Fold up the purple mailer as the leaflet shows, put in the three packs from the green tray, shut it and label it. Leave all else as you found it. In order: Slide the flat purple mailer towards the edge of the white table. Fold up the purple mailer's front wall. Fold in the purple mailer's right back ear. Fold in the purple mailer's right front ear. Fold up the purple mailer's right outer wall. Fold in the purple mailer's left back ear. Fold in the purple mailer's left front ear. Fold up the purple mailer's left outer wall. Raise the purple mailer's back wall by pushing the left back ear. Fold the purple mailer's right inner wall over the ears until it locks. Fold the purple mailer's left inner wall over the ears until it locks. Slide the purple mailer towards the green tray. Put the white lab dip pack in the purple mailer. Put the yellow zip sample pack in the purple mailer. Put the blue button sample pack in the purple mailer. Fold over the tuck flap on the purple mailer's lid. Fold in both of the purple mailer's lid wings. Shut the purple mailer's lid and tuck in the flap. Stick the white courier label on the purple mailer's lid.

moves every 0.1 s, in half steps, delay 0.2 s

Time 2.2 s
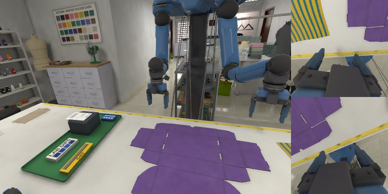C522 R511590439500600500417500556094e525550515 L623590390500600500417500556094e623556466

hold
R500494500 L500494500
R500480500e500482500 L500480500e500482500
R500466500e500464500 L500466500e500464502
R500462500e500458500 L500462502e500458502
R502470502e500468502 L500470504e500468502
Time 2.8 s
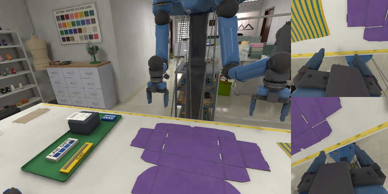C522 R510586439500600500417500556094e525546515 L623586389500600500417500556094e623552466

R500484502e500484502 L500484502e500484500
R500496500
hold
L500500498
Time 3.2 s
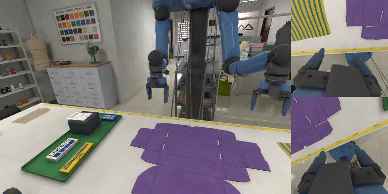C522 R511582439500600500417500556094e525542515 L623582390500600500417500556094e623548466

hold
hold
B504503507
B511508519
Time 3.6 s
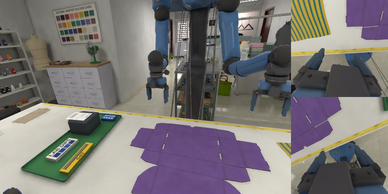C522 R511582439500600500417500556094e525542515 L623582390500600500417500556094e623548466

B518513532
B524518541
B527521547
B528521548
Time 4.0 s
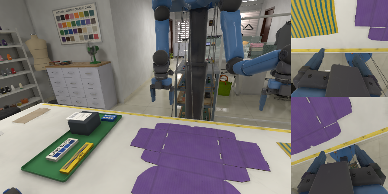C522 R520582424500600500412500548094e528542501 L637582385500600500413500548094e630548461

B525519545
B520515537
B513510526
B506504512
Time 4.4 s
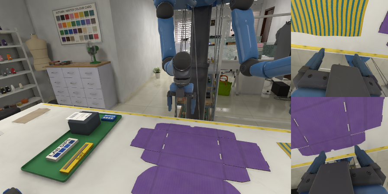C522 R540583400500600501407500536094e536542479 L661583378500600500407500536094e643548453

hold
hold
hold
hold
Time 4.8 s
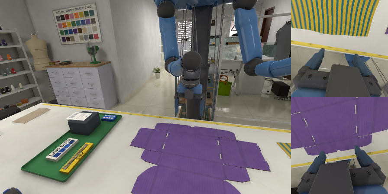C522 R542582399500600500406500534094e538542476 L664582378500600500406500534094e645548452

hold
R467508485497474508460 L462510476492524497460
R428514475492450515460 L422514456485548492460
R412516471490442519460 L403514450483556490460
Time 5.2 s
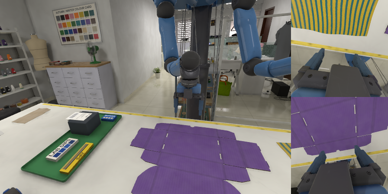C522 R540583397498600499404498527094e537542476 L661583376501600498409501541094e643548453

R412516471490440519460 L403512450483556490500
R414514471490440519460 L405512448481556492500
R419514470490442519460 L407514448481554494460
R423514468490442519460 L407516448481554492460
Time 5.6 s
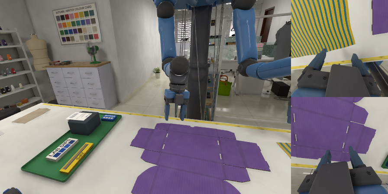C522 R520587391487598488403485483049e533542477 L639586365504599483434515574069e636548453

R421514468490440519466 L407516448481556492460
R419514468490440519500 L405514448481556492460
R421516470490440519500 L403512448483556492460
R421514470490440519500 L401512448483556492464
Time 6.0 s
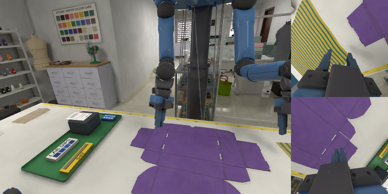C522 R503590384481595474423470444000e527542478 L618590354500595469471530591036e631547451

R425516468490442519500 L403514448481556492500
R433520471490444517500 L408520453481558492500
R444530474492450515500 L416528455481556492500
R464554480495470510500 L439554466488536497500
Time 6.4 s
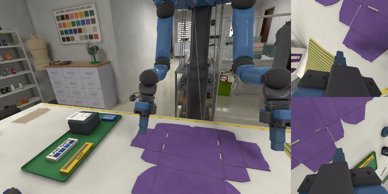C522 R486594378483590460459457420000e520541477 L596594344490591459514542590000e625544445

R481572488 L468576479
R492550495 L489554489
L498518496498500500500
R502498500
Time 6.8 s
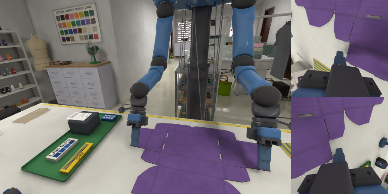C522 R480606375485589456472454416000e517539474 L587606339485589457529546584000e621540439

hold
hold
L502500500
hold
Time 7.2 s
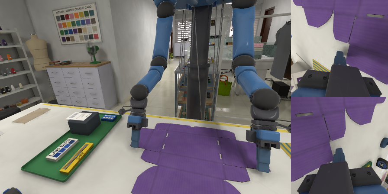C522 R480606375485589456472453416000e517539474 L587606339485588456529547583000e621541439

R500500500
R500500502
hold
hold
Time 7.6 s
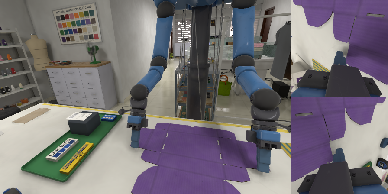C522 R480606375485589456472454416000e517539474 L587606338485588456529547584000e621541439

hold
R499516506 L497516506
R500530516 L498530516
R510522545 L508522543
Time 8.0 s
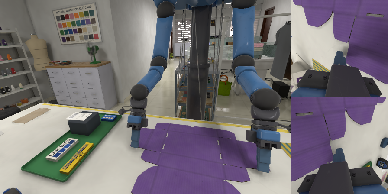C522 R480607375485589456472453416000e517539474 L587608339485588456529547584000e621541439

R521506572 L521506570
R527506587500502500500 L528506585
R528506585 L526506581502502500500
R526506579 L525506575
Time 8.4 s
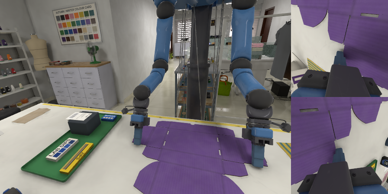C522 R484610388484588455471452417000e522547488 L591610351485588454528548583000e625548453

R525506575 L525506571
R525506573 L525506569
R523500571502502500500 L521500568502502498500
R515480546 L510472563
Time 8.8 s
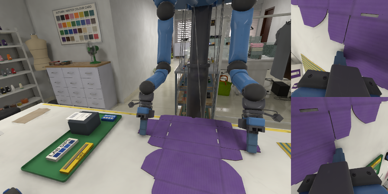C522 R489610403484588455471452417000e528552504 L596610366484588454529548583000e631553468

R507456513502500498500 L494440556500500500540
R499448492503502494500 L479450570494500501540
R497456486503504488500 L469480591492500503540
R501472486504508476500 L466494601490500503540
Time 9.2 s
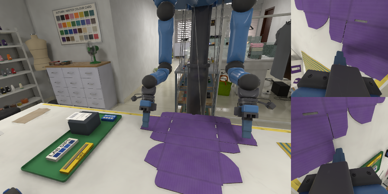C522 R491602408485589456469454417000e529553508 L595601380483587453529550582000e635554482

R505486490503512468500 L466494603490500503540
R505492490504512464500 L467494605489500505540
R505492488504512462500 L467494605489500505500
R505492488506514462500 L467494603489502505500
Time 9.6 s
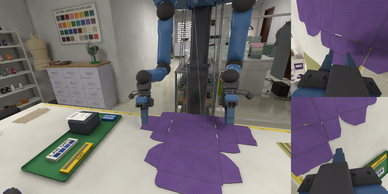C522 R492598406502591459454464419000e525552502 L588600403481582446527557578055e646553499

R505494486506514462500 L466496601489502505500
R505494486504512464500 L466496601492500503500
R503494486504512464500 L466500597492500503500
R503494486506512464500 L467518573487500505500
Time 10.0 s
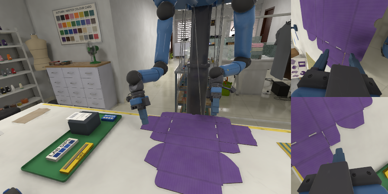C522 R493597403523589460438482424000e519549495 L581598426479577440526564573066e663549500

R503494486505512466500 L467536545485500505500
R503496492502508476500 L478530522492500503500
R500498496 L491512507
R500498500
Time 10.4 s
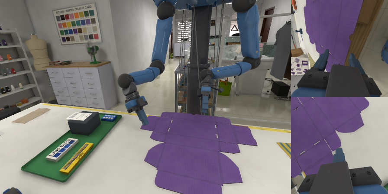C522 R494596400541582460430500429000e514546490 L575604437477571433524571567066e667549491

hold
hold
hold
L490526477
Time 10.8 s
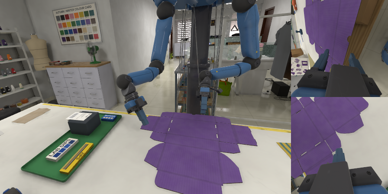C522 R494595400541582460430500429000e514546490 L575604437476571433524571567066e667549491

L481548454
L479544448
L482526456500500500460
L492500477500500500460
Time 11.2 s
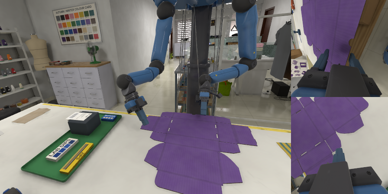C522 R494596400541582460430500429000e514546490 L572611429477571434524570567066e660551493

L500476498500500500460
L503464506500500500460
L503466508500500500460
L502480504506500499465
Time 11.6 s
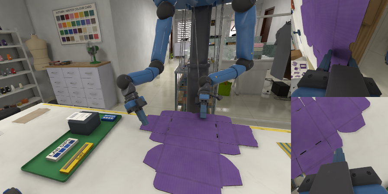C522 R494596400541582460430500429000e514546490 L571608427477571434524570567035e658551493

L500494500515500495500
L497496494533498489500
L497496490552498481500
L495494487562500480500
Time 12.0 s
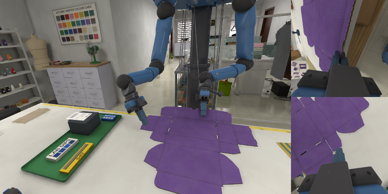C522 R494595400541582460430500429000e514546490 L571605427480579442526561575008e655552494

L495496487564500478500
L493498487564500478500
L495498487558500480500
L499498492537500488500
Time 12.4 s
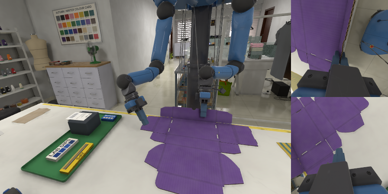C522 R494595400541582460430500429000e514546490 L570604424494599484532517593007e635554484

hold
L502500502
hold
hold
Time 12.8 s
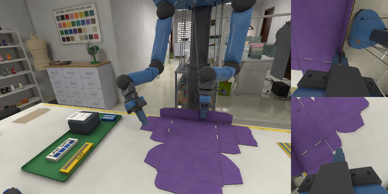C522 R494596400541582460430500429000e514546490 L570604423500600500533500594007e628554477

hold
hold
L498500500
hold
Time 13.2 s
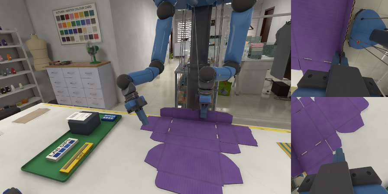C522 R494595400541582460430500429000e514546490 L570604423500600500533500594007e628554478

L500500502
hold
hold
L501488506481500506500
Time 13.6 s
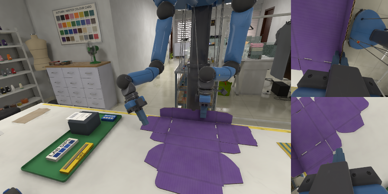C522 R494595400541582460430500429000e514546490 L570604423500600499533501594007e628554478

L503474510461500512500
L507468513452502515500
R502502502 L507468513452502515500
R500524500 L505470513452500515500
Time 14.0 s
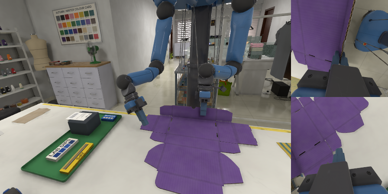C522 R494596400541582460430500429000e514546490 L570599425492597476532526591007e638554487

R496546496 L503472510452500515500
R497556494 L501474506452500517500
R497554494500498500500 L501474506454502515500
R498534498 L501484506473502509500
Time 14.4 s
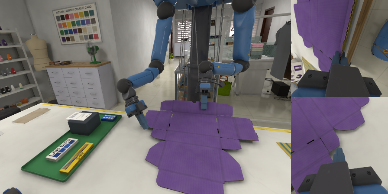C522 R493604399541582460430500429000e513545489 L571593427481580443526561575007e655552494

R504508498 L500498502
R531500491 L500516498510500497500
R554500483 L498532496523500492500
R542500486 L496540496529500491500
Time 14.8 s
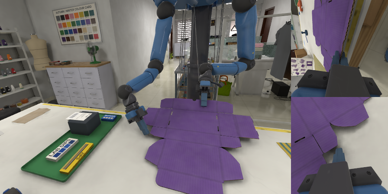C522 R496608398541582460430500428000e513545488 L571592428478574436524568569007e659551494

L491542493529502493500
R496500502 L493542493529504491500
R488496501 L494540495529504493500
R503478492 L498524498519502494500
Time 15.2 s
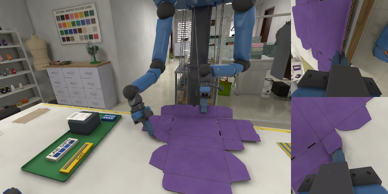C522 R500608396541582460430500428000e515545488 L571602426484587453528550582007e650553493

R525460486 L500508500507502495500
R541460488 L502504502
R547472493
R547486491
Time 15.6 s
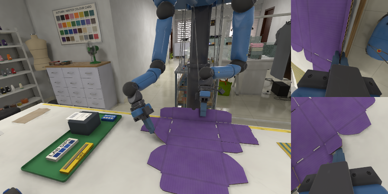C522 R504602394541582460431500428000e517546488 L570604426485590460528543586007e647553492

R546494486
R544502484
R544506482
R544510480
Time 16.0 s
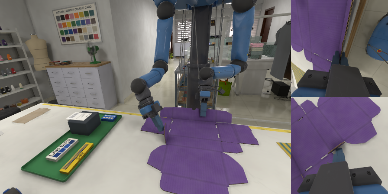C522 R514600391541582460431500428000e521547488 L570604426484590460528543586007e647553492

R544514480
R538514484
R523510492
R477494514
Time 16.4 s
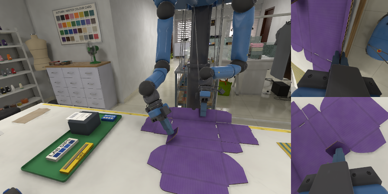C522 R523603387541582460431500428000e523546486 L570604426484590460528543586007e647553492

R426480535
R405474545
R409472547 L502502502
R433472564500496500500
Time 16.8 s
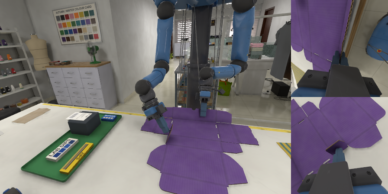C522 R512600393541582460430500428000e520547490 L570604426484590460528543586007e647553492

R468474583500492500500
R507478595500488500500
R532482602502484500500
R542482603502484500500
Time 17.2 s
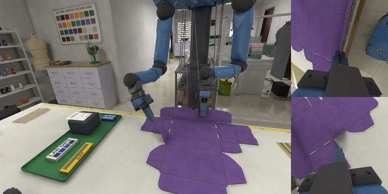C522 R504594410543582462434500425000e521551500 L570604426484590460529543586007e647553492

R544482603500484500500
R544486603500484500500
R542492603502486500500
R540512599502488498500
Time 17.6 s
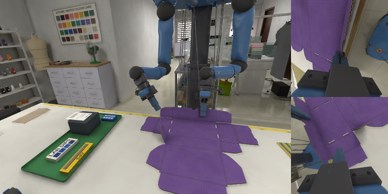C522 R513590433547582467443499418000e531554517 L570604426484590460529543586007e647553492

R535538588500492498500
R519564550
R505578513
R498552496
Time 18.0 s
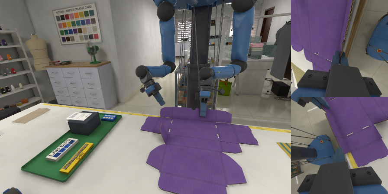C522 R520598450549582470448500415000e541554530 L570604426484590460529543586007e647553492

R498518496
hold
hold
hold
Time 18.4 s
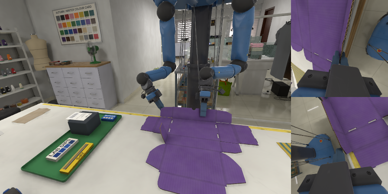C522 R520605449549582470448500414000e541554529 L570604426484590460529543586007e647553492

hold
R493486467
R489476435
R504476422
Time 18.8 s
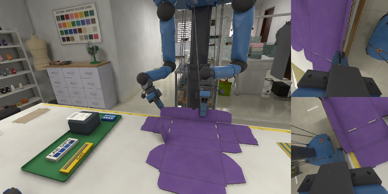C522 R519603447549582470448500414000e539554528 L570604426484590460529543586007e647553492

R528480424
R549488437
R563496452
R576500480
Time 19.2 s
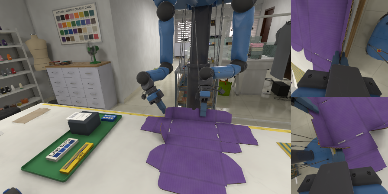C522 R524599431549582471448500414000e533554519 L570604426484590460529543586007e647553492

R570502503
R508502525
R440502536
R409504541
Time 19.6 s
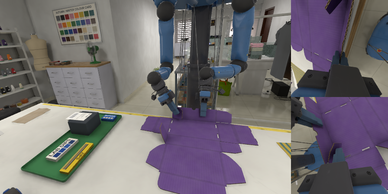C522 R535600430549582471448500414000e535554522 L570604426484590460529543586007e647553492

R405506543500502498500
R412510551496516496500
R424516559493530491500 L502500500
R438530556491534489500 L502484502496500498500
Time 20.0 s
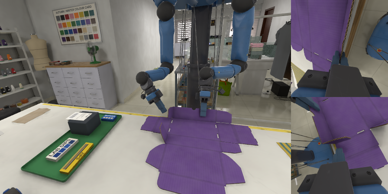C522 R515601440549581467444500417000e536554523 L570604426485590460529543586007e647553492

R453540546491534489500 L502468502494500497500
R475528528495522493500 L500460502494500501500
R491510509 L500458500494502503500
L500460500494502501500
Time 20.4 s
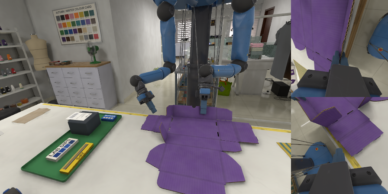C522 R506607450546574451427500432000e542554527 L571599427485589457529546584007e648553492

L500462500494500501500
L500476500
hold
hold
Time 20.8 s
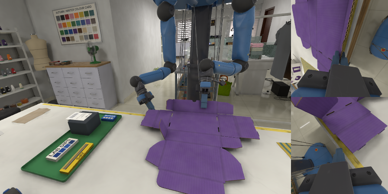C522 R505608450545575451427500432000e542554527 L571591427484587453529549582007e649553492

hold
R502500456
R506500416 L500504500
R518500425 L498526498504500498500
R527498452 L496550500510504497500
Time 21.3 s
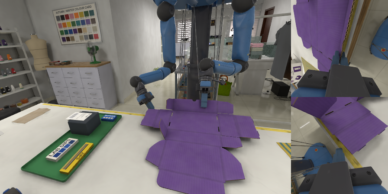C522 R506608444545575451427500432000e537554524 L571591427484587453528550582007e649553492

R523492474 L498560502512506497500
R516482485 L502556504511506495500
R517472490 L504536504
R521466488
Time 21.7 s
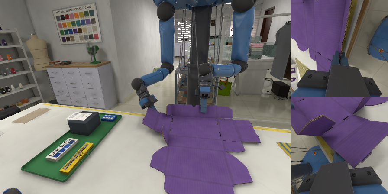C522 R510607434545575451427500432000e536554523 L570601426485589458527545585008e647553492

R529468487 L502506502503504494500
R535474487
R539482488 L502504502
R542488486
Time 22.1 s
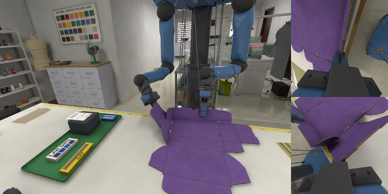C522 R516600431545575451427500432000e537554525 L570604426485590459528543586007e647553492

R542494486
R542500486
R542504482
R542504480
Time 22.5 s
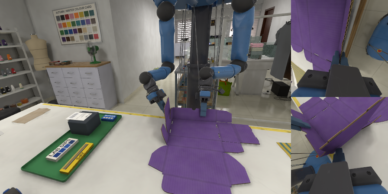C522 R524597429545575451427500432000e537554527 L570604426485590459528543586007e647553492

R540506480
R530504485
R493488507
R454478536
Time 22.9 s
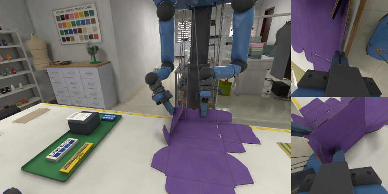C522 R532598425544575451426499432000e537554527 L572605426486590459527543586008e648553492

R427486547
R422504558
R450504575
R483494587500498502500
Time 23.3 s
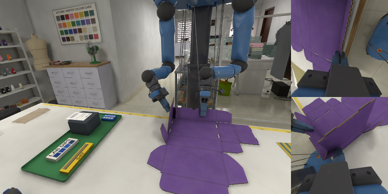C522 R521596432545575451427500432000e539554528 L570604426485590460529543586007e647553492

R517486574500494516500
R539480550503488532540
R548480521504484545500
R549480497503482551500
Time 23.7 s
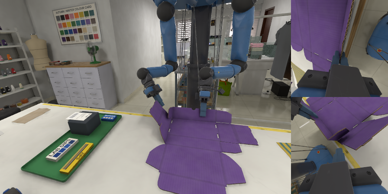C522 R520594448541578453429494430000e548552539 L570604426485590460529543586007e647553492

R548482487503480551500
R546484485501480550500
R548488483501482548500
R557500476502484544500
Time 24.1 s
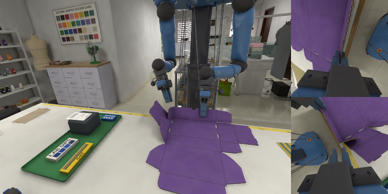C522 R531590448514590459446473420032e540550549 L570604426485590460529543586007e647553492

R562514466502484540500
R546538462501488528500
R522558464501494514500
R503568466499498506500
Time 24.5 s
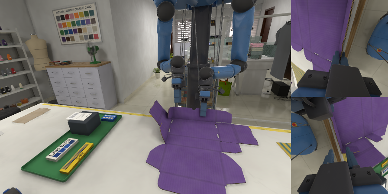C522 R543591441489591460467459415040e530552540 L570604426485590460529543586007e647553492

R495566471500498502460
R494544483
hold
R498500500
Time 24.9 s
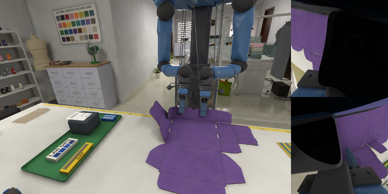C522 R544605435486591461471458414039e531553535 L570604426485590460529543586007e647553492

hold
hold
R500500500
R500500500500502498500
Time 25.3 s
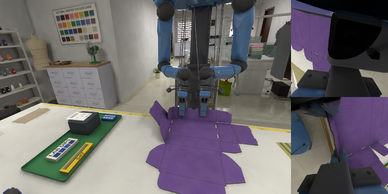C522 R543606434486591460471458414007e531553535 L570604426485590460529543586007e647553492

hold
hold
L502504500500502496523
hold
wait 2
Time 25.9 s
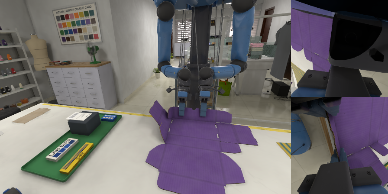C522 R543606434486590460471457414007e531553535 L570604426485590460529543586007e647553492

hold
hold
L501478508
L507438527
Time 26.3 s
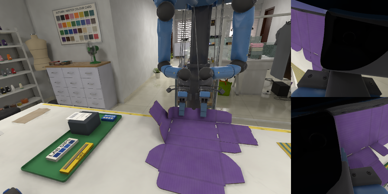C522 R543606434486591460471458414007e531553535 L571605426486591460530542586030e647553492

L518420518504496504470
L528432477513492515500
L533454435520488522500
L531474413523486526500
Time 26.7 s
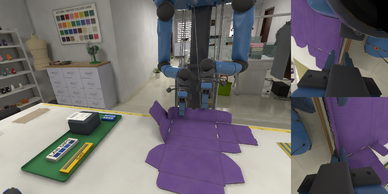C522 R543606434486591460471458414007e531553535 L574591427482592464526540588023e648553494

L530490403523484526500
L528504398522486524500
R500494500496500500500 L528512398520486524500
R500482502488500503500 L526514400518486524500
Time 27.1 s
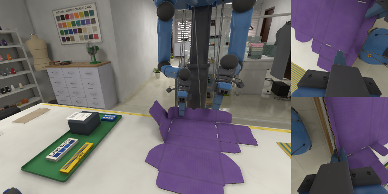C522 R543606434486591460471458414007e531553535 L581588407468592478510526596000e637554487

R502470502481500506500 L526514400518486522500
R502466502479500506500 L526514400520486522500
R502466504477500506500 L526520402520486524500
R502466504477500506500 L525530408518488522500
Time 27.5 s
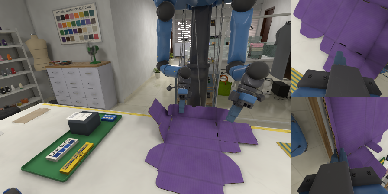C522 R543600435482585450472447420007e529552540 L586591384453587488496512599000e632553468

R502466502477500506500 L522550422514490518500
R502468502477500506500 L517580449
R502474502481500506500 L510580477
R500486502 L505544494
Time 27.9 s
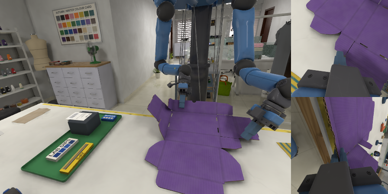C522 R544593435478574436475433430007e524550546 L591603367442582494489499599000e633547450

R500496502
hold
hold
hold
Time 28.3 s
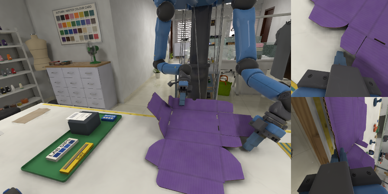C522 R544591436477571433476429433007e523550547 L591608366443582493488500599000e633547449

R498518498513500495500 L467500509
R498538498525500492500 L442500516
R498544496529500491500 L457500512
R503540490527498489500 L483500508502500500500
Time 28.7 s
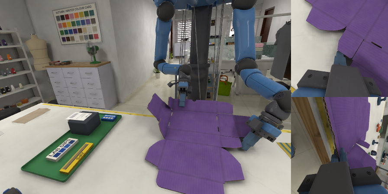C522 R543596436478578441474437427007e526551544 L585608367443582493488501599000e631547450

R503542492527498489500 L504500496
R503540494527498491500 L513496491
R502524498519498494500 L497476494
R500508502 L472460501
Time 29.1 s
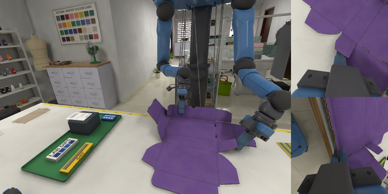C522 R543605434485589457470455416007e531553536 L585608367443582493488500599000e630547449

L458460514
L458472522
L456486522
L454494517
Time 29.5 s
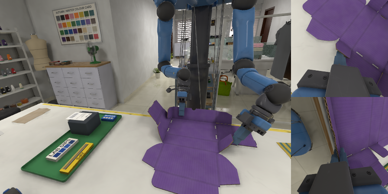C522 R543606434487591460469458415007e531553535 L577601370443582493488500599000e629548452

L455502512
L455506510
L453510509
L453512509
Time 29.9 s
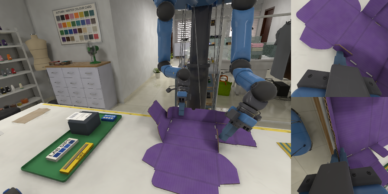C522 R543606434487591460469458415007e531553535 L567601373443582493488500599000e626548453

L461514510
L477510508
L526496497
L578480486
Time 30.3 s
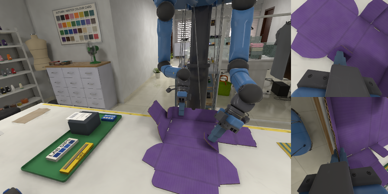C522 R543606434487591460469458415007e531553535 L559603375443582493488500599000e623547453

L602474482
L604472486
L591472515500504500500
L573476550500510500500
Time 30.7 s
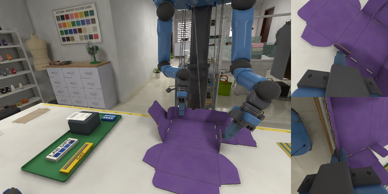C522 R543606434487591460469458415007e531553535 L579598372443582493488500599000e629549454

L550480579500512500500
L534480600500514500500
L525482609500516500500
L523484609502516500500
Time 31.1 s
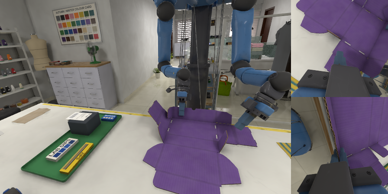C522 R543606434487591460470458415007e531553535 L591593387443582497496500600000e634553468

L525486609502516500500
L525490607500516500500
L524512603500512500500
L523538591502506500500
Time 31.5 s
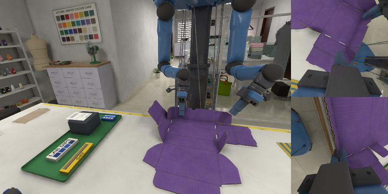C522 R543606434487591460470458415007e531553535 L597590411443582504508501600000e636554487

L513564552
L503576512
R500502498 L498552498
R500502498502500502500 L500518498500502498500
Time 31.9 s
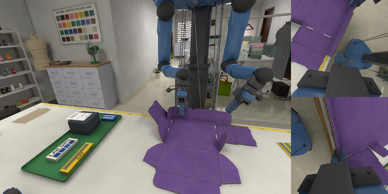C522 R543606434487591460470458415007e531553535 L601602423443582506510500599000e637553499

L500502500
hold
hold
hold
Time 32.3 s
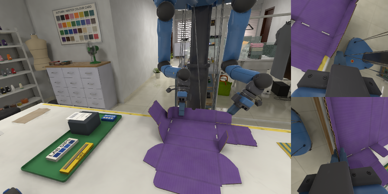C522 R543606434487591460470458415007e531553535 L600605422443582507511500599000e637553498

L487486469
L472476439
L452474437
L434480453
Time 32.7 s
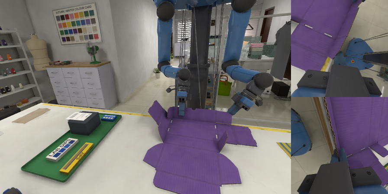C522 R543606434487591460469458415007e531553535 L597602416443582506511500599000e637554492

L422488476
L420496498
L427500527
L445502545
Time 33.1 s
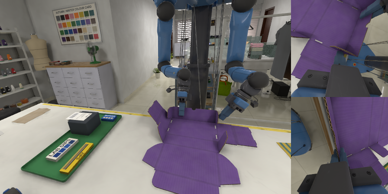C522 R543606434486591460469458415007e531553535 L581600410444582507511500599000e636554483

L507504527
L569502495
L599504480
L603504480500498502500
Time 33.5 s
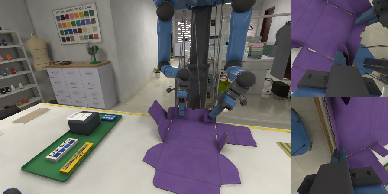C522 R543606434487590460470457415007e531553535 L582600415443582506511500599000e637554488

L600510490499484508500
R500498500 L594516503501470512500
R500484500498500502500 L581530510501464514500
R500466500496500504500 L565540509499466514500
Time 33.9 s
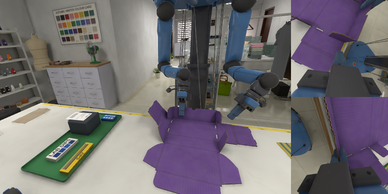C522 R543606434487591460470458415007e531553535 L603602413438579500499500600000e636554493

R500458500494500503500 L538528506499478508500
R500458500492500503500 L512510503
R500460500492500501500
R502462500494500501500
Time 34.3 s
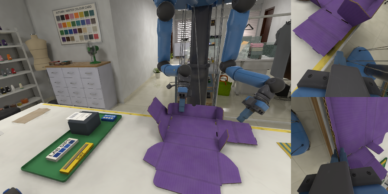C522 R543598434484588456471453417007e530553537 L612608414434574489483500598000e633553498

R500476502 L500500500
R500492502
hold
hold
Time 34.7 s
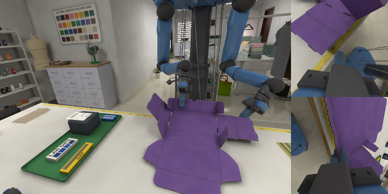C522 R543592435483587453471450418007e530553538 L612608414434575489483500598000e633553498

L473500465
R500504500 L448500436
R500526498504498498500 L443500448
R500550498510498497500 L450498475
R502560500513496495500 L465490492
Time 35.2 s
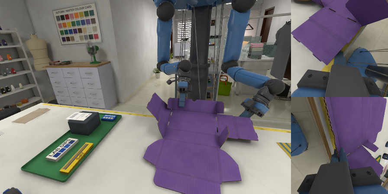C522 R543593435483587453470450419007e530553537 L605608406434575489483500599000e636554491

R502556502510494497500 L478482500
R502536502508494499500 L480474502
R502514502 L476466504
L469468505
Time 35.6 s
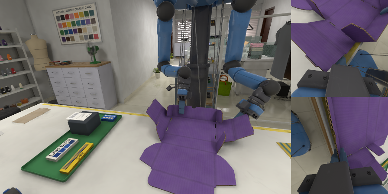C522 R543605434485590459468456416007e531553535 L598605404434575489483500598000e636554491

L465474509
L461480512
L458486514
L456494514
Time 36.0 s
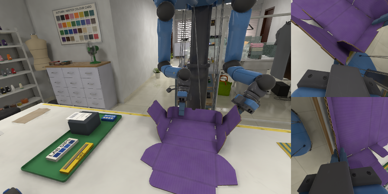C522 R543606434486590460468457415007e531553535 L591599406435575489483500598000e637554492

L457500512
L457502510
L455502508
L455506508
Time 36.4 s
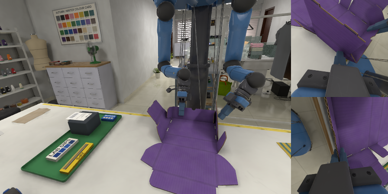C522 R543606434486590459468457415007e531553535 L582598409435575489483500598000e638554493

L463504506
L510492499
L554480483
L582490462
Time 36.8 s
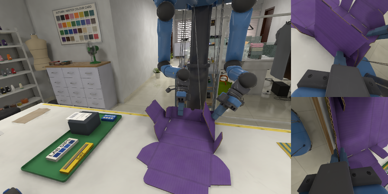C522 R542606435485590459468456416008e531553536 L576597409435575488482500598000e638554493

R502502498504496502500 L586508446500502500530
L556510427501504492500
L517500409502506482500
L488492400500508476500
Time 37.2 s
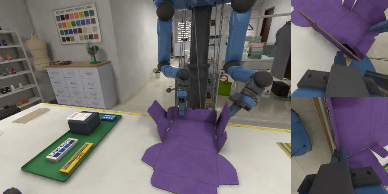C522 R543606434487590459469457415007e531553535 L592597400435575489483500599000e636554484

R498502502 L474486401501508474500
L472482401501508474500
L469482404501508474500
L459484426502512464500
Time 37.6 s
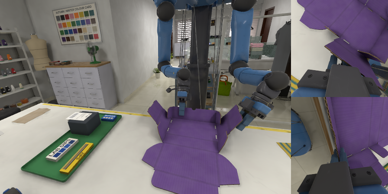C522 R543606434487590459469457415007e531553535 L588595379448585493489502599030e631550458

L447486450503516452536
L431490489504520442500
L426492519502520438500
L452492521500514458500
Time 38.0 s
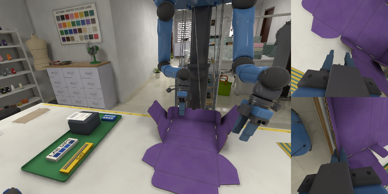C522 R544606434487590459469457415007e531553535 L578592365476597499501501600051e617539439

hold
L504500500
hold
hold
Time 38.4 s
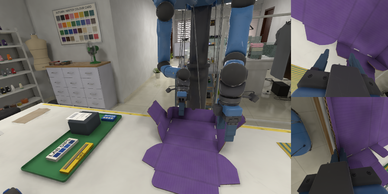C522 R543606434487591459470457415007e531553535 L569591368501600500509500600066e609536437

hold
R496502496525500494500 L491528513500502500500
R495500491548500487500 L485556525500506500500
R495502489556500484500 L492562523500506500500
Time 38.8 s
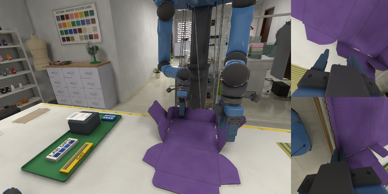C522 R544606434488591461469459414007e533554532 L570591368500600500509500600066e609536438

R497504492550500485500 L498552516
R499508494531500491500 L503526512
R500512498 L505500513
L508480517
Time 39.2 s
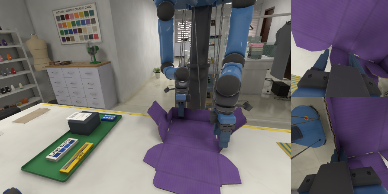C522 R543605432500600496467496406007e536554513 L568603373500600500512500599066e610539441

L510470521
L512468523
L512472525502502500500
L513478531502504498500
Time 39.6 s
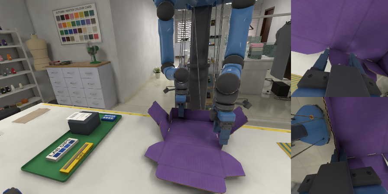C522 R543605432501600498468498405007e536554513 L570599377500600499512501599067e612542446

L515480536502506498500
L514484542502512500500
L514490544504520500500
L514496544504522498500
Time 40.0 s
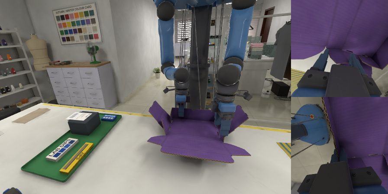C522 R543605433501600498470499405007e536554513 L573593383500600499516501599067e615545452

L512502541504520498500
L509506527504512498500
L505508513
hold
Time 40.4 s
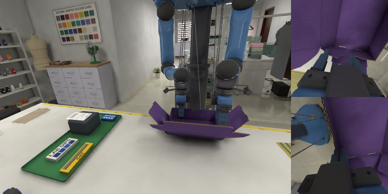C522 R543605433501600498470499405007e536554513 L575591391499600498531502595067e618548458

hold
L504506517504496498500
L511506531504494498500
L515510536504500498500
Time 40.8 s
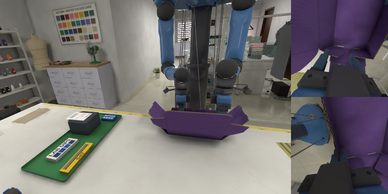C522 R543605433501600498470498405007e536554513 L576591392500600498531502595067e619549459

L517514534504506500500
L517518534502508500500
L515522530502508498500
R500508498 L508518519
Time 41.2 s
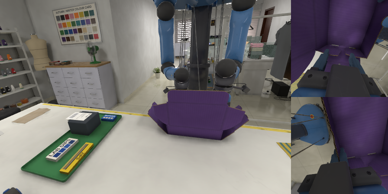C522 R543605433501600498470499405007e536554513 L579593399499600499532501595066e623551465

R498502498500506502521 L501514508
hold
hold
hold
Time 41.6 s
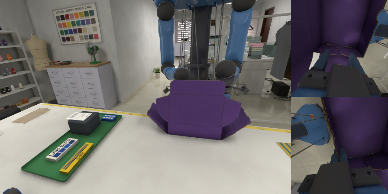C522 R543605433500600498470499405008e536554513 L580594402500600499534501594065e624552467

hold
hold
R500494498
R500472498502498500500
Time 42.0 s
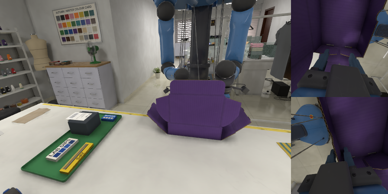C522 R543606432500600498467498405028e536554513 L580594402500600499534501594066e624552467

R500448500502494500500
R500438500502494500500
R496442502502500496472
R474460521502528482500
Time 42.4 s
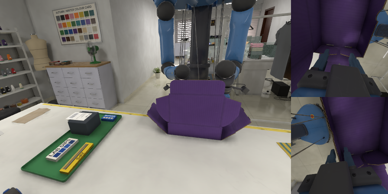C522 R543598433500600499470499405028e536554511 L580594402500600499534500594066e624552467

R447480543503562466500
R436490552504578460500
R435494548504578460500
R440502540508576459500
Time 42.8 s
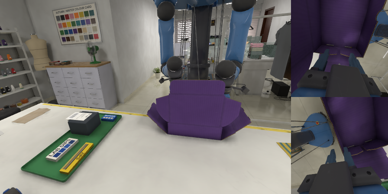C522 R535590439517599498443508418016e534554518 L580594402500600500534500594066e624552467

R445512531510576459500 L502514504
R450524521510576461500
R450530515508576461500
R451532511508578461500
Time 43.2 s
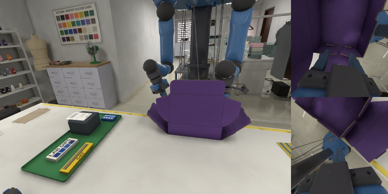C522 R522591447543589484414535463000e537554525 L580594402500600500535500594066e624552467

R451532505508574463500
R460528478505554472500
R469522453502532484500
R484512462501514494500
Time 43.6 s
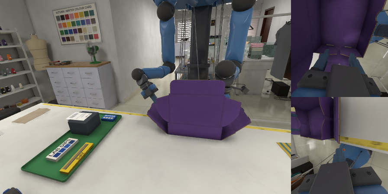C522 R512598449552576461422561513000e539554525 L580594402500600500535500594066e624552467

R495504485
hold
R500500500
R499498494
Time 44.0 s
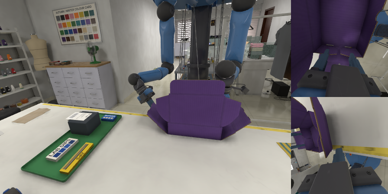C522 R509600443552573456427565521000e536554523 L580594402500600500535500594066e624552467

R498490460
R495480425500502500540
R497470407492508503540
R505466412485514505540
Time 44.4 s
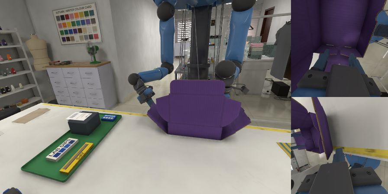C522 R508599437552574456426564521000e532554519 L580594402500600500534500594066e624552467

R526464438488510503540
R548466467494504501540
R552478479498502500529
R550492481
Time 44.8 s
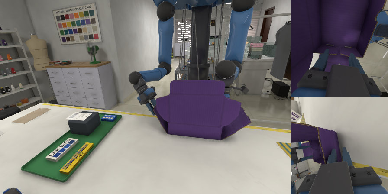C522 R511592421547571448426564522036e531554517 L580594402500600500534500594066e624552467

R548506483
R546516483502500504500
R538520484504502522500
R530522485506504545491
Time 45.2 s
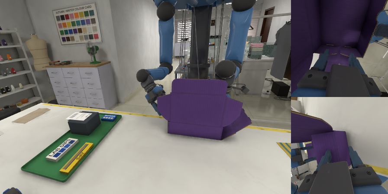C522 R522591417546571447426564522057e533554518 L580594402501600500535500594065e624552467

R519526488508504561500
R509532489507504569482
R499538490501504566500
R493542489494504558500
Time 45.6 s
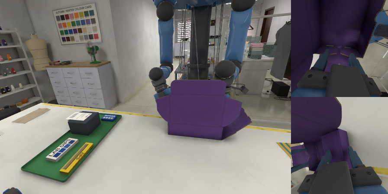C522 R527595414516585451409533527042e535554521 L580594402500600500534500594066e624552467

R487546491493502548500
R483544492496500538473
R478526498498498522500
R476516504
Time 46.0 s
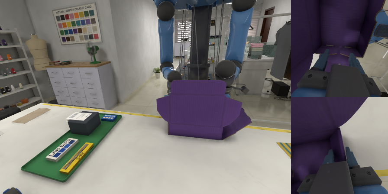C522 R526604412480583448404495528035e535554522 L580594402500600500534500594066e624552467

R478516504503504506500
hold
hold
hold
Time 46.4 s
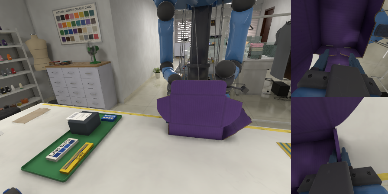C522 R523604413478581446404492527016e535554524 L580594403500600500534500594066e624552467

R492524499
R492534499
R492540501
R492540501502502502505
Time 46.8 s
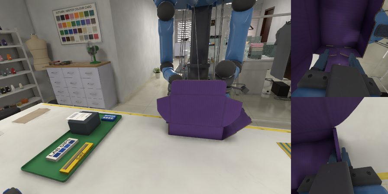C522 R523605412477581446404491527017e535554523 L580594403500600500535500594065e624552467

R492536503
R492534503 L500514500
hold
R494526499498502500500
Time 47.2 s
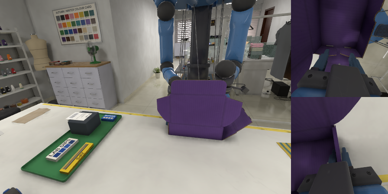C522 R523608413477582447404490527022e535554522 L580594403500600500535500594065e624552467

R496510498495502491500
R498494498492502483500
R496492498491502487500
R498496498
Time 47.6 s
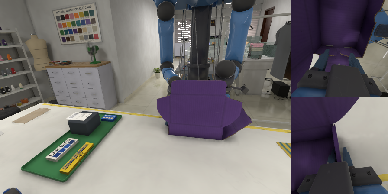C522 R523607413481583448404495528022e535554523 L580594403500600500535500594065e624552467

hold
hold
R498500498
R498500498500500500486
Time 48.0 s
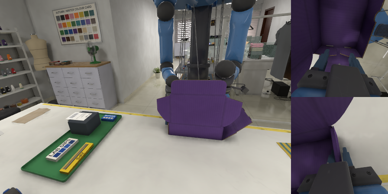C522 R523606413483582445404500528022e535554525 L580594403500600500534500594065e624552467

hold
hold
hold
hold
hold
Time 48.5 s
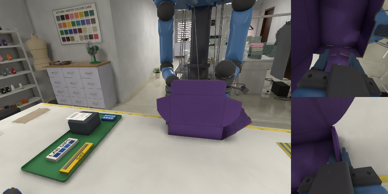C522 R524606413484582445404500528014e535554525 L580594403500600500535500594065e624552467

hold
R496502498502502500504
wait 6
L502490500
L505470507504494502460
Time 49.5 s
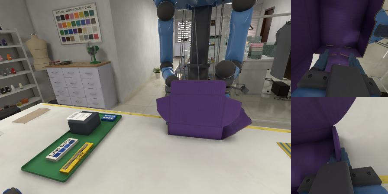C522 R524606413485582445404500527014e535554525 L580594403500600500534500594065e624552467

L518472538509466515460
L537488574517436528460
L547494589525422531460
L550496585531420529460
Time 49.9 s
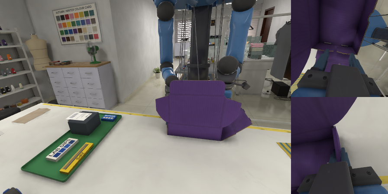C522 R523606412484582445404500528013e535554524 L583590408492600504517497598052e630553474

L550506563531420531469
L551518537529418531500
L553530511529418531500
L555538493527418531500
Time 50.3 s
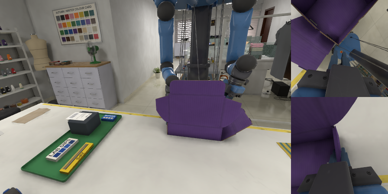C522 R523606412484582445404500528013e535554524 L594590424463592512461473588001e638554494

L558540486527418529500
L554538479525424529500
L530532459518442522500
L504524436511464511500
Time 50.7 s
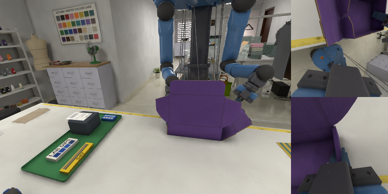C522 R523606412484582445404500528013e535554524 L607598423438579500428444542000e633552503

L478500423506484505500
L456476421500494500540
L445462424492492501540
R500502502500500500500 L440456434484488502540
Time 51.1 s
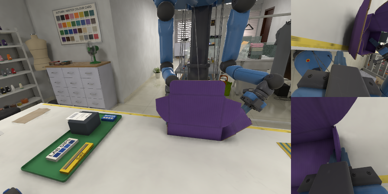C522 R523606412484582445404500528013e535554524 L605600409433573490426436520000e635554492

R500502502 L439456466488492503540
L442464498494496501540
L445478511498500500531
L447492511
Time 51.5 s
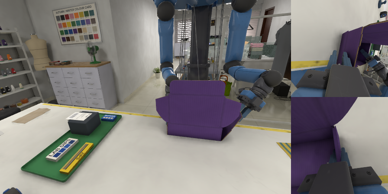C522 R523606412484582445404500528013e535554524 L592591398433571480426436520035e637554490

L451506509500500502500
L453514509498500498500
L459518508492498479500
L466520503482496458490
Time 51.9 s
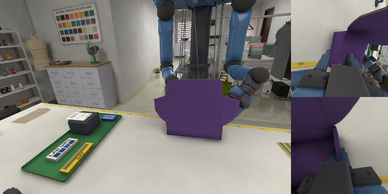C522 R523606412484582445404501528014e535554525 L582591401433572480426436520058e637554490

L478526498476496443500
L488532495470496437482
L497536490466496442500
L503540488467496452500
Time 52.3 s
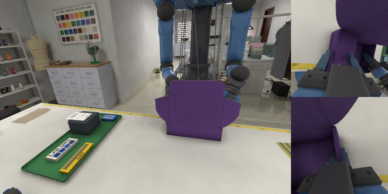C522 R523606413483582445404500529013e535554524 L575596401460586467409468525055e639554489

L503548486472498463497
L508546485479502474490
L514532485487502485490
L517518490497500494490
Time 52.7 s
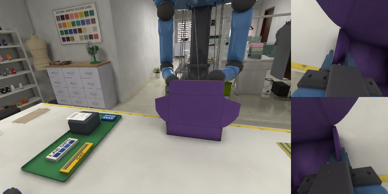C522 R523606413483582445404499529014e535554524 L576603398490583445404506526035e638554487

L519516490500496496490
L517518492501496494490
L515518493501496492490
L513518493501496492490
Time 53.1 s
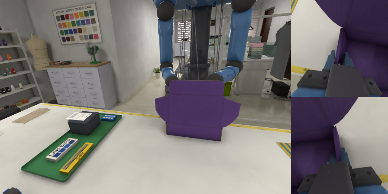C522 R523606413483582445404500529014e535554524 L577604398489581443404507529027e639554488

L511518493499494490490
L511518495499494488490
L507518495501496490500
hold
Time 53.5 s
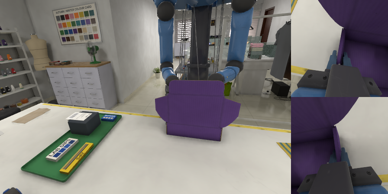C522 R523606413483582445404499529014e535554524 L578604397489581442404507528018e640554489

hold
L505528494
L505538494
L504544496
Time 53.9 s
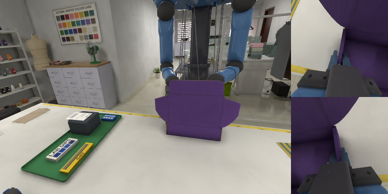C522 R523606413483582445404499529014e535554524 L578604397490581442404509528017e639554488

L502540498500496496510
L502534498498496496505
hold
hold
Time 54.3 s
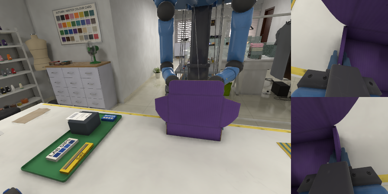C522 R523606413483582445404499529014e535554524 L579607397490582443404508528018e639554488

L502528496
hold
L502524496496496500514
L500510498499494510500
L496492498500494518500
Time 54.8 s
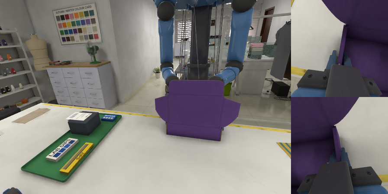C522 R523606413483582445404499529014e535554524 L579608397491582444405509529022e638554487

L498490496499496514500
L502494496
hold
hold
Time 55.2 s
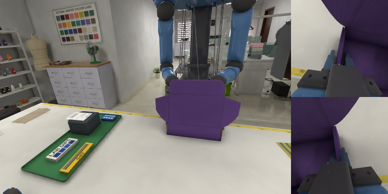C522 R523606412484582445404500528013e535554525 L578606397485583446404500527036e640554489

hold
hold
L508466525
L515428550
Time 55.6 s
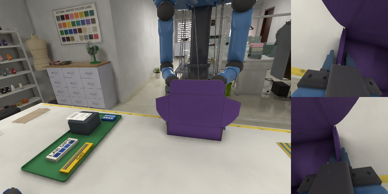C522 R523606413484582445404500528013e535554525 L578606397485582445404500527036e640554489

L521416554500502500500
R496500502 L524422545500508500500
R475500508 L528442523498530502500
R452500515 L532464501498552504500
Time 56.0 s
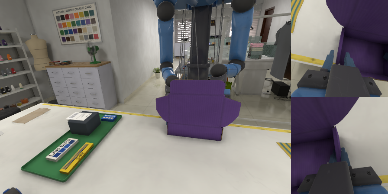C522 R523606413484582445404500528013e535554525 L582589407483582445404500529036e647553496

R433500523 L535474489495560506500
R419500526 L536474485493560505500
R409500529 L540474486493562505500
R404500533 L542474486495566506500
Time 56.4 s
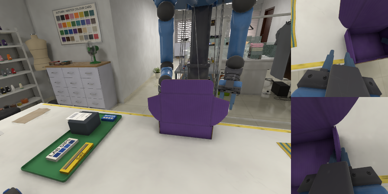C522 R509606417484582445404500528013e536554528 L590582406459579455425498566036e645552505

R400500534 L544474486493568505500
R400500532 L546474486493570505500
R411500529 L537480490496554504500
R427500525 L519490496498526502500
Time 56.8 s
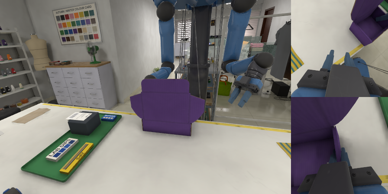C522 R488606425484582445404500528013e537554526 L599577403438575478466499594036e636554493

R452500517500502500523
R479500508
hold
hold
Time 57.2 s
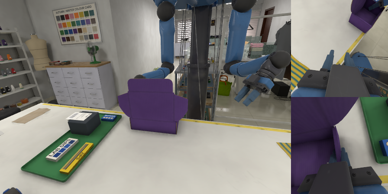C522 R477606429484582445404500528013e536554523 L602575403435574485478500597036e636554488

hold
hold
hold
hold
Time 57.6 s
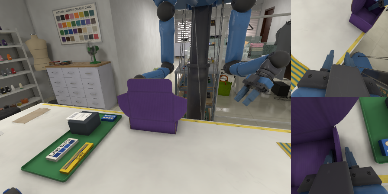C522 R477606429484582445404500529036e536554523 L602575403435574485477500597036e636554488

R505480515
R510446537
R511422551502500500500
R505416555
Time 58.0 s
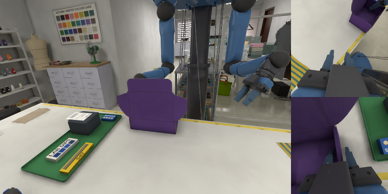C522 R478601433484582445404500529036e539554526 L602575403435574485477500597036e636554488

R472434543511510495539
R422466518524524484500
R387486501534534479500 L498500498
R376494496538536478500
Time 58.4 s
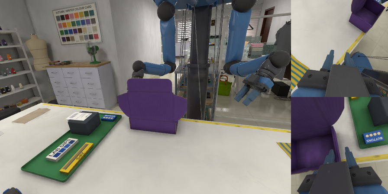C522 R472587442484587454407502537036e536554523 L602575403435574485477500597036e636554488

R378494496536536480500
R382492496534534481500
R390492497532530481500
R398492498528528483500
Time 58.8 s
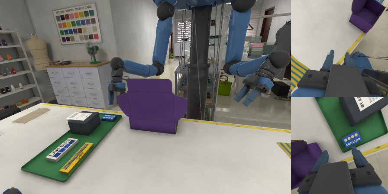C522 R445586441491598482421504561075e510548501 L602575402435575485477500597036e636554488

R412494497523524486500
R448498499515514493500
hold
hold
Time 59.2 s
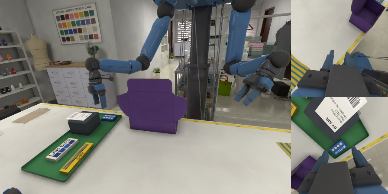C522 R426585441500600500432500574075e490535488 L602575403435574485477500597036e636554488

hold
hold
hold
B499497501
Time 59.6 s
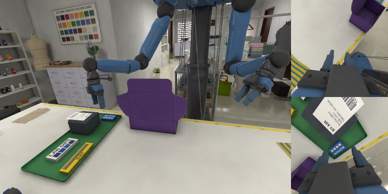C522 R427585441500600500432500574075e490535488 L602575403435574485477500597036e636554488

B499492506
B499485512
B499478518
B499472524
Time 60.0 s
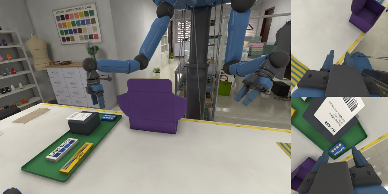C522 R426585439500600500431499572075e488535488 L602576404435574484476500597036e634554490

B499466529
B499460533
B498455537
B499452541
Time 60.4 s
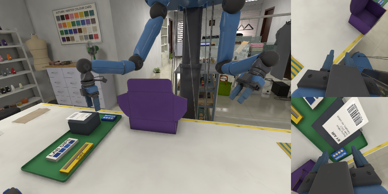C522 R420585430500600500425500566075e478535484 L598575411437574478467500595036e623554499

B499449543
B499447545
B499445546
B499445546
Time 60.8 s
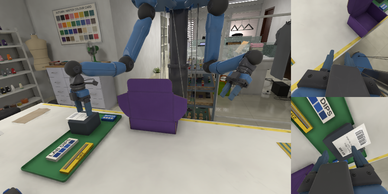C522 R412585416500600500417500556075e463535477 L591575420440574470455500589036e604554511

B499446545
B499447544
B499450542
B498454539
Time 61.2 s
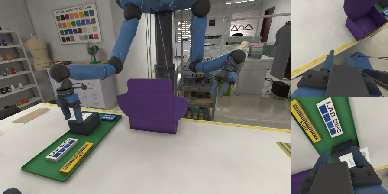C522 R405585400500600500410500544075e447535468 L582575429445574462443500582036e583554521

B498458536
B499463532
B499469527
B499475521
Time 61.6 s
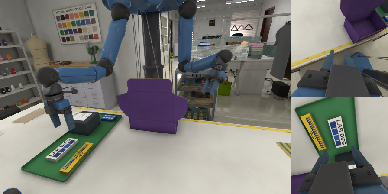C522 R402585387500600500406500533075e437535459 L575575435450574456434500575036e565554527

B499482515
B499489509
hold
hold
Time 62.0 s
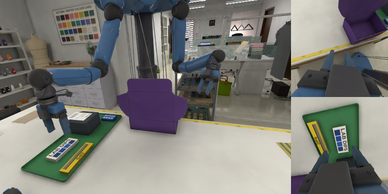C522 R401586380500600500404500529075e432535454 L571575437452575454431500572036e557554529

hold
hold
hold
hold
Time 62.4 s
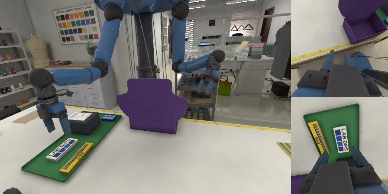C522 R402585381500600500404500528075e432535454 L572575438452574454431500572036e557554529

hold
hold
hold
hold
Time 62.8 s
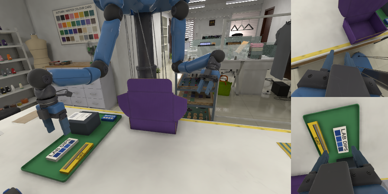C522 R402585381500600500404500529075e432535454 L571575438452575454431500572036e557554529

R492536503
R483572504500502500500
R483586504
R488580503
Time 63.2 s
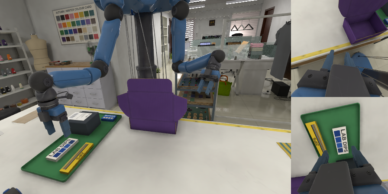C522 R400593381500600500404500529075e431535455 L572575438452574454431500572036e557554529

R496568504
R500548502498500500477
R502524500
hold
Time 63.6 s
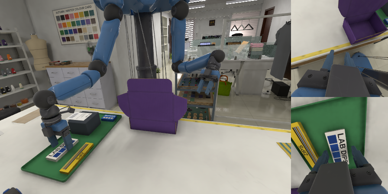C522 R399608382500600500404500529075e430534454 L572575438452574454431500572036e557554529

hold
hold
R500500500
hold
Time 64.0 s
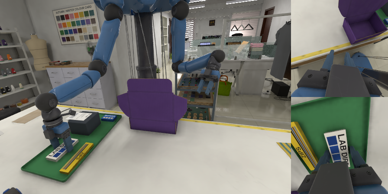C522 R399609382500600500404500529055e430534454 L572575438452574454431500572036e557554529

hold
R500492500
R500452500
R500410500
R505392507502498500500
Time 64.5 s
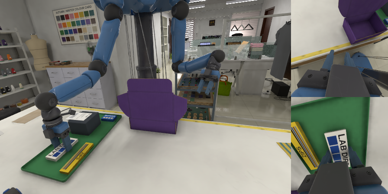C522 R399605381500600499404500529054e431535454 L572575438452574454431500572036e557554529

R514398520502490500500
R541436552500464500500
R568476587500436502500
R580496605498424504500
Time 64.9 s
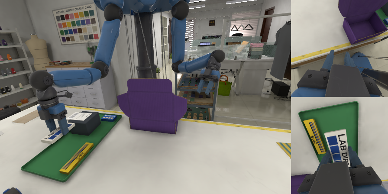C522 R403585387500600499402500517054e434539460 L572575438452574454431500572036e557554529

R584500607496424504500
R584504607493424505500
R582504607493424505500
R582504605497424506500
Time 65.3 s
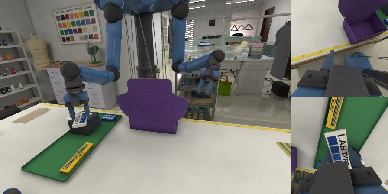C522 R421585409497600494408495461054e446551484 L572575438452574454431500572036e557554529

R584504603500424504500
R591504596502426502500
R602504583504428502500
R616502550504442502500
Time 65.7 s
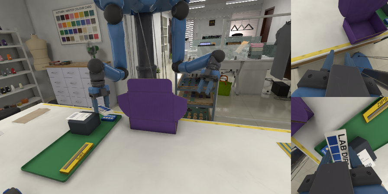C522 R440585430498600491443491418054e454554510 L572575438452574454431500572036e557554529

R625502517502460500500
R629504493502480498500
R631506479502494496500
R632504471
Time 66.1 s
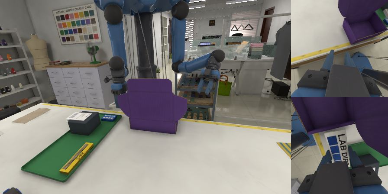C522 R466586436499600492471492405054e451554514 L572575438452574454431500572036e557554529

R632504471
R632504471502500498500
R623502474504500498500
R578500484
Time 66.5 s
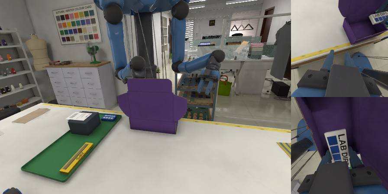C522 R495587429499600493471493404054e457554499 L572575438452575454431500572036e557554529

hold
R502500500
hold
R500504500
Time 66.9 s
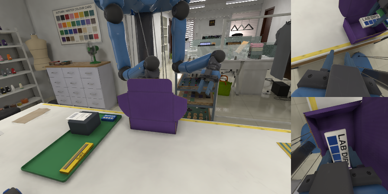C522 R505587427500600495471495404054e462553493 L572575438452574454431500572036e557554529

R504534496504500498500
R507566493508500501500
R505580492508500501500
R502578496
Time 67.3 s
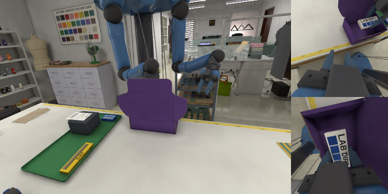C522 R505595426500600498471498404054e462553492 L572575438452574454431500572036e557554529

R500560500502500500500
R500540502500500500515
R500520500
hold
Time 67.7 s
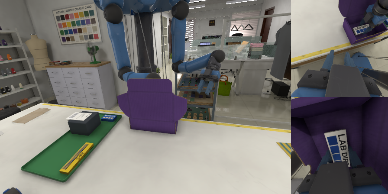C522 R505609425500600500471500404054e462553492 L572575438452574454431500572036e557554529

hold
R500492500
R502454504
R499416508
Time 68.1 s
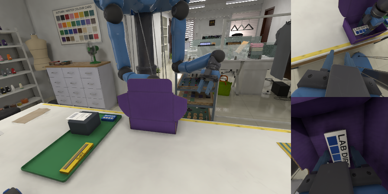C522 R505609425500600500471500404069e462553493 L572575438452574454431500572036e557554529

R485404511496510498500
R462416514494522495482
R424446520494542495500
R393476525496562496500
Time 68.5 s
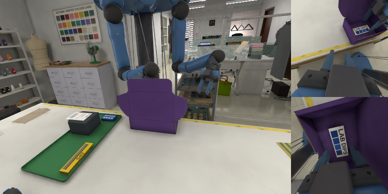C522 R502590428502600497464498407069e460553495 L572575438452574454431500572036e557554529

R379492528498570496500
R375494526498572498500
R375494520498574500500
R376496510500576500500
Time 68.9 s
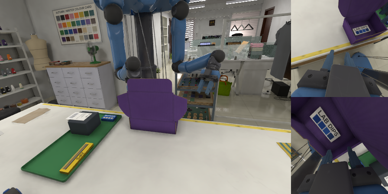C522 R477587433503600493424498435051e452554509 L572575438452574454431500572036e557554529

R379498486500576500500
R386498458500574500500
R398500431500568500500
R412500411500558500500
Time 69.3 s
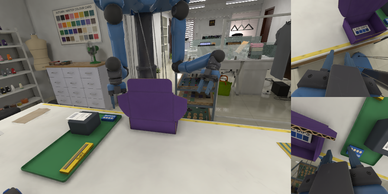C522 R451586431500600492401499486051e453554511 L572575438452574454431500572036e557554529

R430500396502538500500
R445498388506518501500
R456498381510510499500
R462496380510508499500
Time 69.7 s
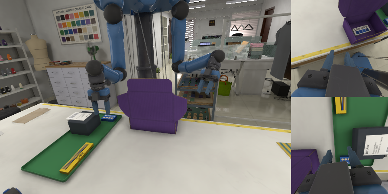C522 R435586410499600495401500516051e450552487 L572575438452574454431500572036e557554529

R462496378506506499500
R462498380502508500500
R464498382500508502500
R467496390498506502500
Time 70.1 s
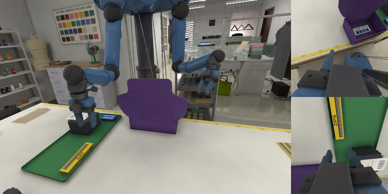C522 R427586384500600501402500522051e443541460 L572575438452574454431500572036e557554529

R477496429498504500500
hold
R500500498
hold
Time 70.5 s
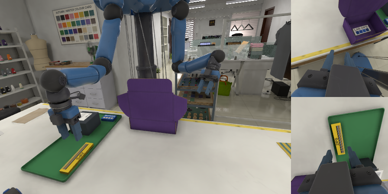C522 R421585368500600501403500525051e439530446 L572575438452575454431500572036e557554529

R502500504
R505524527
R511552555500502500500
R513568572
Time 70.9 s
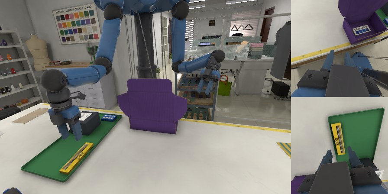C522 R422587371500600500403500525051e440533448 L572575438452574454431500572036e557554529

R513566572
R509560549
R504552522
R501532506
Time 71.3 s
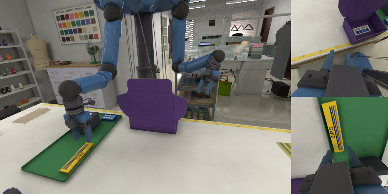C522 R425601384500600500403500526051e443542462 L572575438452574454431500572036e557554529

hold
hold
hold
hold
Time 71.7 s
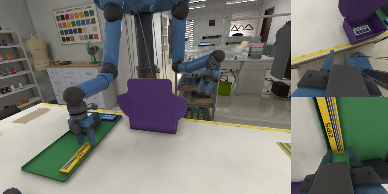C522 R425606385500600500403500526051e443543463 L572575438452574454431500572036e557554529

hold
hold
hold
hold
R502506500
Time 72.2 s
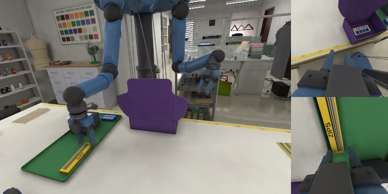C522 R425605385500600500403500526051e443543463 L572575438452574454431500572036e557554529

R502512502
R502514504
R499514506
R500512504
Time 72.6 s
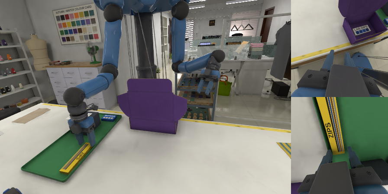C522 R425607385500600500403500526051e443543463 L572575438452574454431500572036e557554529

hold
hold
hold
R500498500500502500486
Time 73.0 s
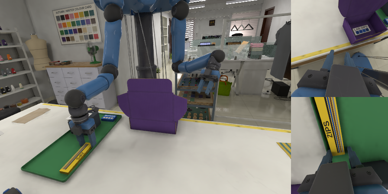C522 R425609386500600500403500526051e443543463 L572575438452574454431500572036e557554529

hold
hold
hold
R500494500
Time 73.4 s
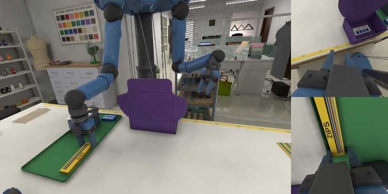C522 R425609386500600500404500527041e443543463 L572575438452574454431500572036e557554529

R500468502
R502438504
R505416513
R508408525498502500500
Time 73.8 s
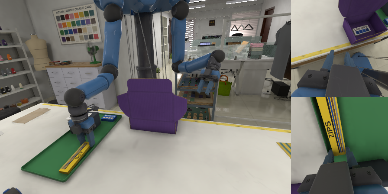C522 R425604386500600500404500526039e443544464 L572575438452574454431500572036e557554529

R514414546494514501500
R521430566492532501500
R531460590488556499500
R539486608486576495500
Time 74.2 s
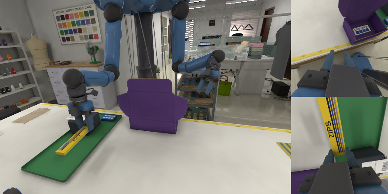C522 R428585393499600497406500534039e446548473 L572575438452574454431500572036e557554529

R546498617489586493500
R551500614493588491500
R560502607497582490500
R570504600499576488500
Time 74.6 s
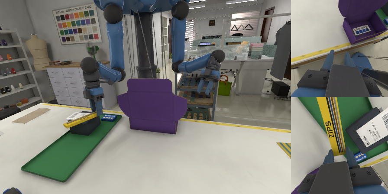C522 R437582416498599488439508579039e452554499 L572575438452574454431500572036e557554529

R584504587501572488500
R595504572503572488500
R608506545503568488500
R617508516503560490500
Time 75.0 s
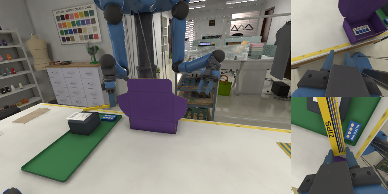C522 R454582436499599488492512599039e452553519 L572575438452574454431500572036e557554529

R622510490503536492500
R621508472503514494500
R620508462
R619508458502500496500
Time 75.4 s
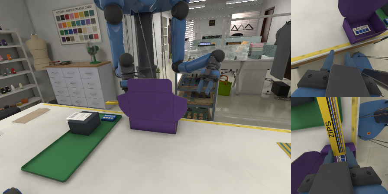C522 R479583438501599489528510596039e451554511 L572575438452574454431500572036e557554529

R619508458504500498500
R619506458506500501500
R619506456508500503500
R609506459508500505500
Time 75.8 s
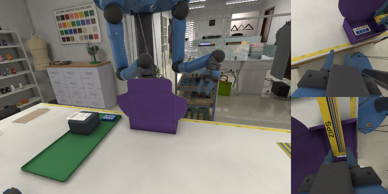C522 R505585429501600492528507596039e463553493 L572575438452575454431500572036e557554529

R569504475
R525500490
R502500500500500498500
hold
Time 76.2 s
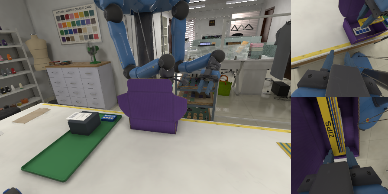C522 R523586421498600496528504596039e473549482 L572576438452574454431500572036e557554529

R500508500
R505548492504500498500
R507588487506500499500
R505592490
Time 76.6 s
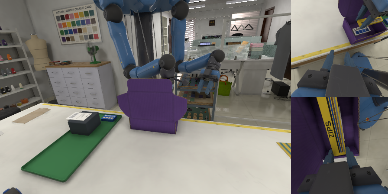C522 R523588421499600497528503596039e473549482 L571575438452574454431500572036e557554529

R500572498502500500515
R498540502
hold
hold
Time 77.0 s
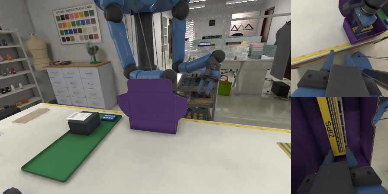C522 R524606420499600500528500596040e473549481 L572575438452574454431500572036e557554529

hold
hold
R500492500
R495454506
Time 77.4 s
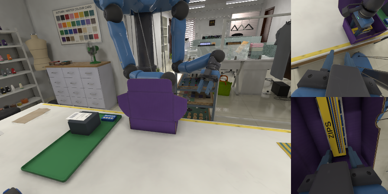C522 R523606420500600500528500596054e473549482 L572575438452574454431500572036e557554529

R487418513500498500500
R462418520498484498500
R433436529498468498539
R406464537496454500500
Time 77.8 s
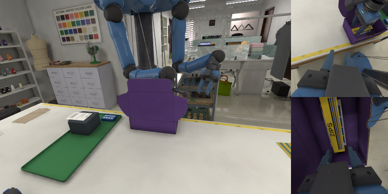C522 R521595421500600499526500597054e470550484 L572575438452574454431500572036e557554529

R390484539492444499500
R381494540492438499500
R381496540494436501500
R383496543495436506500
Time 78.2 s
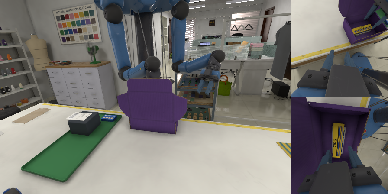C522 R501588430503600495490505599068e457554499 L572575438452574454431500572036e557554529

R383494541497438508500
R382494538499436508500
R380496532499436508500
R377496524499436510500
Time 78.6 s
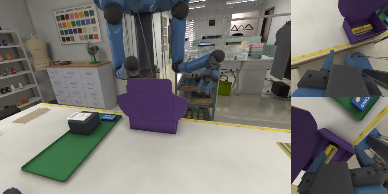C522 R475586439503600493445507583093e450554516 L572575438452574454431500572036e557554529

R374496515499438510500
R375496505499438510500
R384498498499442510500
R426500499499464508500
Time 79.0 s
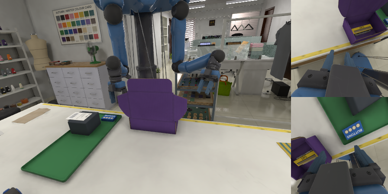C522 R449585444501600493413504549093e456553523 L572575438452574454431500572036e557554529

hold
hold
hold
R494534499508498499500
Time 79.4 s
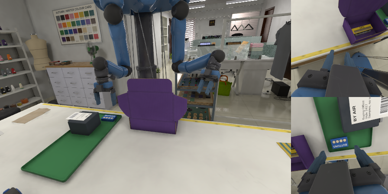C522 R436585444499600493404501528093e457553521 L572575438452574454431500572036e557554529

R490572497514498497500
R492586495510498497500
R498582498
R500568502
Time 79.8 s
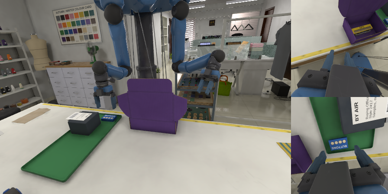C522 R435596443500600499404500527093e457553519 L572575438452574454431500572036e557554529

R502548502500500502484
R502524502
R500506500
hold
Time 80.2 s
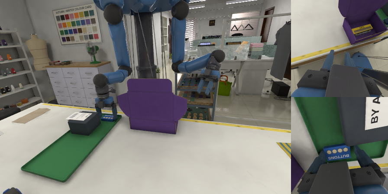C522 R435609443500600500404500527093e457553520 L572575438452574454431500572036e557554529

hold
hold
R500492500
R500456500
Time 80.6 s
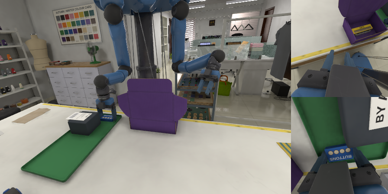C522 R435609443500600500404500527079e457553520 L572575438452574454431500572036e557554529

R500418500
R502402500494500501500
R508406499490494501500
R533436495492468503500
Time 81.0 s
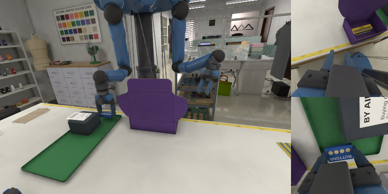C522 R435597443499600499404500527079e457553520 L572575438452574454431500572036e557554529

R559468490495440506500
R584490484500424504500
R599502478502422502500
R607506475500428502500
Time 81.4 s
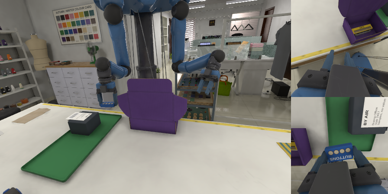C522 R444585442498600493400498496079e454553520 L572575438452574454431500572036e557554529

R611506475500434502500
R615504473500436502500
R617502472500436500500
R617502472500436500500
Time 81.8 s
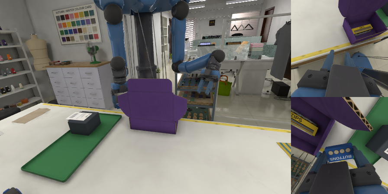C522 R467586436499600493416495446079e451554512 L572575438452574454431500572036e557554529

R617504472500436502500
R617504472502438502500
R609502475504442502500
R568500483502464502500
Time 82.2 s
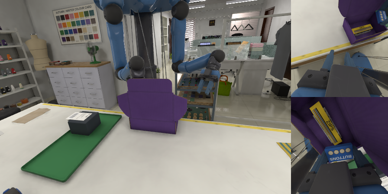C522 R493587429500600493451494413079e458554498 L572575438452574454431500572036e557554529

R525500494500488500500
hold
R498500502500500498500
R498506500
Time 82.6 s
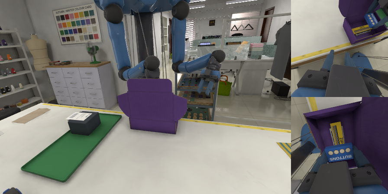C522 R505587426500600495472495404079e462553493 L572576438452574454431500572036e557554529

R501540494506500501500
R503572490510500501500
R503572492508500501500
R500554498502500500515
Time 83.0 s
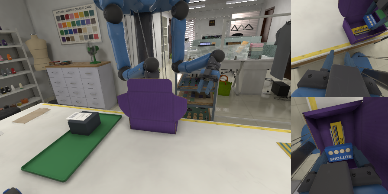C522 R505593426500600498472498404079e462553492 L572575438452574454431500572036e557554529

R500526502
hold
R500500502
hold
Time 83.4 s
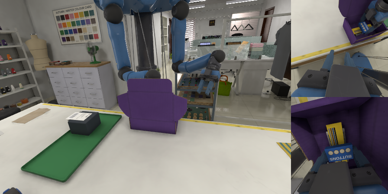C522 R505603425500600500472500404086e462553492 L572575438452574454431500572036e557554529

hold
R500492500
R502454504
R503414508498498500460
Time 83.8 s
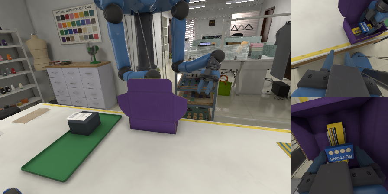C522 R505603425500600500472500404094e462553492 L572575438452574454431500572036e557554529

R505404509484484500460
R509414509470468501460
R513422509458458500460
R515424508452452501462
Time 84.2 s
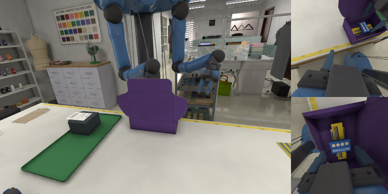C522 R506586427500600491480491402082e462553494 L572575438452574454431500572036e557554529

R515422508450450501500
R515428508454454501500
R510456505472470501500
R504484502
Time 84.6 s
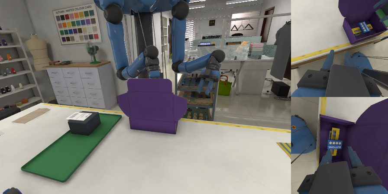C522 R510569428509590458514457411040e455554504 L572575438452574454431500572036e557554529

R502498498498498500500
hold
hold
hold
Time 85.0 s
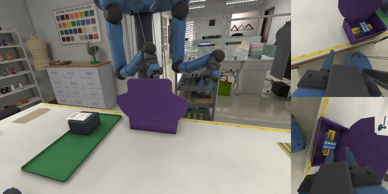C522 R511565429512587452522450416036e454554505 L572575438452574454431500572036e557554529

hold
hold
hold
R500502500
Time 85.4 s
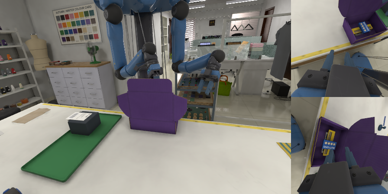C522 R511565429512587452522450416036e454554505 L572575438452574454431500572036e557554529

hold
hold
hold
B500502497
B499507487
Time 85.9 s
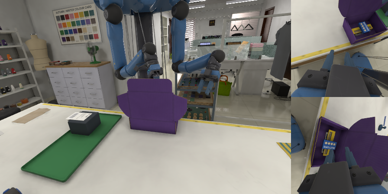C522 R511566429512587452522450416036e453554505 L572575438452574454431500572036e557554529

B498515472
B497523459
B496530448
B495535438
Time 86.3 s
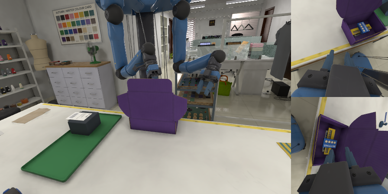C522 R507566430509587451515450415036e457554511 L569575434449575458436500577036e562554526

B495539432
B496541428
B496540428
B497538430
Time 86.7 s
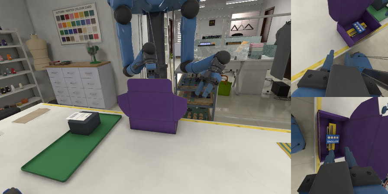C522 R503565436498587450498450413036e469554525 L564575428441574469453500588036e575554519

B497535436
B497531444
B496525455
B497518467
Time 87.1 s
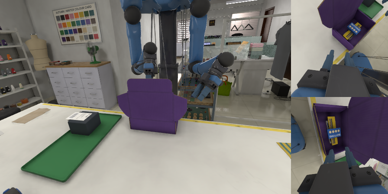C522 R499566441488587451481450416036e483554536 L557575421436574481472500596036e586554509

R496500502 B498510481
hold
hold
hold
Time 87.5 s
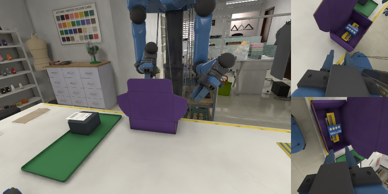C522 R498566444485587452475450417036e488554539 L555575420435574485478500598036e589554505

hold
hold
hold
R505458472494500501500 L487484467502518502500
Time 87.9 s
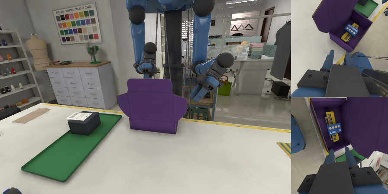C522 R497566444485587452475450417036e488554539 L554575420435575485478500598036e589554505

R503418446487500505500 L471468433502536502500
R503408430485500505500 L464462418502542502500
R499414426485500505500 L464464418502542504500
R494424421 L464466422497538506500
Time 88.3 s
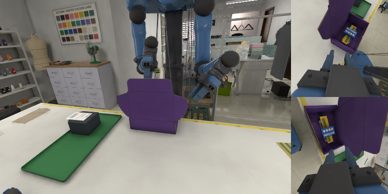C522 R498552435483582446476443421036e492553527 L549570409432574500499499600036e589552484

R487436414500500500500 L460474434493532507500
R479450409504500498500 L451506465500524502500
R475464413506500497500 L444538494506516497500
R481480446 L445552511506508497500
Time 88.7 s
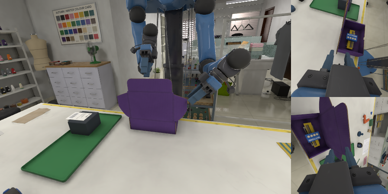C522 R495538415483581445477442422036e495547503 L540566395432571517524500597036e586545462

R494494483502500500500 L454548514502502498464
L475528512
R504498504
hold
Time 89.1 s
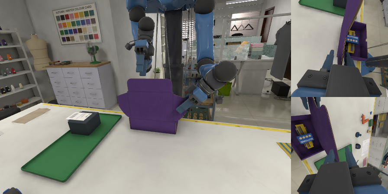C522 R492535408483583447476444420036e494543496 L530576397434572522528497596035e582545462

L502500500
hold
hold
hold
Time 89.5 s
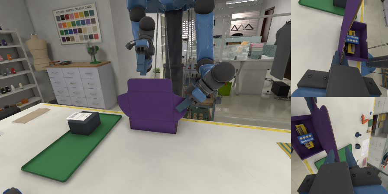C522 R493535408483583447476444421036e494543496 L530576397434572521528497596006e582545463

hold
R495538491508500497500
R490574483517500496500
R490582483519500496500
R495570489515500495464
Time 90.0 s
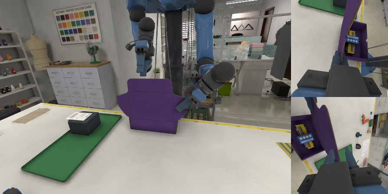C522 R492541407484585450475448418036e493543496 L530576397434572521528497596006e582545463

R503544510504500498500
R509518529490500501500
R507508527467500509500
R502508516446500517500
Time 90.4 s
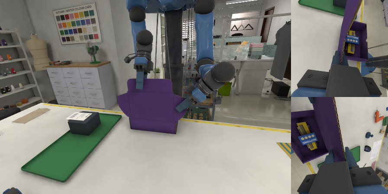C522 R491553407486589456474454415037e492546501 L530576397434572522528497596006e582545463

R499506506434500519500
R500502502428500521500
R498504504430500521500
R498504504432500521500
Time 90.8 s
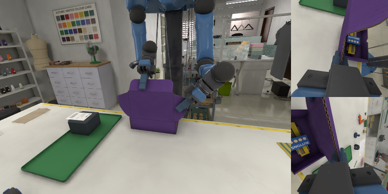C522 R492555410477562425481422441007e491554528 L530576397434572521528498596006e582545463

R500504504444498518500
R500504502458498514500
R500504500465500511500
R500506500467500511500
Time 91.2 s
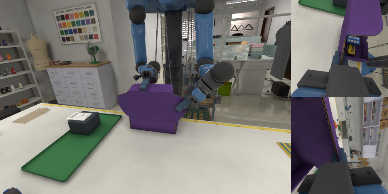C522 R492556411471518406495402483007e487554543 L530576398434572521528498596006e582545463

R500508500467500511500
R498510500469500509500
R498512500469500509500
R500512500477498508540
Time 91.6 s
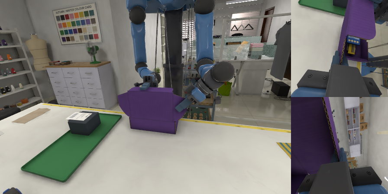C522 R492556411471490405503401510007e487554542 L530576398434572521528498596006e582545463

R500510500492498503500
hold
hold
hold
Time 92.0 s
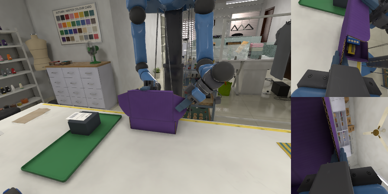C522 R492557411472475407507403524021e488554540 L530576398434572521528498596006e582545463

hold
R501496506506502499500
R502488518521502494500
R503482526529500491500
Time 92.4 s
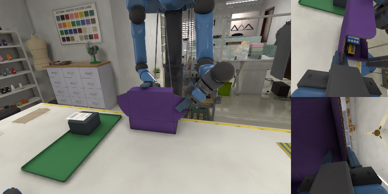C522 R492558411472477407507403522047e487554541 L530576397434572521528497596006e582545463

R505480531531500491500 L500500500
R503480534533500491500
R498478538535500489500
R496476542537500490500
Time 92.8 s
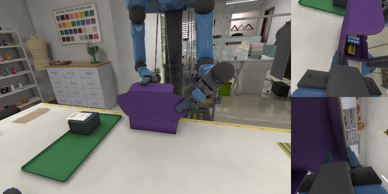C522 R493554417471499404501400501047e484554550 L530576397434572521528497596006e582545463

R489472553539500490500
R474472562542500486490
R449494547541508474500
R429520529538514462500
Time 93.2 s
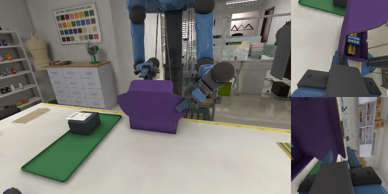C522 R491548428472528408492404473047e483553555 L530576397434572521528497596006e582545463

R422528516536516457500
R425528510536512459500
R430528501534504459500
R433528487532496459500
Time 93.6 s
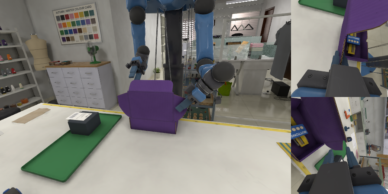C522 R476551435477560423463422450037e488554549 L530576398434572521528497596006e582545463

R443526468530484459500
R454524455530472459500
R465522452530464457500
R472516457531460455500
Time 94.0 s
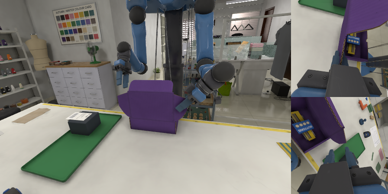C522 R462557430505579439448450431037e482553525 L530576397434572521528497596006e582545463

R479510466525464456500
R484506474518470460500
R488504481512482463500
R491502485507492469500
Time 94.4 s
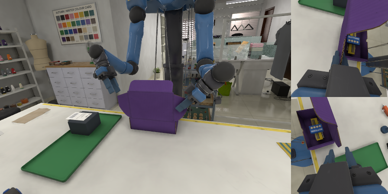C522 R456561422546580463459482411037e466544504 L530576397434572522528497596006e582545463

R497502494502498482500
R498500498501500494500
hold
hold
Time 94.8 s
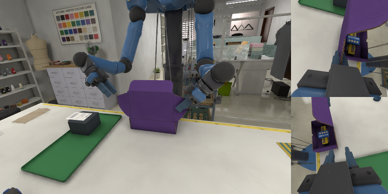C522 R455561419563571469463493407037e461541500 L530576397434572521528497596006e582545463

R526524497508494499500
R549546493514488497500
R551548491514490497500
R543542490510492499500
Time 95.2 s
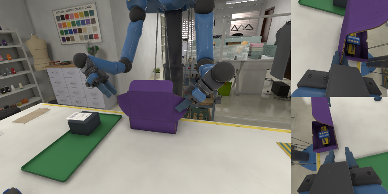C522 R458565419565572475466498406037e463540498 L530576397434572521528497596006e582545463

R539540492
R533536493500500500464
R521522496
hold
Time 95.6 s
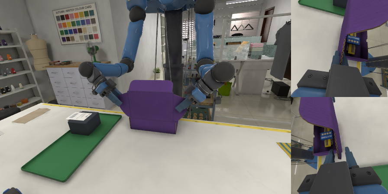C522 R468574416567572482471504404037e466541497 L530576397434572521528497596006e582545463

hold
hold
hold
hold
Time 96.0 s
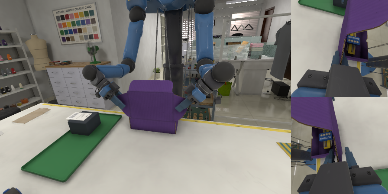C522 R469576416567572482470504405037e466541497 L530576397434572521528497596006e582545463

hold
hold
hold
R500500502500504500500 L500500500500496500500
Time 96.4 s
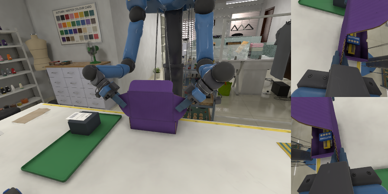C522 R469576416567572482470503405007e467541497 L530576397434572521528497596006e582545463

R501500506502530500500 L504500504500470498500
R505500509502556502500 L505500511500442498500
R509502513502568502500 L505502515500430498500
R509502515502572502500 L502502516500428498500
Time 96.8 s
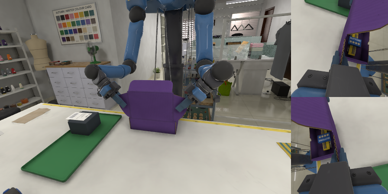C522 R470576416561573468450503413007e470546506 L530576398432573507506497600006e584549472

R509502511502574502500 L499504514500428496500
R509502507502572502500 L497504510500428496500
R510504503502572502500 L495504508502428496500
R510504503504572502500 L493506507502428496500
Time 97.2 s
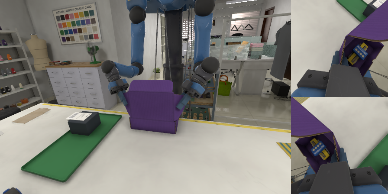C522 R472576419534573442413502452007e482553524 L530576401439573470454498589006e587554493

R510506501504570502500 L493506507500430496500
R510506499502570502500 L491506507500430496500
R510506497504572502500 L491508505502430496500
R510508499500566502500 L491508505498434498500
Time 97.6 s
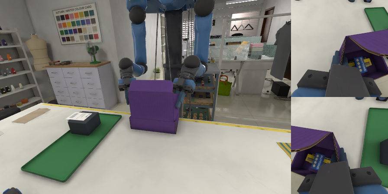C522 R475576420498574433400501504007e487554535 L528575403464574443415499552006e589554502

R507512509483542506500 L499512514483458504500
R506516521465514511500 L506516523467484511500
R505520531457502512500 L511520529457498512500
R505522533456502514500 L513522529457498512500
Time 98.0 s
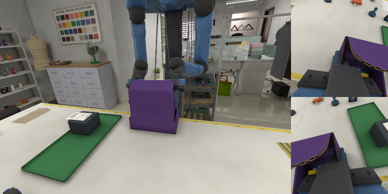C522 R477577421473562426406501534007e488554544 L527576406481562424403499523006e594554507

R504520524463502512500 L512522523463498510500
R500518516467502511500 L508520517467498509500
R499520514469502509500 L507520513469498509500
R501520514471502507500 L507522513473498509500
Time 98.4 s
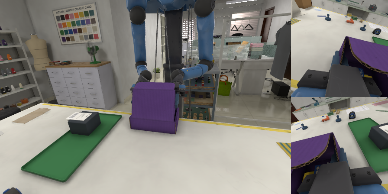C522 R478580427469535411406503534007e486552558 L529580411476535409403498524006e605552515

R500524516475502508500 L509526515475498508500
R503522514481502504500 L507524515481500506500
R501514508 L505516509
R500508502502500498500
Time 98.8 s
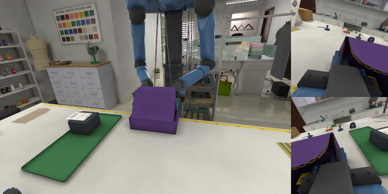C522 R479584430468513406406504533007e484552560 L530583414474513404403496526006e607552515

L504508500504498500500
hold
hold
L504508500504500500520
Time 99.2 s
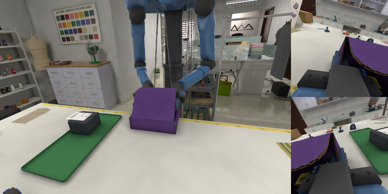C522 R479584430468513406406504533007e484552560 L530583415474512404403496525006e607552515

hold
hold
hold
hold
hold
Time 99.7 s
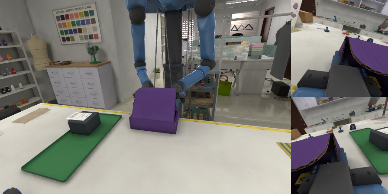C522 R479584430468513406406504533007e484552560 L530584415474513404403496525017e607551515

hold
L498500500
L502498516
L513494548
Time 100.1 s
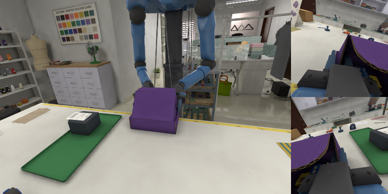C522 R479584430468513406406504533007e484552560 L531584415474514404403496525026e607551515

L523488573
L526486583
L540480558501490490535
L572468507505474468500
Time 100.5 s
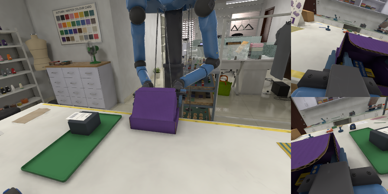C522 R479584430468513406406504533007e484552560 L535582429474514404403495525026e619548515

L579448476511466455500
L557424472516470457500
L524406480522480466500
L497400486525492472500
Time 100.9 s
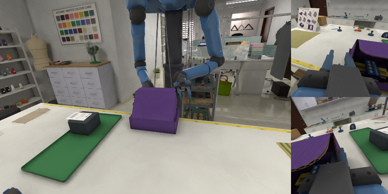C522 R479584430468513406406504533007e484552560 L549571427499525403402521506052e622547517

L466414495529506471500
L429442505534524465500
L400472514538540460500
L388494519539550454500
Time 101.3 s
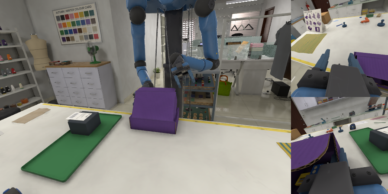C522 R479584430468513406406504533007e484552560 L542553427503545411411541518061e609552511

L387506521537558449500
L391508523535566449500
L395506526535570449500
L401506524533572451500
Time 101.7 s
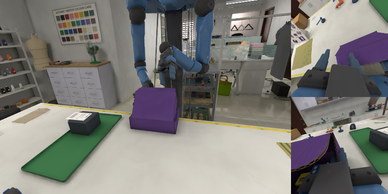C522 R479584430468513406406504533007e484552560 L518554432490569429448557563061e587554501

L407510525529574455500
L417516526526574458500
L437522522521560468500
L471528509516530482500
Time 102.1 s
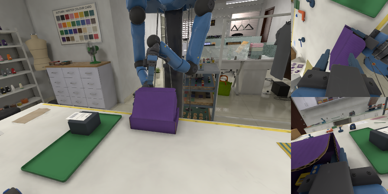C522 R479584430468513406406504533007e484552560 L497556438485587454511548587061e566551492

L494530499513508491500
L501530494513500495500
L500524496508498497500
L500512498
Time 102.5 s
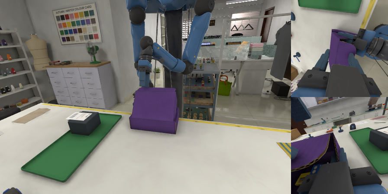C522 R479584430468513406406504533007e484552560 L493562439489593466528536589061e561549489

L498504498502500500500
hold
L500500500
R498506500502500498520
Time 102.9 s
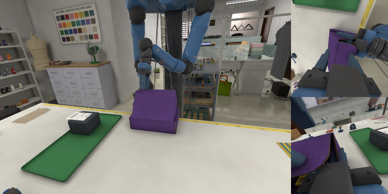C522 R479584430468513406406504533007e484552560 L493564439490594468528534590061e561549488

hold
hold
hold
R500500502
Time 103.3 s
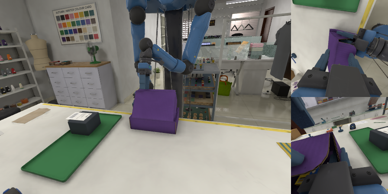C522 R479585430468514406406504533027e484552560 L493564439490594468528534590061e561549488

R507496529
R518492562
R522488583 L500500500
R520486582500500502474
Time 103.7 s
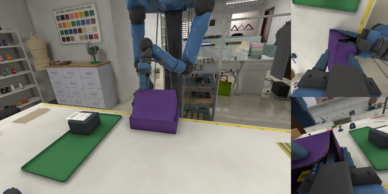C522 R481584437468514406406504533027e481550566 L493564439490594468528534590061e561549488

R494488556501496506500
R463492524505488511500
R449494509509484513500
R449496503511482515500
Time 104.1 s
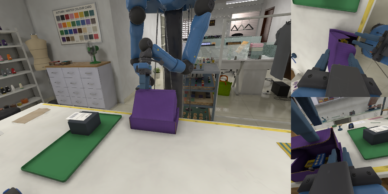C522 R480581449471515405404500529007e478545578 L493564439490594467528534590061e561549488

R453498487511480515500
R455500471513478515500
R458502462515474516500
R471506449518462518500
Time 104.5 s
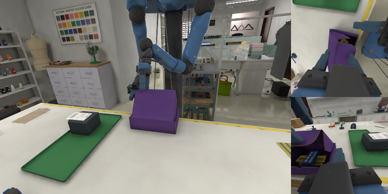C522 R469581447483520404402487514000e498545578 L493564439490594467528534590061e561549488

R486512436522452520500
R493514433526444521500
R493514433532436521500
R492516437540432520500
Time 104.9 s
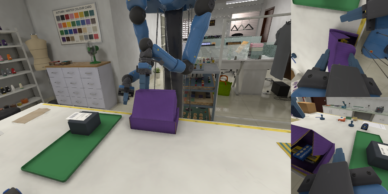C522 R465583434512535407407473477000e498552557 L493564439490594468527534590061e561549488

R493518445548430519500
R495516453553432513500
R494512461556440506500
R499512466552448501500
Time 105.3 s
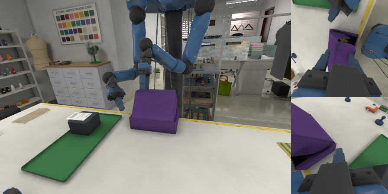C522 R462587422546566441435479427000e478552524 L493564439490594468528534590061e561549488

R526522456532462499500
R552534447512474499500
R562538460
R562534480
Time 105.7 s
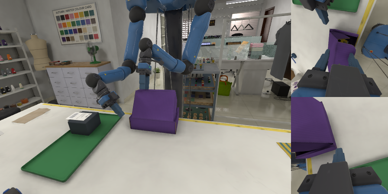C522 R467592412559577475461500408000e468542498 L493564439490594468528534590061e561549488

R555530497
R540522506498500500500
R521510506
hold
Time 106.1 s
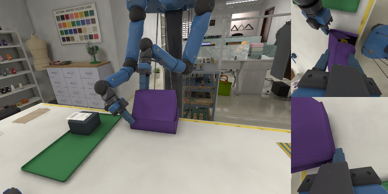C522 R478598409559577476463500407000e472542497 L493564439490594468527534590061e561549488

hold
hold
hold
L498514500
L496528500
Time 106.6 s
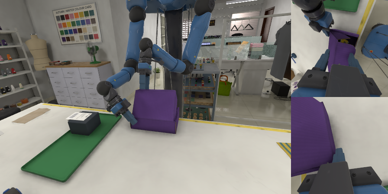C522 R479599410560577476463500407000e472543498 L493564439490594468528534590061e561549488

L496534498
L498536498
L500542498496500502500
L500544500492500503500
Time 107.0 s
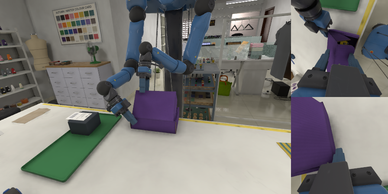C522 R479599410560577476463500407000e472543498 L493571438490594468528534590061e563550489

L500542498486500503500
L499538494483500504500
L499522494
L498508496496500502500
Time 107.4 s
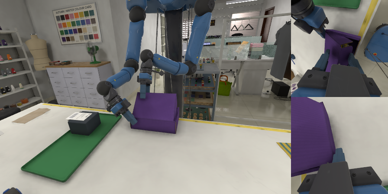C522 R479599410560577476463500407000e472543498 L493579438488591460527542587062e569552493

hold
hold
L500516502494500501500
L501532506487500505500
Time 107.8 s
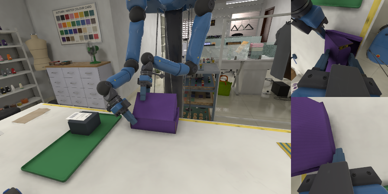C522 R479599410560577476463500407000e472543498 L493581438487590459526543586062e570552493

L503534510481500506500
L505528515479500506500
L510524525494500501500
L513520535515500495504
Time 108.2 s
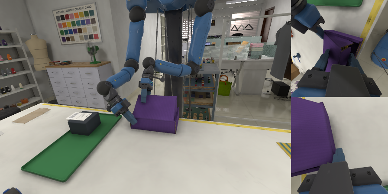C522 R479599410560577476463500407000e472543498 L493586440483583447524555580063e576553497

L509516531533500489500
L506516523542500486500
L505522515531500491500
L503526510517500496500
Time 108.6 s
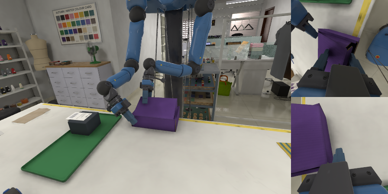C522 R479599410560577476463500407000e472543498 L495590446489592464527538588066e574553496

L503532508
R500500500 L503540508
L503544508
L503546506
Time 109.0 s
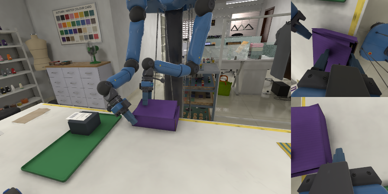C522 R480599410559577476463500407000e472543498 L495591446490594469528533590065e572552495

hold
hold
hold
hold
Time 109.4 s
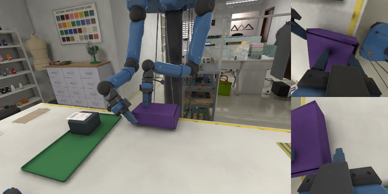C522 R480599410559577476463500407000e472543498 L495594447491595469528532590065e573552495

hold
hold
hold
L502514504
L502500504
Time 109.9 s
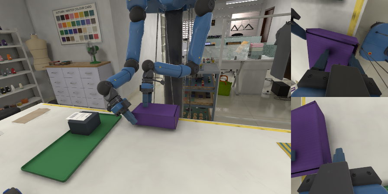C522 R480599410559577476463500407000e472543498 L495594447491595469528532590065e573553495

L502486500
R504500498 L500472498
R524498496 L506464501
R543498492 L518464504
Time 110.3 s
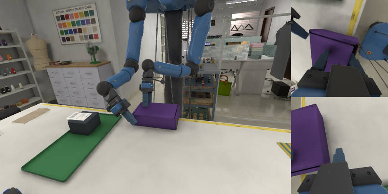C522 R479599409560577476463500407000e472543498 L495591447491595470528531591067e572553495

R551500491 L544476506
R553500489 L563490508
R553500489 L574496507
R549500491 L570496507
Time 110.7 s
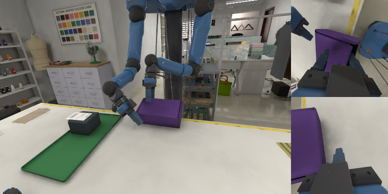C522 R490599407560577476463500407000e476543498 L504586448491595470528531591067e579554497

R531500495 L542498504
L514500501
hold
hold
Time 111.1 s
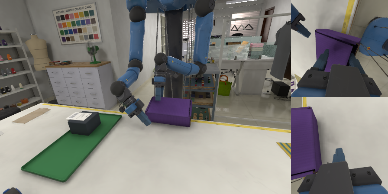C522 R497599406559577476463500407000e479543497 L514586449490595470528531591067e587554501

hold
hold
hold
L500498500
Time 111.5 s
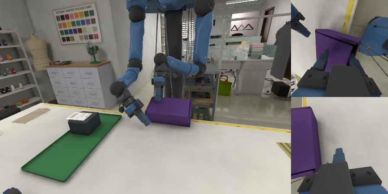C522 R496599406560577476463500407000e479543497 L513586449491595470528531591067e587554501

hold
hold
hold
R488480503 L499498494
R477460506 L497498486
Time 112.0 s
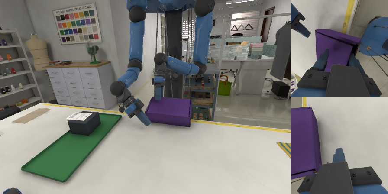C522 R497599406560577476463500407000e479543497 L513586448491595470528531591067e587554501

R473454509 L494500479
R477456514 L490502475
R484460522 L489506471
R495466534500502500500 L489510469
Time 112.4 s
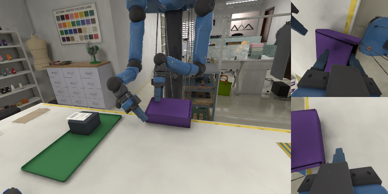C522 R492591407559577476462500407000e477544499 L512586445491595470528531591067e584554499

R504474543 L491512471
R509478549 L490514475
R511482549502502500500 L494516479
R513486548 L494516483
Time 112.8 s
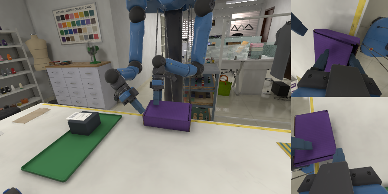C522 R491584415559577475461499408000e479548508 L510588438491595470528531591067e580554496

R517496548 L495512485
R519506546 L497510490
R522518540 L498508496
R523524534 L500504498
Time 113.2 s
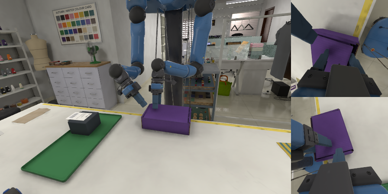C522 R494582426558577475460500408000e482551517 L509592435491595470528531591067e579553495

R516516522
hold
hold
hold
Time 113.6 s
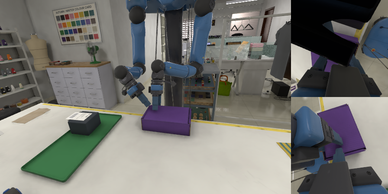C522 R498586432559577475460500408000e484553523 L508593434491595470528531591067e579553495

hold
hold
hold
hold
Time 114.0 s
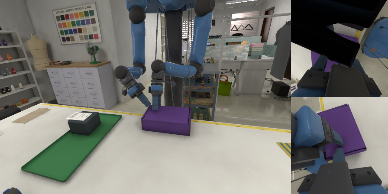C522 R498586432559577475460500408000e484553523 L508593434491595470528531591067e579553495

R502516524
R505532547500498500500
R504532537
R503522514
R502514502
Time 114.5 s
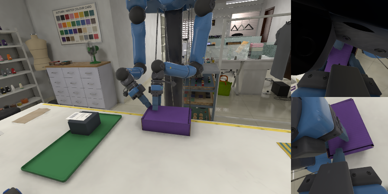C522 R499591438559577475461500408000e485554529 L508593434491595470528531591067e579553495

hold
L500494500
L500490502
L500484504
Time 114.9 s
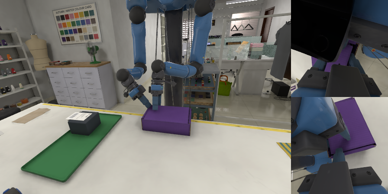C522 R499591438559576475461499408000e485554529 L508593434491595470528531591067e579553495

L501480506
L503476508
R502512500 L505478511
L507482513
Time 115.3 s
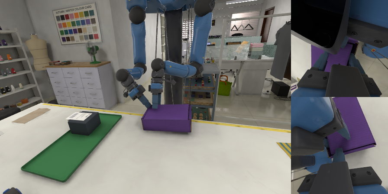C522 R499591438560576475462500408000e485554530 L508590435490595469528532591066e579554495

R500510498500500502500 L507488515
L503492510
hold
hold
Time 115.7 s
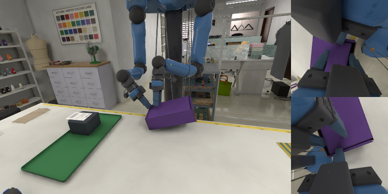C522 R499592439560577476462500408000e485554530 L510588437491595469528532591066e580554496

hold
hold
L496500496
L495504489
L493508487
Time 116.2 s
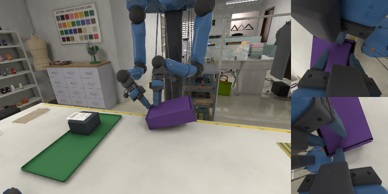C522 R499592438559577475462500408000e485554530 L510588437491595470528532591067e580554496

L493510487
L493512489
L493514491
R504504502 L493514491
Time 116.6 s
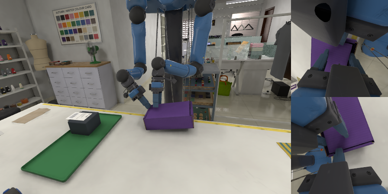C522 R499592438559577475461499408000e485554530 L509590435492595471529530591067e579553495

L493512491
L492508495
R502502500 L494508495
R495482493
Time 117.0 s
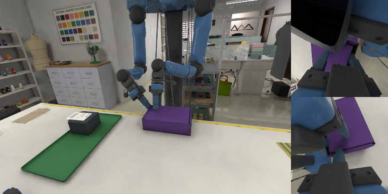C522 R499592438559577474461499408000e485554530 L509592435492595471529530591067e579553495

R484462478502498498500
R475464445500494498500
R472482417500492500500
R474494401500490500500
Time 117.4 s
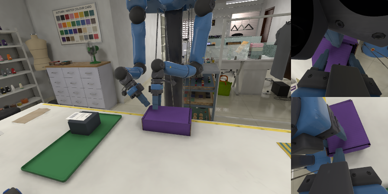C522 R496586433560577476463500407000e483553522 L509592435491595471529530591066e578553495

R480500399500490500500
R500508403
R521520412500498502500
R537530433
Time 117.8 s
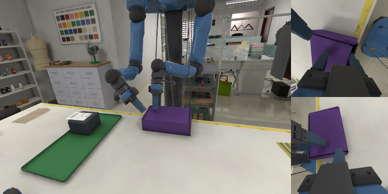C522 R492586411562576480469500405000e477544500 L508592434491595471528530591067e578553495

R542538458
R540542480
R535538495
R520522500
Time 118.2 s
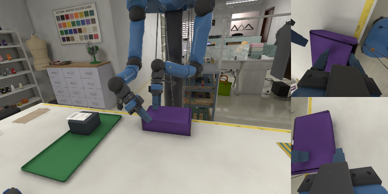C522 R500594401561577481470500405000e479539490 L508592434491595471528530591067e578553495

R508508501
hold
hold
R500500504 L498504498
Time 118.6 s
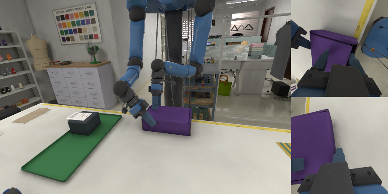C522 R503597401561577480470500405000e480539490 L508592434491595471528530591067e578553495

R501500508 L498502498
R501502510 L498500496
R501502508 L499498494
L499498492
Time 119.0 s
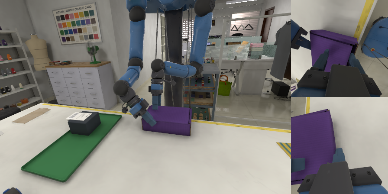C522 R503597401561577480470499405000e480540491 L508592434491595471528530591067e578553495

L497496492
L497492492
L499486494
R503502506 L498482496
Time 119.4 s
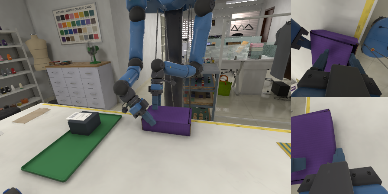C522 R503597401561577480470499405000e480540491 L508591434491595472529530591068e578553494

L498484498
L500488502
L503490510
L506494521
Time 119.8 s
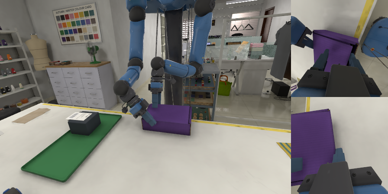C522 R503597402561577480470499405000e480540492 L508589434491595471528530591067e578553494

L509500527
L508500519
hold
hold
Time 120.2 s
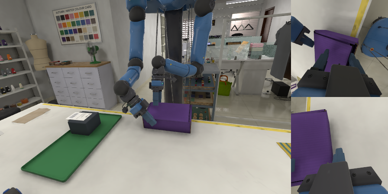C522 R503597402561577480470500405000e480541492 L510588439491595470528531591067e581554497

hold
R471472509500500496500
R445444525499500492500 L500500500
R441444546494500483500 L496502496
R451458569492498475500 L495502489
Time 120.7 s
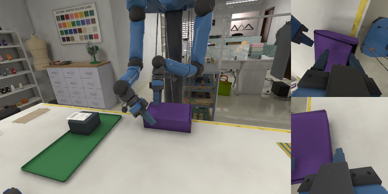C522 R499593403562576480470500405000e478542494 L510588438491595470528531591067e581554497

R473474586493498473500 L493508485
R499488592493500473500 L496512483
R518500596494500477500 L497512486
R529504591494498479500 L499510492
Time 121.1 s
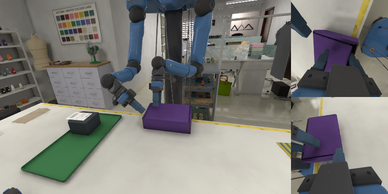C522 R491585419574563476470500405000e477549510 L509590436491595470528531591067e579553495

R540508566496498483500
R547512537499500490500
R549516511 L500500500
R545518494
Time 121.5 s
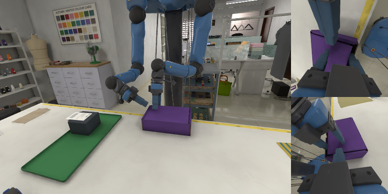C522 R498586435582551474470500405000e482553525 L508591434491595470528531591067e579553495

R527518493
R508518497 L500498500
R502520502500500500500 L500494500
R500524504 L500492498
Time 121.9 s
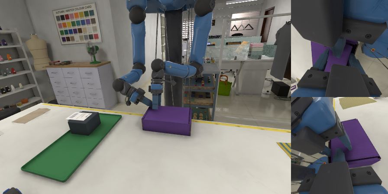C522 R506589435583550474470500405000e483553525 L509592435491595470528531591067e579553495

R500524504 L498488498
R500524502 L498484498
L498478498
L500472500
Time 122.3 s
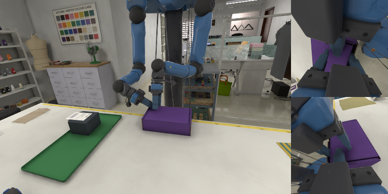C522 R506590435583548473470499405000e483553525 L509592435491595470528531591068e579553495

L500468502
L500466504
L501466508
L503470508
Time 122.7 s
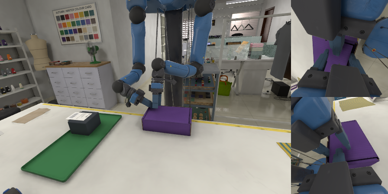C522 R505589434584547473470498405000e483553525 L509590434490594469528533590068e579554495

R502512502 L505492509
hold
hold
hold
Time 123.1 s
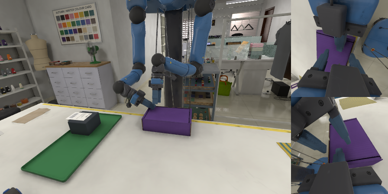C522 R506591435583549474470499405000e483553525 L509585436490595469528532591067e578553495

hold
hold
hold
L500502498
hold
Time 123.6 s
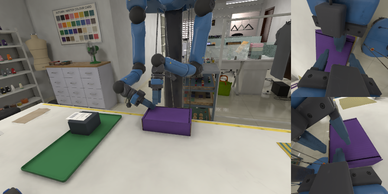C522 R506591435583549474470499405000e483553525 L509585436491595470528531591067e578553495

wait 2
R479486506 L535474493
R457458512 L568446485502500502500
R434436515 L577440478509500513500
R426432519496496504540 L571444471516498526460
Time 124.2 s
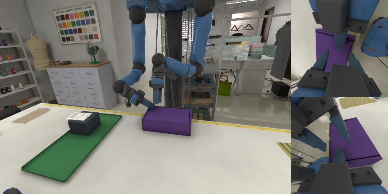C522 R503588436583550474470500405000e483553526 L514581435491595470528531591067e581554496

R442438498475484512540 L564444462522498538460
R465444472452472521540 L555444453529498549460
R476446459439466526540 L551444449530496557500
R476446455437464528540 L554440447528496561460
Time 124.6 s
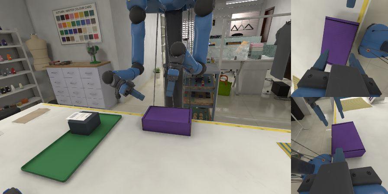C522 R490575437581552473478485404009e479552522 L529569428469594484521523595061e585554494

R476444457439462530532 L556436447526494563460
R478442460438460532500 L555436451524492561500
R478442460439460530500 L537458472516494540500
R476442459441460530500 L513484491
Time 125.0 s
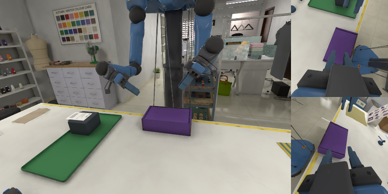C522 R484563428577557470512442420063e474549513 L541555415430571500509509599016e588552484

R474442459443458530500 L498496500500500502500
R474444461445460531500
R484464474464474520500 L498500502
hold
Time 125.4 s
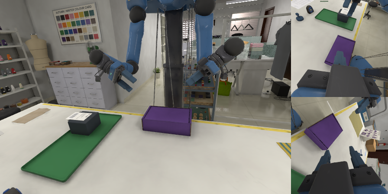C522 R479550419572561468549422461063e469544502 L544551413422562502507505600000e589552482

R500498498
hold
hold
R500500502
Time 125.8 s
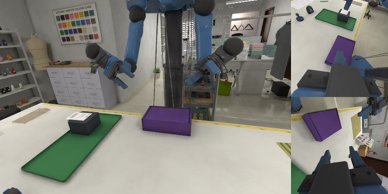C522 R478547416571562467556422474063e468543501 L544552413422562502507505600000e589552483

hold
L498500502
hold
hold
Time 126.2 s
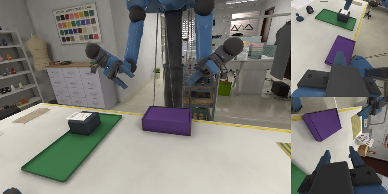C522 R477547416571562467556422473063e469543501 L544552413422562502507505600000e589552483

B500499500
R500500500 B500496501
L500498500 B501490502
B502483504
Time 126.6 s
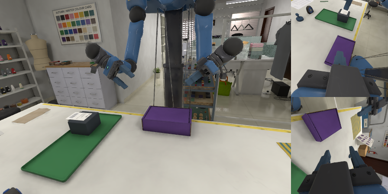C522 R477547416571562467556422473063e468543501 L543552413422562502507505600000e589552483

B502475505
B502467507
B503461508
B503456509
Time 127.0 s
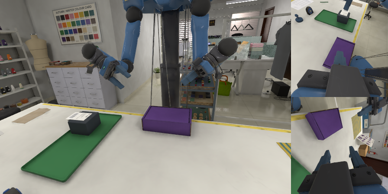C522 R470547418571562468557422474063e459543503 L536552416422562501505505600000e580552486

B504451510
B504446512
B505443513
B505440513
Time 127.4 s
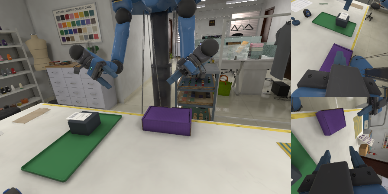C522 R453547422572562470557422476063e439543506 L519551422422562498502505600000e560552493

B505438513
B505436514
B505435514
B505436514
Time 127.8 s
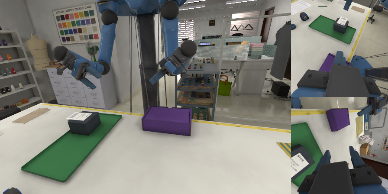C522 R431547425574562473558422478063e414543509 L497551428422562495498505600000e536552501

B505438513
B505440513
B504443512
B504446512
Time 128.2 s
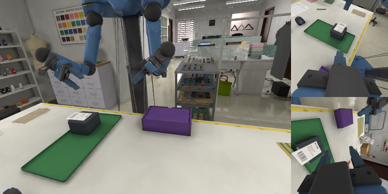C522 R408547428575562476559422481063e389543510 L474551434422563492494505600000e511552508

B504451511
B504457509
B503463508
B502469507
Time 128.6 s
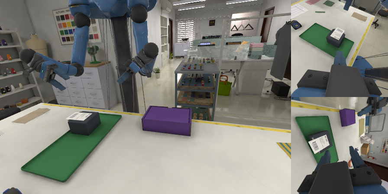C522 R391547429576562479559421483063e368543511 L456551437423563489491505599000e490552513

B501475505
B501483503
B501491502
hold
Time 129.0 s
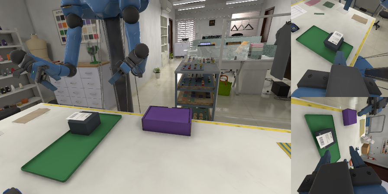C522 R381547430576562480560421484063e358543511 L447551439423563488489505599000e480552515

hold
hold
hold
hold
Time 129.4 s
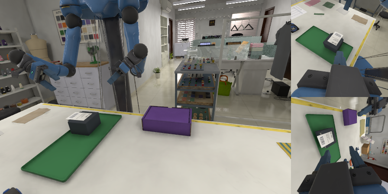C522 R382547430576562480560422484063e358543511 L447552439423562488489505599000e479552515

hold
R498502502 L498502502
R500510500e500512500 L500510500e500512500
R502524500e500526500 L502524500e500526498
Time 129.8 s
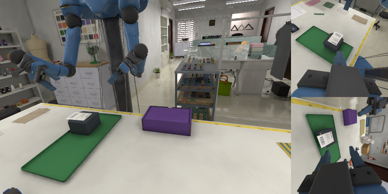C522 R381547430576562480560422484063e357543512 L447552439423563488489505599000e479552515

R502538500e500538500 L502538500e500538500
R500548500e502542502 L500548500e500542504
R500550500e502542502 L500550500e500542504
R500544500e500540500 L500544500e500540502
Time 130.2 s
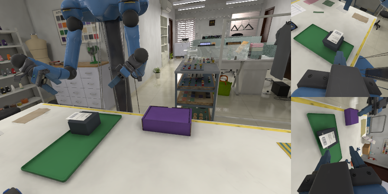C522 R382555430576562480560422484063e358551512 L447560439423562488489505599000e479560516

R500538500e500540500 L500538500e500540500
R500540500e500540500 L500540500e500540500
R500538500e500540500 L500540500e500540500
R500538500e500540500 L500538500e500540500
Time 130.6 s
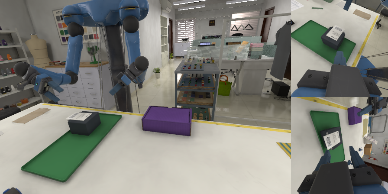C522 R382565430576562480560422484063e358560512 L447569439423562488489505599000e479569516

R500536500e500540500 L500536500e500540498
R500540502e500540500 L500538502e500540500
R500536502e500540500 L500536502e500540498
R500524500e498536496 L500524500e501538494
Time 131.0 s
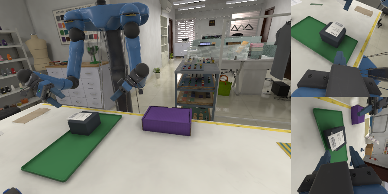C522 R382573430576562480560422484063e358569512 L447578439423562488489505599000e479577516

R500508500 L500510500
hold
hold
hold
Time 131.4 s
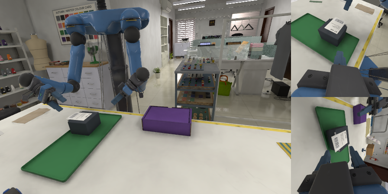C522 R382576430576562480560422484063e357573511 L447581439423562488489505599000e479582515

hold
R529530491
R554558481498502498500
R560558482
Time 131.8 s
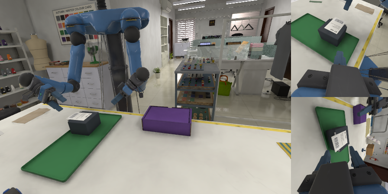C522 R384579429576562480560422484063e358574512 L447581439423562488489505599000e479582515

R547544489500502500460
R527522495500500500460
R508506499500500500460
hold
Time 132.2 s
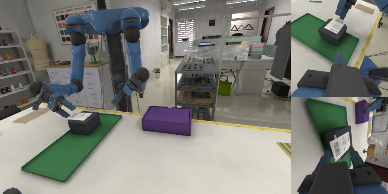C522 R394589426576561479559421484063e363575514 L447582439423562488489505599000e479582515

R498500500500500500460
R500500500500500500460
R506500499500500500472
L504500498
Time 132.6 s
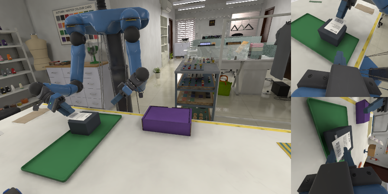C522 R393589426576561479559421483023e362575514 L446581439423563488489505599000e479582515

hold
hold
R496510502
R483506504
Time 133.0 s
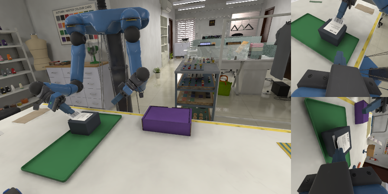C522 R394587426577561479559421484000e362575513 L448581439423562488489505599000e479582515

R469500509
R452488513
R442474514498500500500
R442444514494500479500
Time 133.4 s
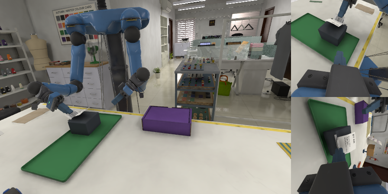C522 R389586427577561479559421484000e361575514 L447582439423562488489505599000e479582515

R444424512486504460500
R475440491468526459500
R505468470455548463500
R518480464453560467500
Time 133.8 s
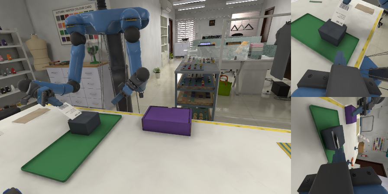C522 R378574428585539466539408491000e356577519 L447581439423563488489505599000e479582515

R518480462457564468500
R516482463465562470500
R511484467471560473500
R509486469476558476500
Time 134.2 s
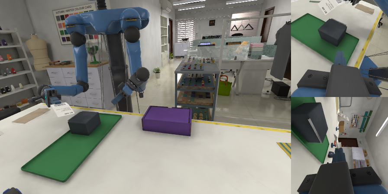C522 R382569420565503424517402510000e366583540 L447581439423562488489505599000e479582515

R509492473482556478500
R512496479488556483500
R515498489492554483500
R509504507498554484500
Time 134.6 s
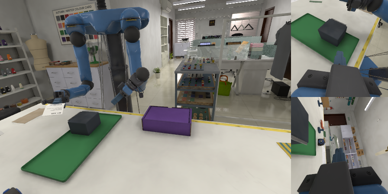C522 R384567414527483405507402519000e370584549 L447581439423563488489505599000e479582515

R498514522505556486500
R489514531509558487500
R482514534513560487500
R480516534520562486500
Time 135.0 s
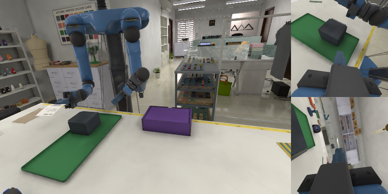C522 R384569418484485402504401515000e370584551 L447581439423562488489505599000e479582515

R480518536526564483500
R482520538532566481500
R484520539534564481500
R491512525521540488500
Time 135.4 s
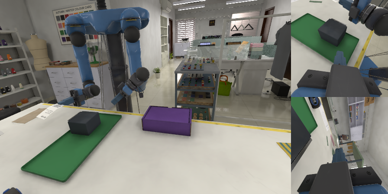C522 R381573426440507420494400496000e376583541 L447581439423562488489505599000e479582515

R497502510507516495500
hold
R496496500
R498498500500500500500
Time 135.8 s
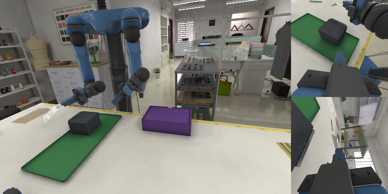C522 R380575429427518433487402488000e381582535 L447581439423562488489505599000e479582515

hold
B500503503
B500510510
R500498500 B500519521
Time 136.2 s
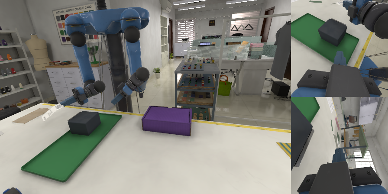C522 R380575429428518433487402488000e381582535 L448581439423563488489505599000e480582515

B500528531
B500537541
B499545549
B498550555
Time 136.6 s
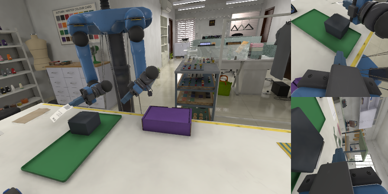C522 R403575424434518427488402487000e395582529 L469581439425563481480505598000e495582519

B498553559
B498554561
B498554561
B498553560
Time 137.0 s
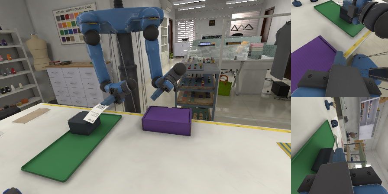C522 R452575419448518416491402485000e425582522 L515582447429562468463505593000e525582529

B498550556
B498545550
B499538542
B500530534
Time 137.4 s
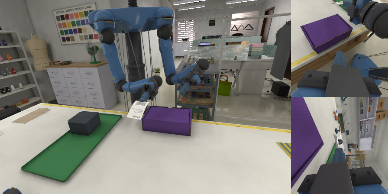C522 R499575424463517409493402484000e454582520 L556582461435562456447505585000e552582544

B500521525
B500511514
R494500497
hold
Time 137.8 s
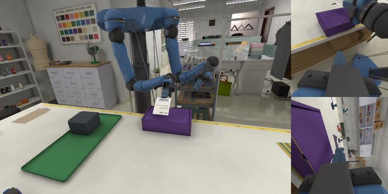C522 R520575429470517406495402483000e468582521 L574582471439562451441505580000e563582553

hold
hold
hold
hold
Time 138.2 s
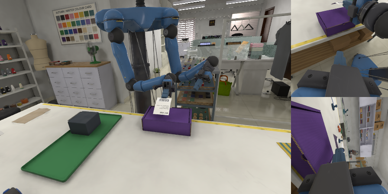C522 R518575428470518406494402483000e467582520 L572581470439563451441505580000e562582553

hold
hold
hold
R501530510494498501500 L471498465503512494500
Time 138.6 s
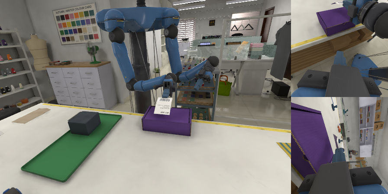C522 R519575429471518406495402483000e468582520 L573581470439562451441505580000e563582553

R504558522487498505500 L445498430503524490500
R504560519490498503500 L434498415503528488500
R503546510 L432498415505528486500
R501534508 L434498415505528486500
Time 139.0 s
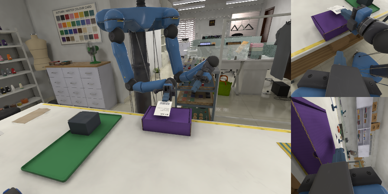C522 R520584432471511405497401490000e465582523 L563581459437567461453507588000e565579542

R501524508 L434496417505528488500
R501512506 L436496417505528488500
R500504502500500502500 L436496417505528486500
L436496417505530486500
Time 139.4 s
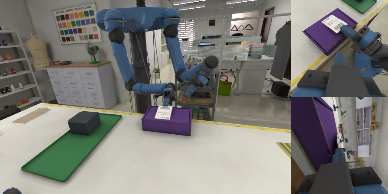C522 R520590433472511405496401490000e465582523 L548581440437574478474506596000e564571522

R500498500500500500500 L436498415505530486500
R500498500 L440498418505528486500
L441496424505526486500
L436502435503522488500
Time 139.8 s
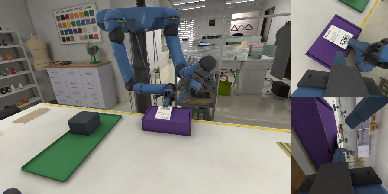C522 R520590433471510405497401490000e465582523 L534581422441581496497503600000e559555501

L429512449503520490500
L426526474503514494500
L423538502
L442546514
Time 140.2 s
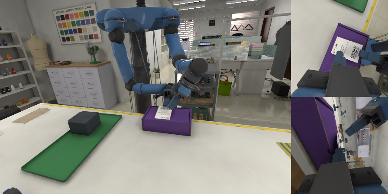C522 R520590433471511405497401490000e465582523 L519583412447585507512499599000e550537487

R500498502500500500514 L475544510
R500496500 L496530502
R502492500
R502492500 L500510500
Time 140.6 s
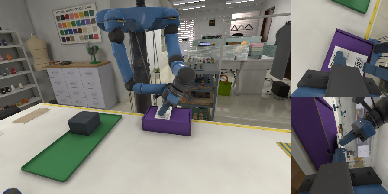C522 R520589433471510405497401490008e464582523 L511591414447585507512500599000e546540489

hold
R503500508502492500500
R509500527502478498500
R488490537508476497500
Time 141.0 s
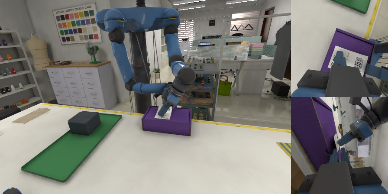C522 R521588434474511404497401489014e463583524 L511591414447585507512500599000e546540489

R452474533519484494500
R429468525525490492500
R420472518526492497500
R418476516526494499500
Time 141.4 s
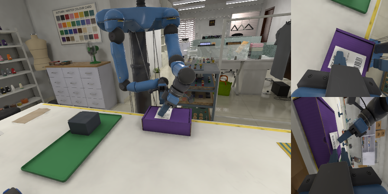C522 R512584442488524404495403477014e448584531 L511591414447585506512500599000e546540489

R416478516524494500500
R438486512516496502500
R474494503506498501500
R496500498502500500500
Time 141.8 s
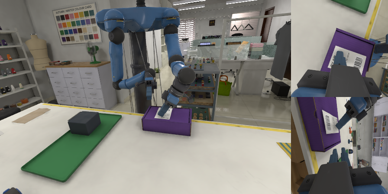C522 R496579446493540409496408460014e436583538 L511591414447585506512500599000e546540489

hold
hold
R500500498 L503502506
L507492515
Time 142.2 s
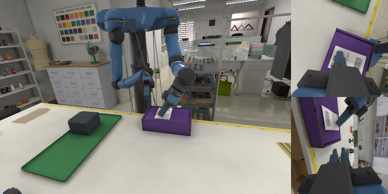C522 R495579446493541409496409459014e436583539 L511591414447585507512500599000e546540489

L509490529
L514494544
L512506539
L506514521
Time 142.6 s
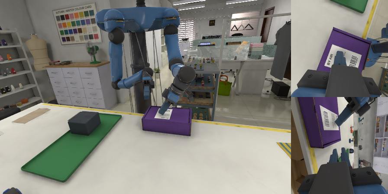C522 R495579446493541409496409459014e436583538 L513590419447585507512500599000e547549495

L500514504
hold
L502502504
L505490515
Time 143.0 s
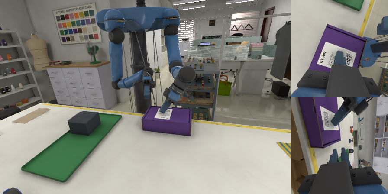C522 R495579446493541409496409460014e436583538 L514592422447585506512500599000e548551497

L509488529
L514494546
L510506539
L504514519
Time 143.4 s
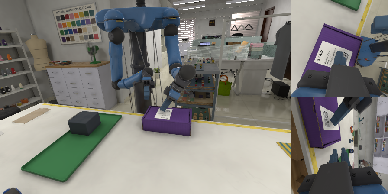C522 R495579446493541409496409459014e436583538 L516590428447585507512500599000e549557503

L500514502
L500510498
hold
R500500498500500500540
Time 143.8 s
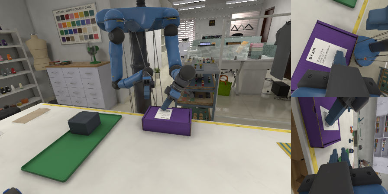C522 R495579446493541409496409460014e436583538 L517592431447585507512500599000e549559505

R494498497500500500540 L504496496
R484494500500500500540 L513476493500500500540
R476490502500500500540 L535460487498498504540
R474486503500500500540 L564456482493496509540
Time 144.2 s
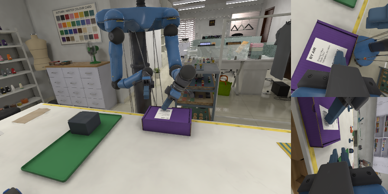C522 R494579446493541409496409460014e435583539 L518590430447585507512500599000e550558504

R473486505500500500540 L581458478491494513540
R476488504500500500532 L585460476489492513540
R478490502 L585462476491492511534
R476488502 L585460474491492509500
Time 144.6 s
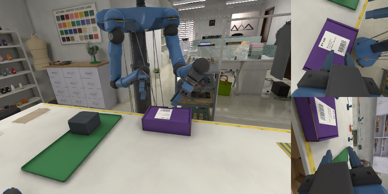C522 R488576447493541409496409459067e431582543 L534581425440580499507507599051e559556502

R474488503 L585460474493494509500
R474490503 L583462476495496508500
R482492502 L560472484497496506500
R492496501 L527486493
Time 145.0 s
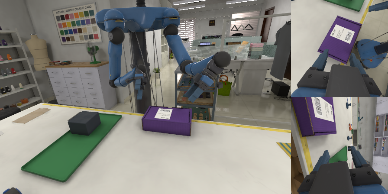C522 R482573447493541409496409459070e429581546 L553572419435575492502512599070e570549498

hold
hold
hold
hold
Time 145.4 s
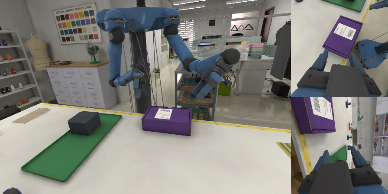C522 R481573447493541409496409459070e428580547 L556570418434575491501513599070e572547497

hold
hold
hold
hold
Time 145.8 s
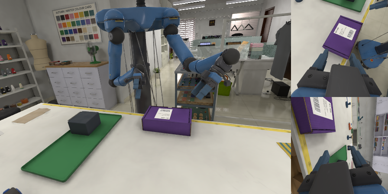C522 R481573447493541409496409459070e428580547 L556570418434575491501513599070e572547497

hold
hold
hold
hold
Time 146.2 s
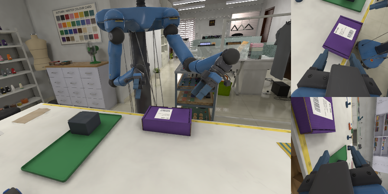C522 R481573447493541409496409459070e428580547 L556570418434575491501513599070e572547497

done
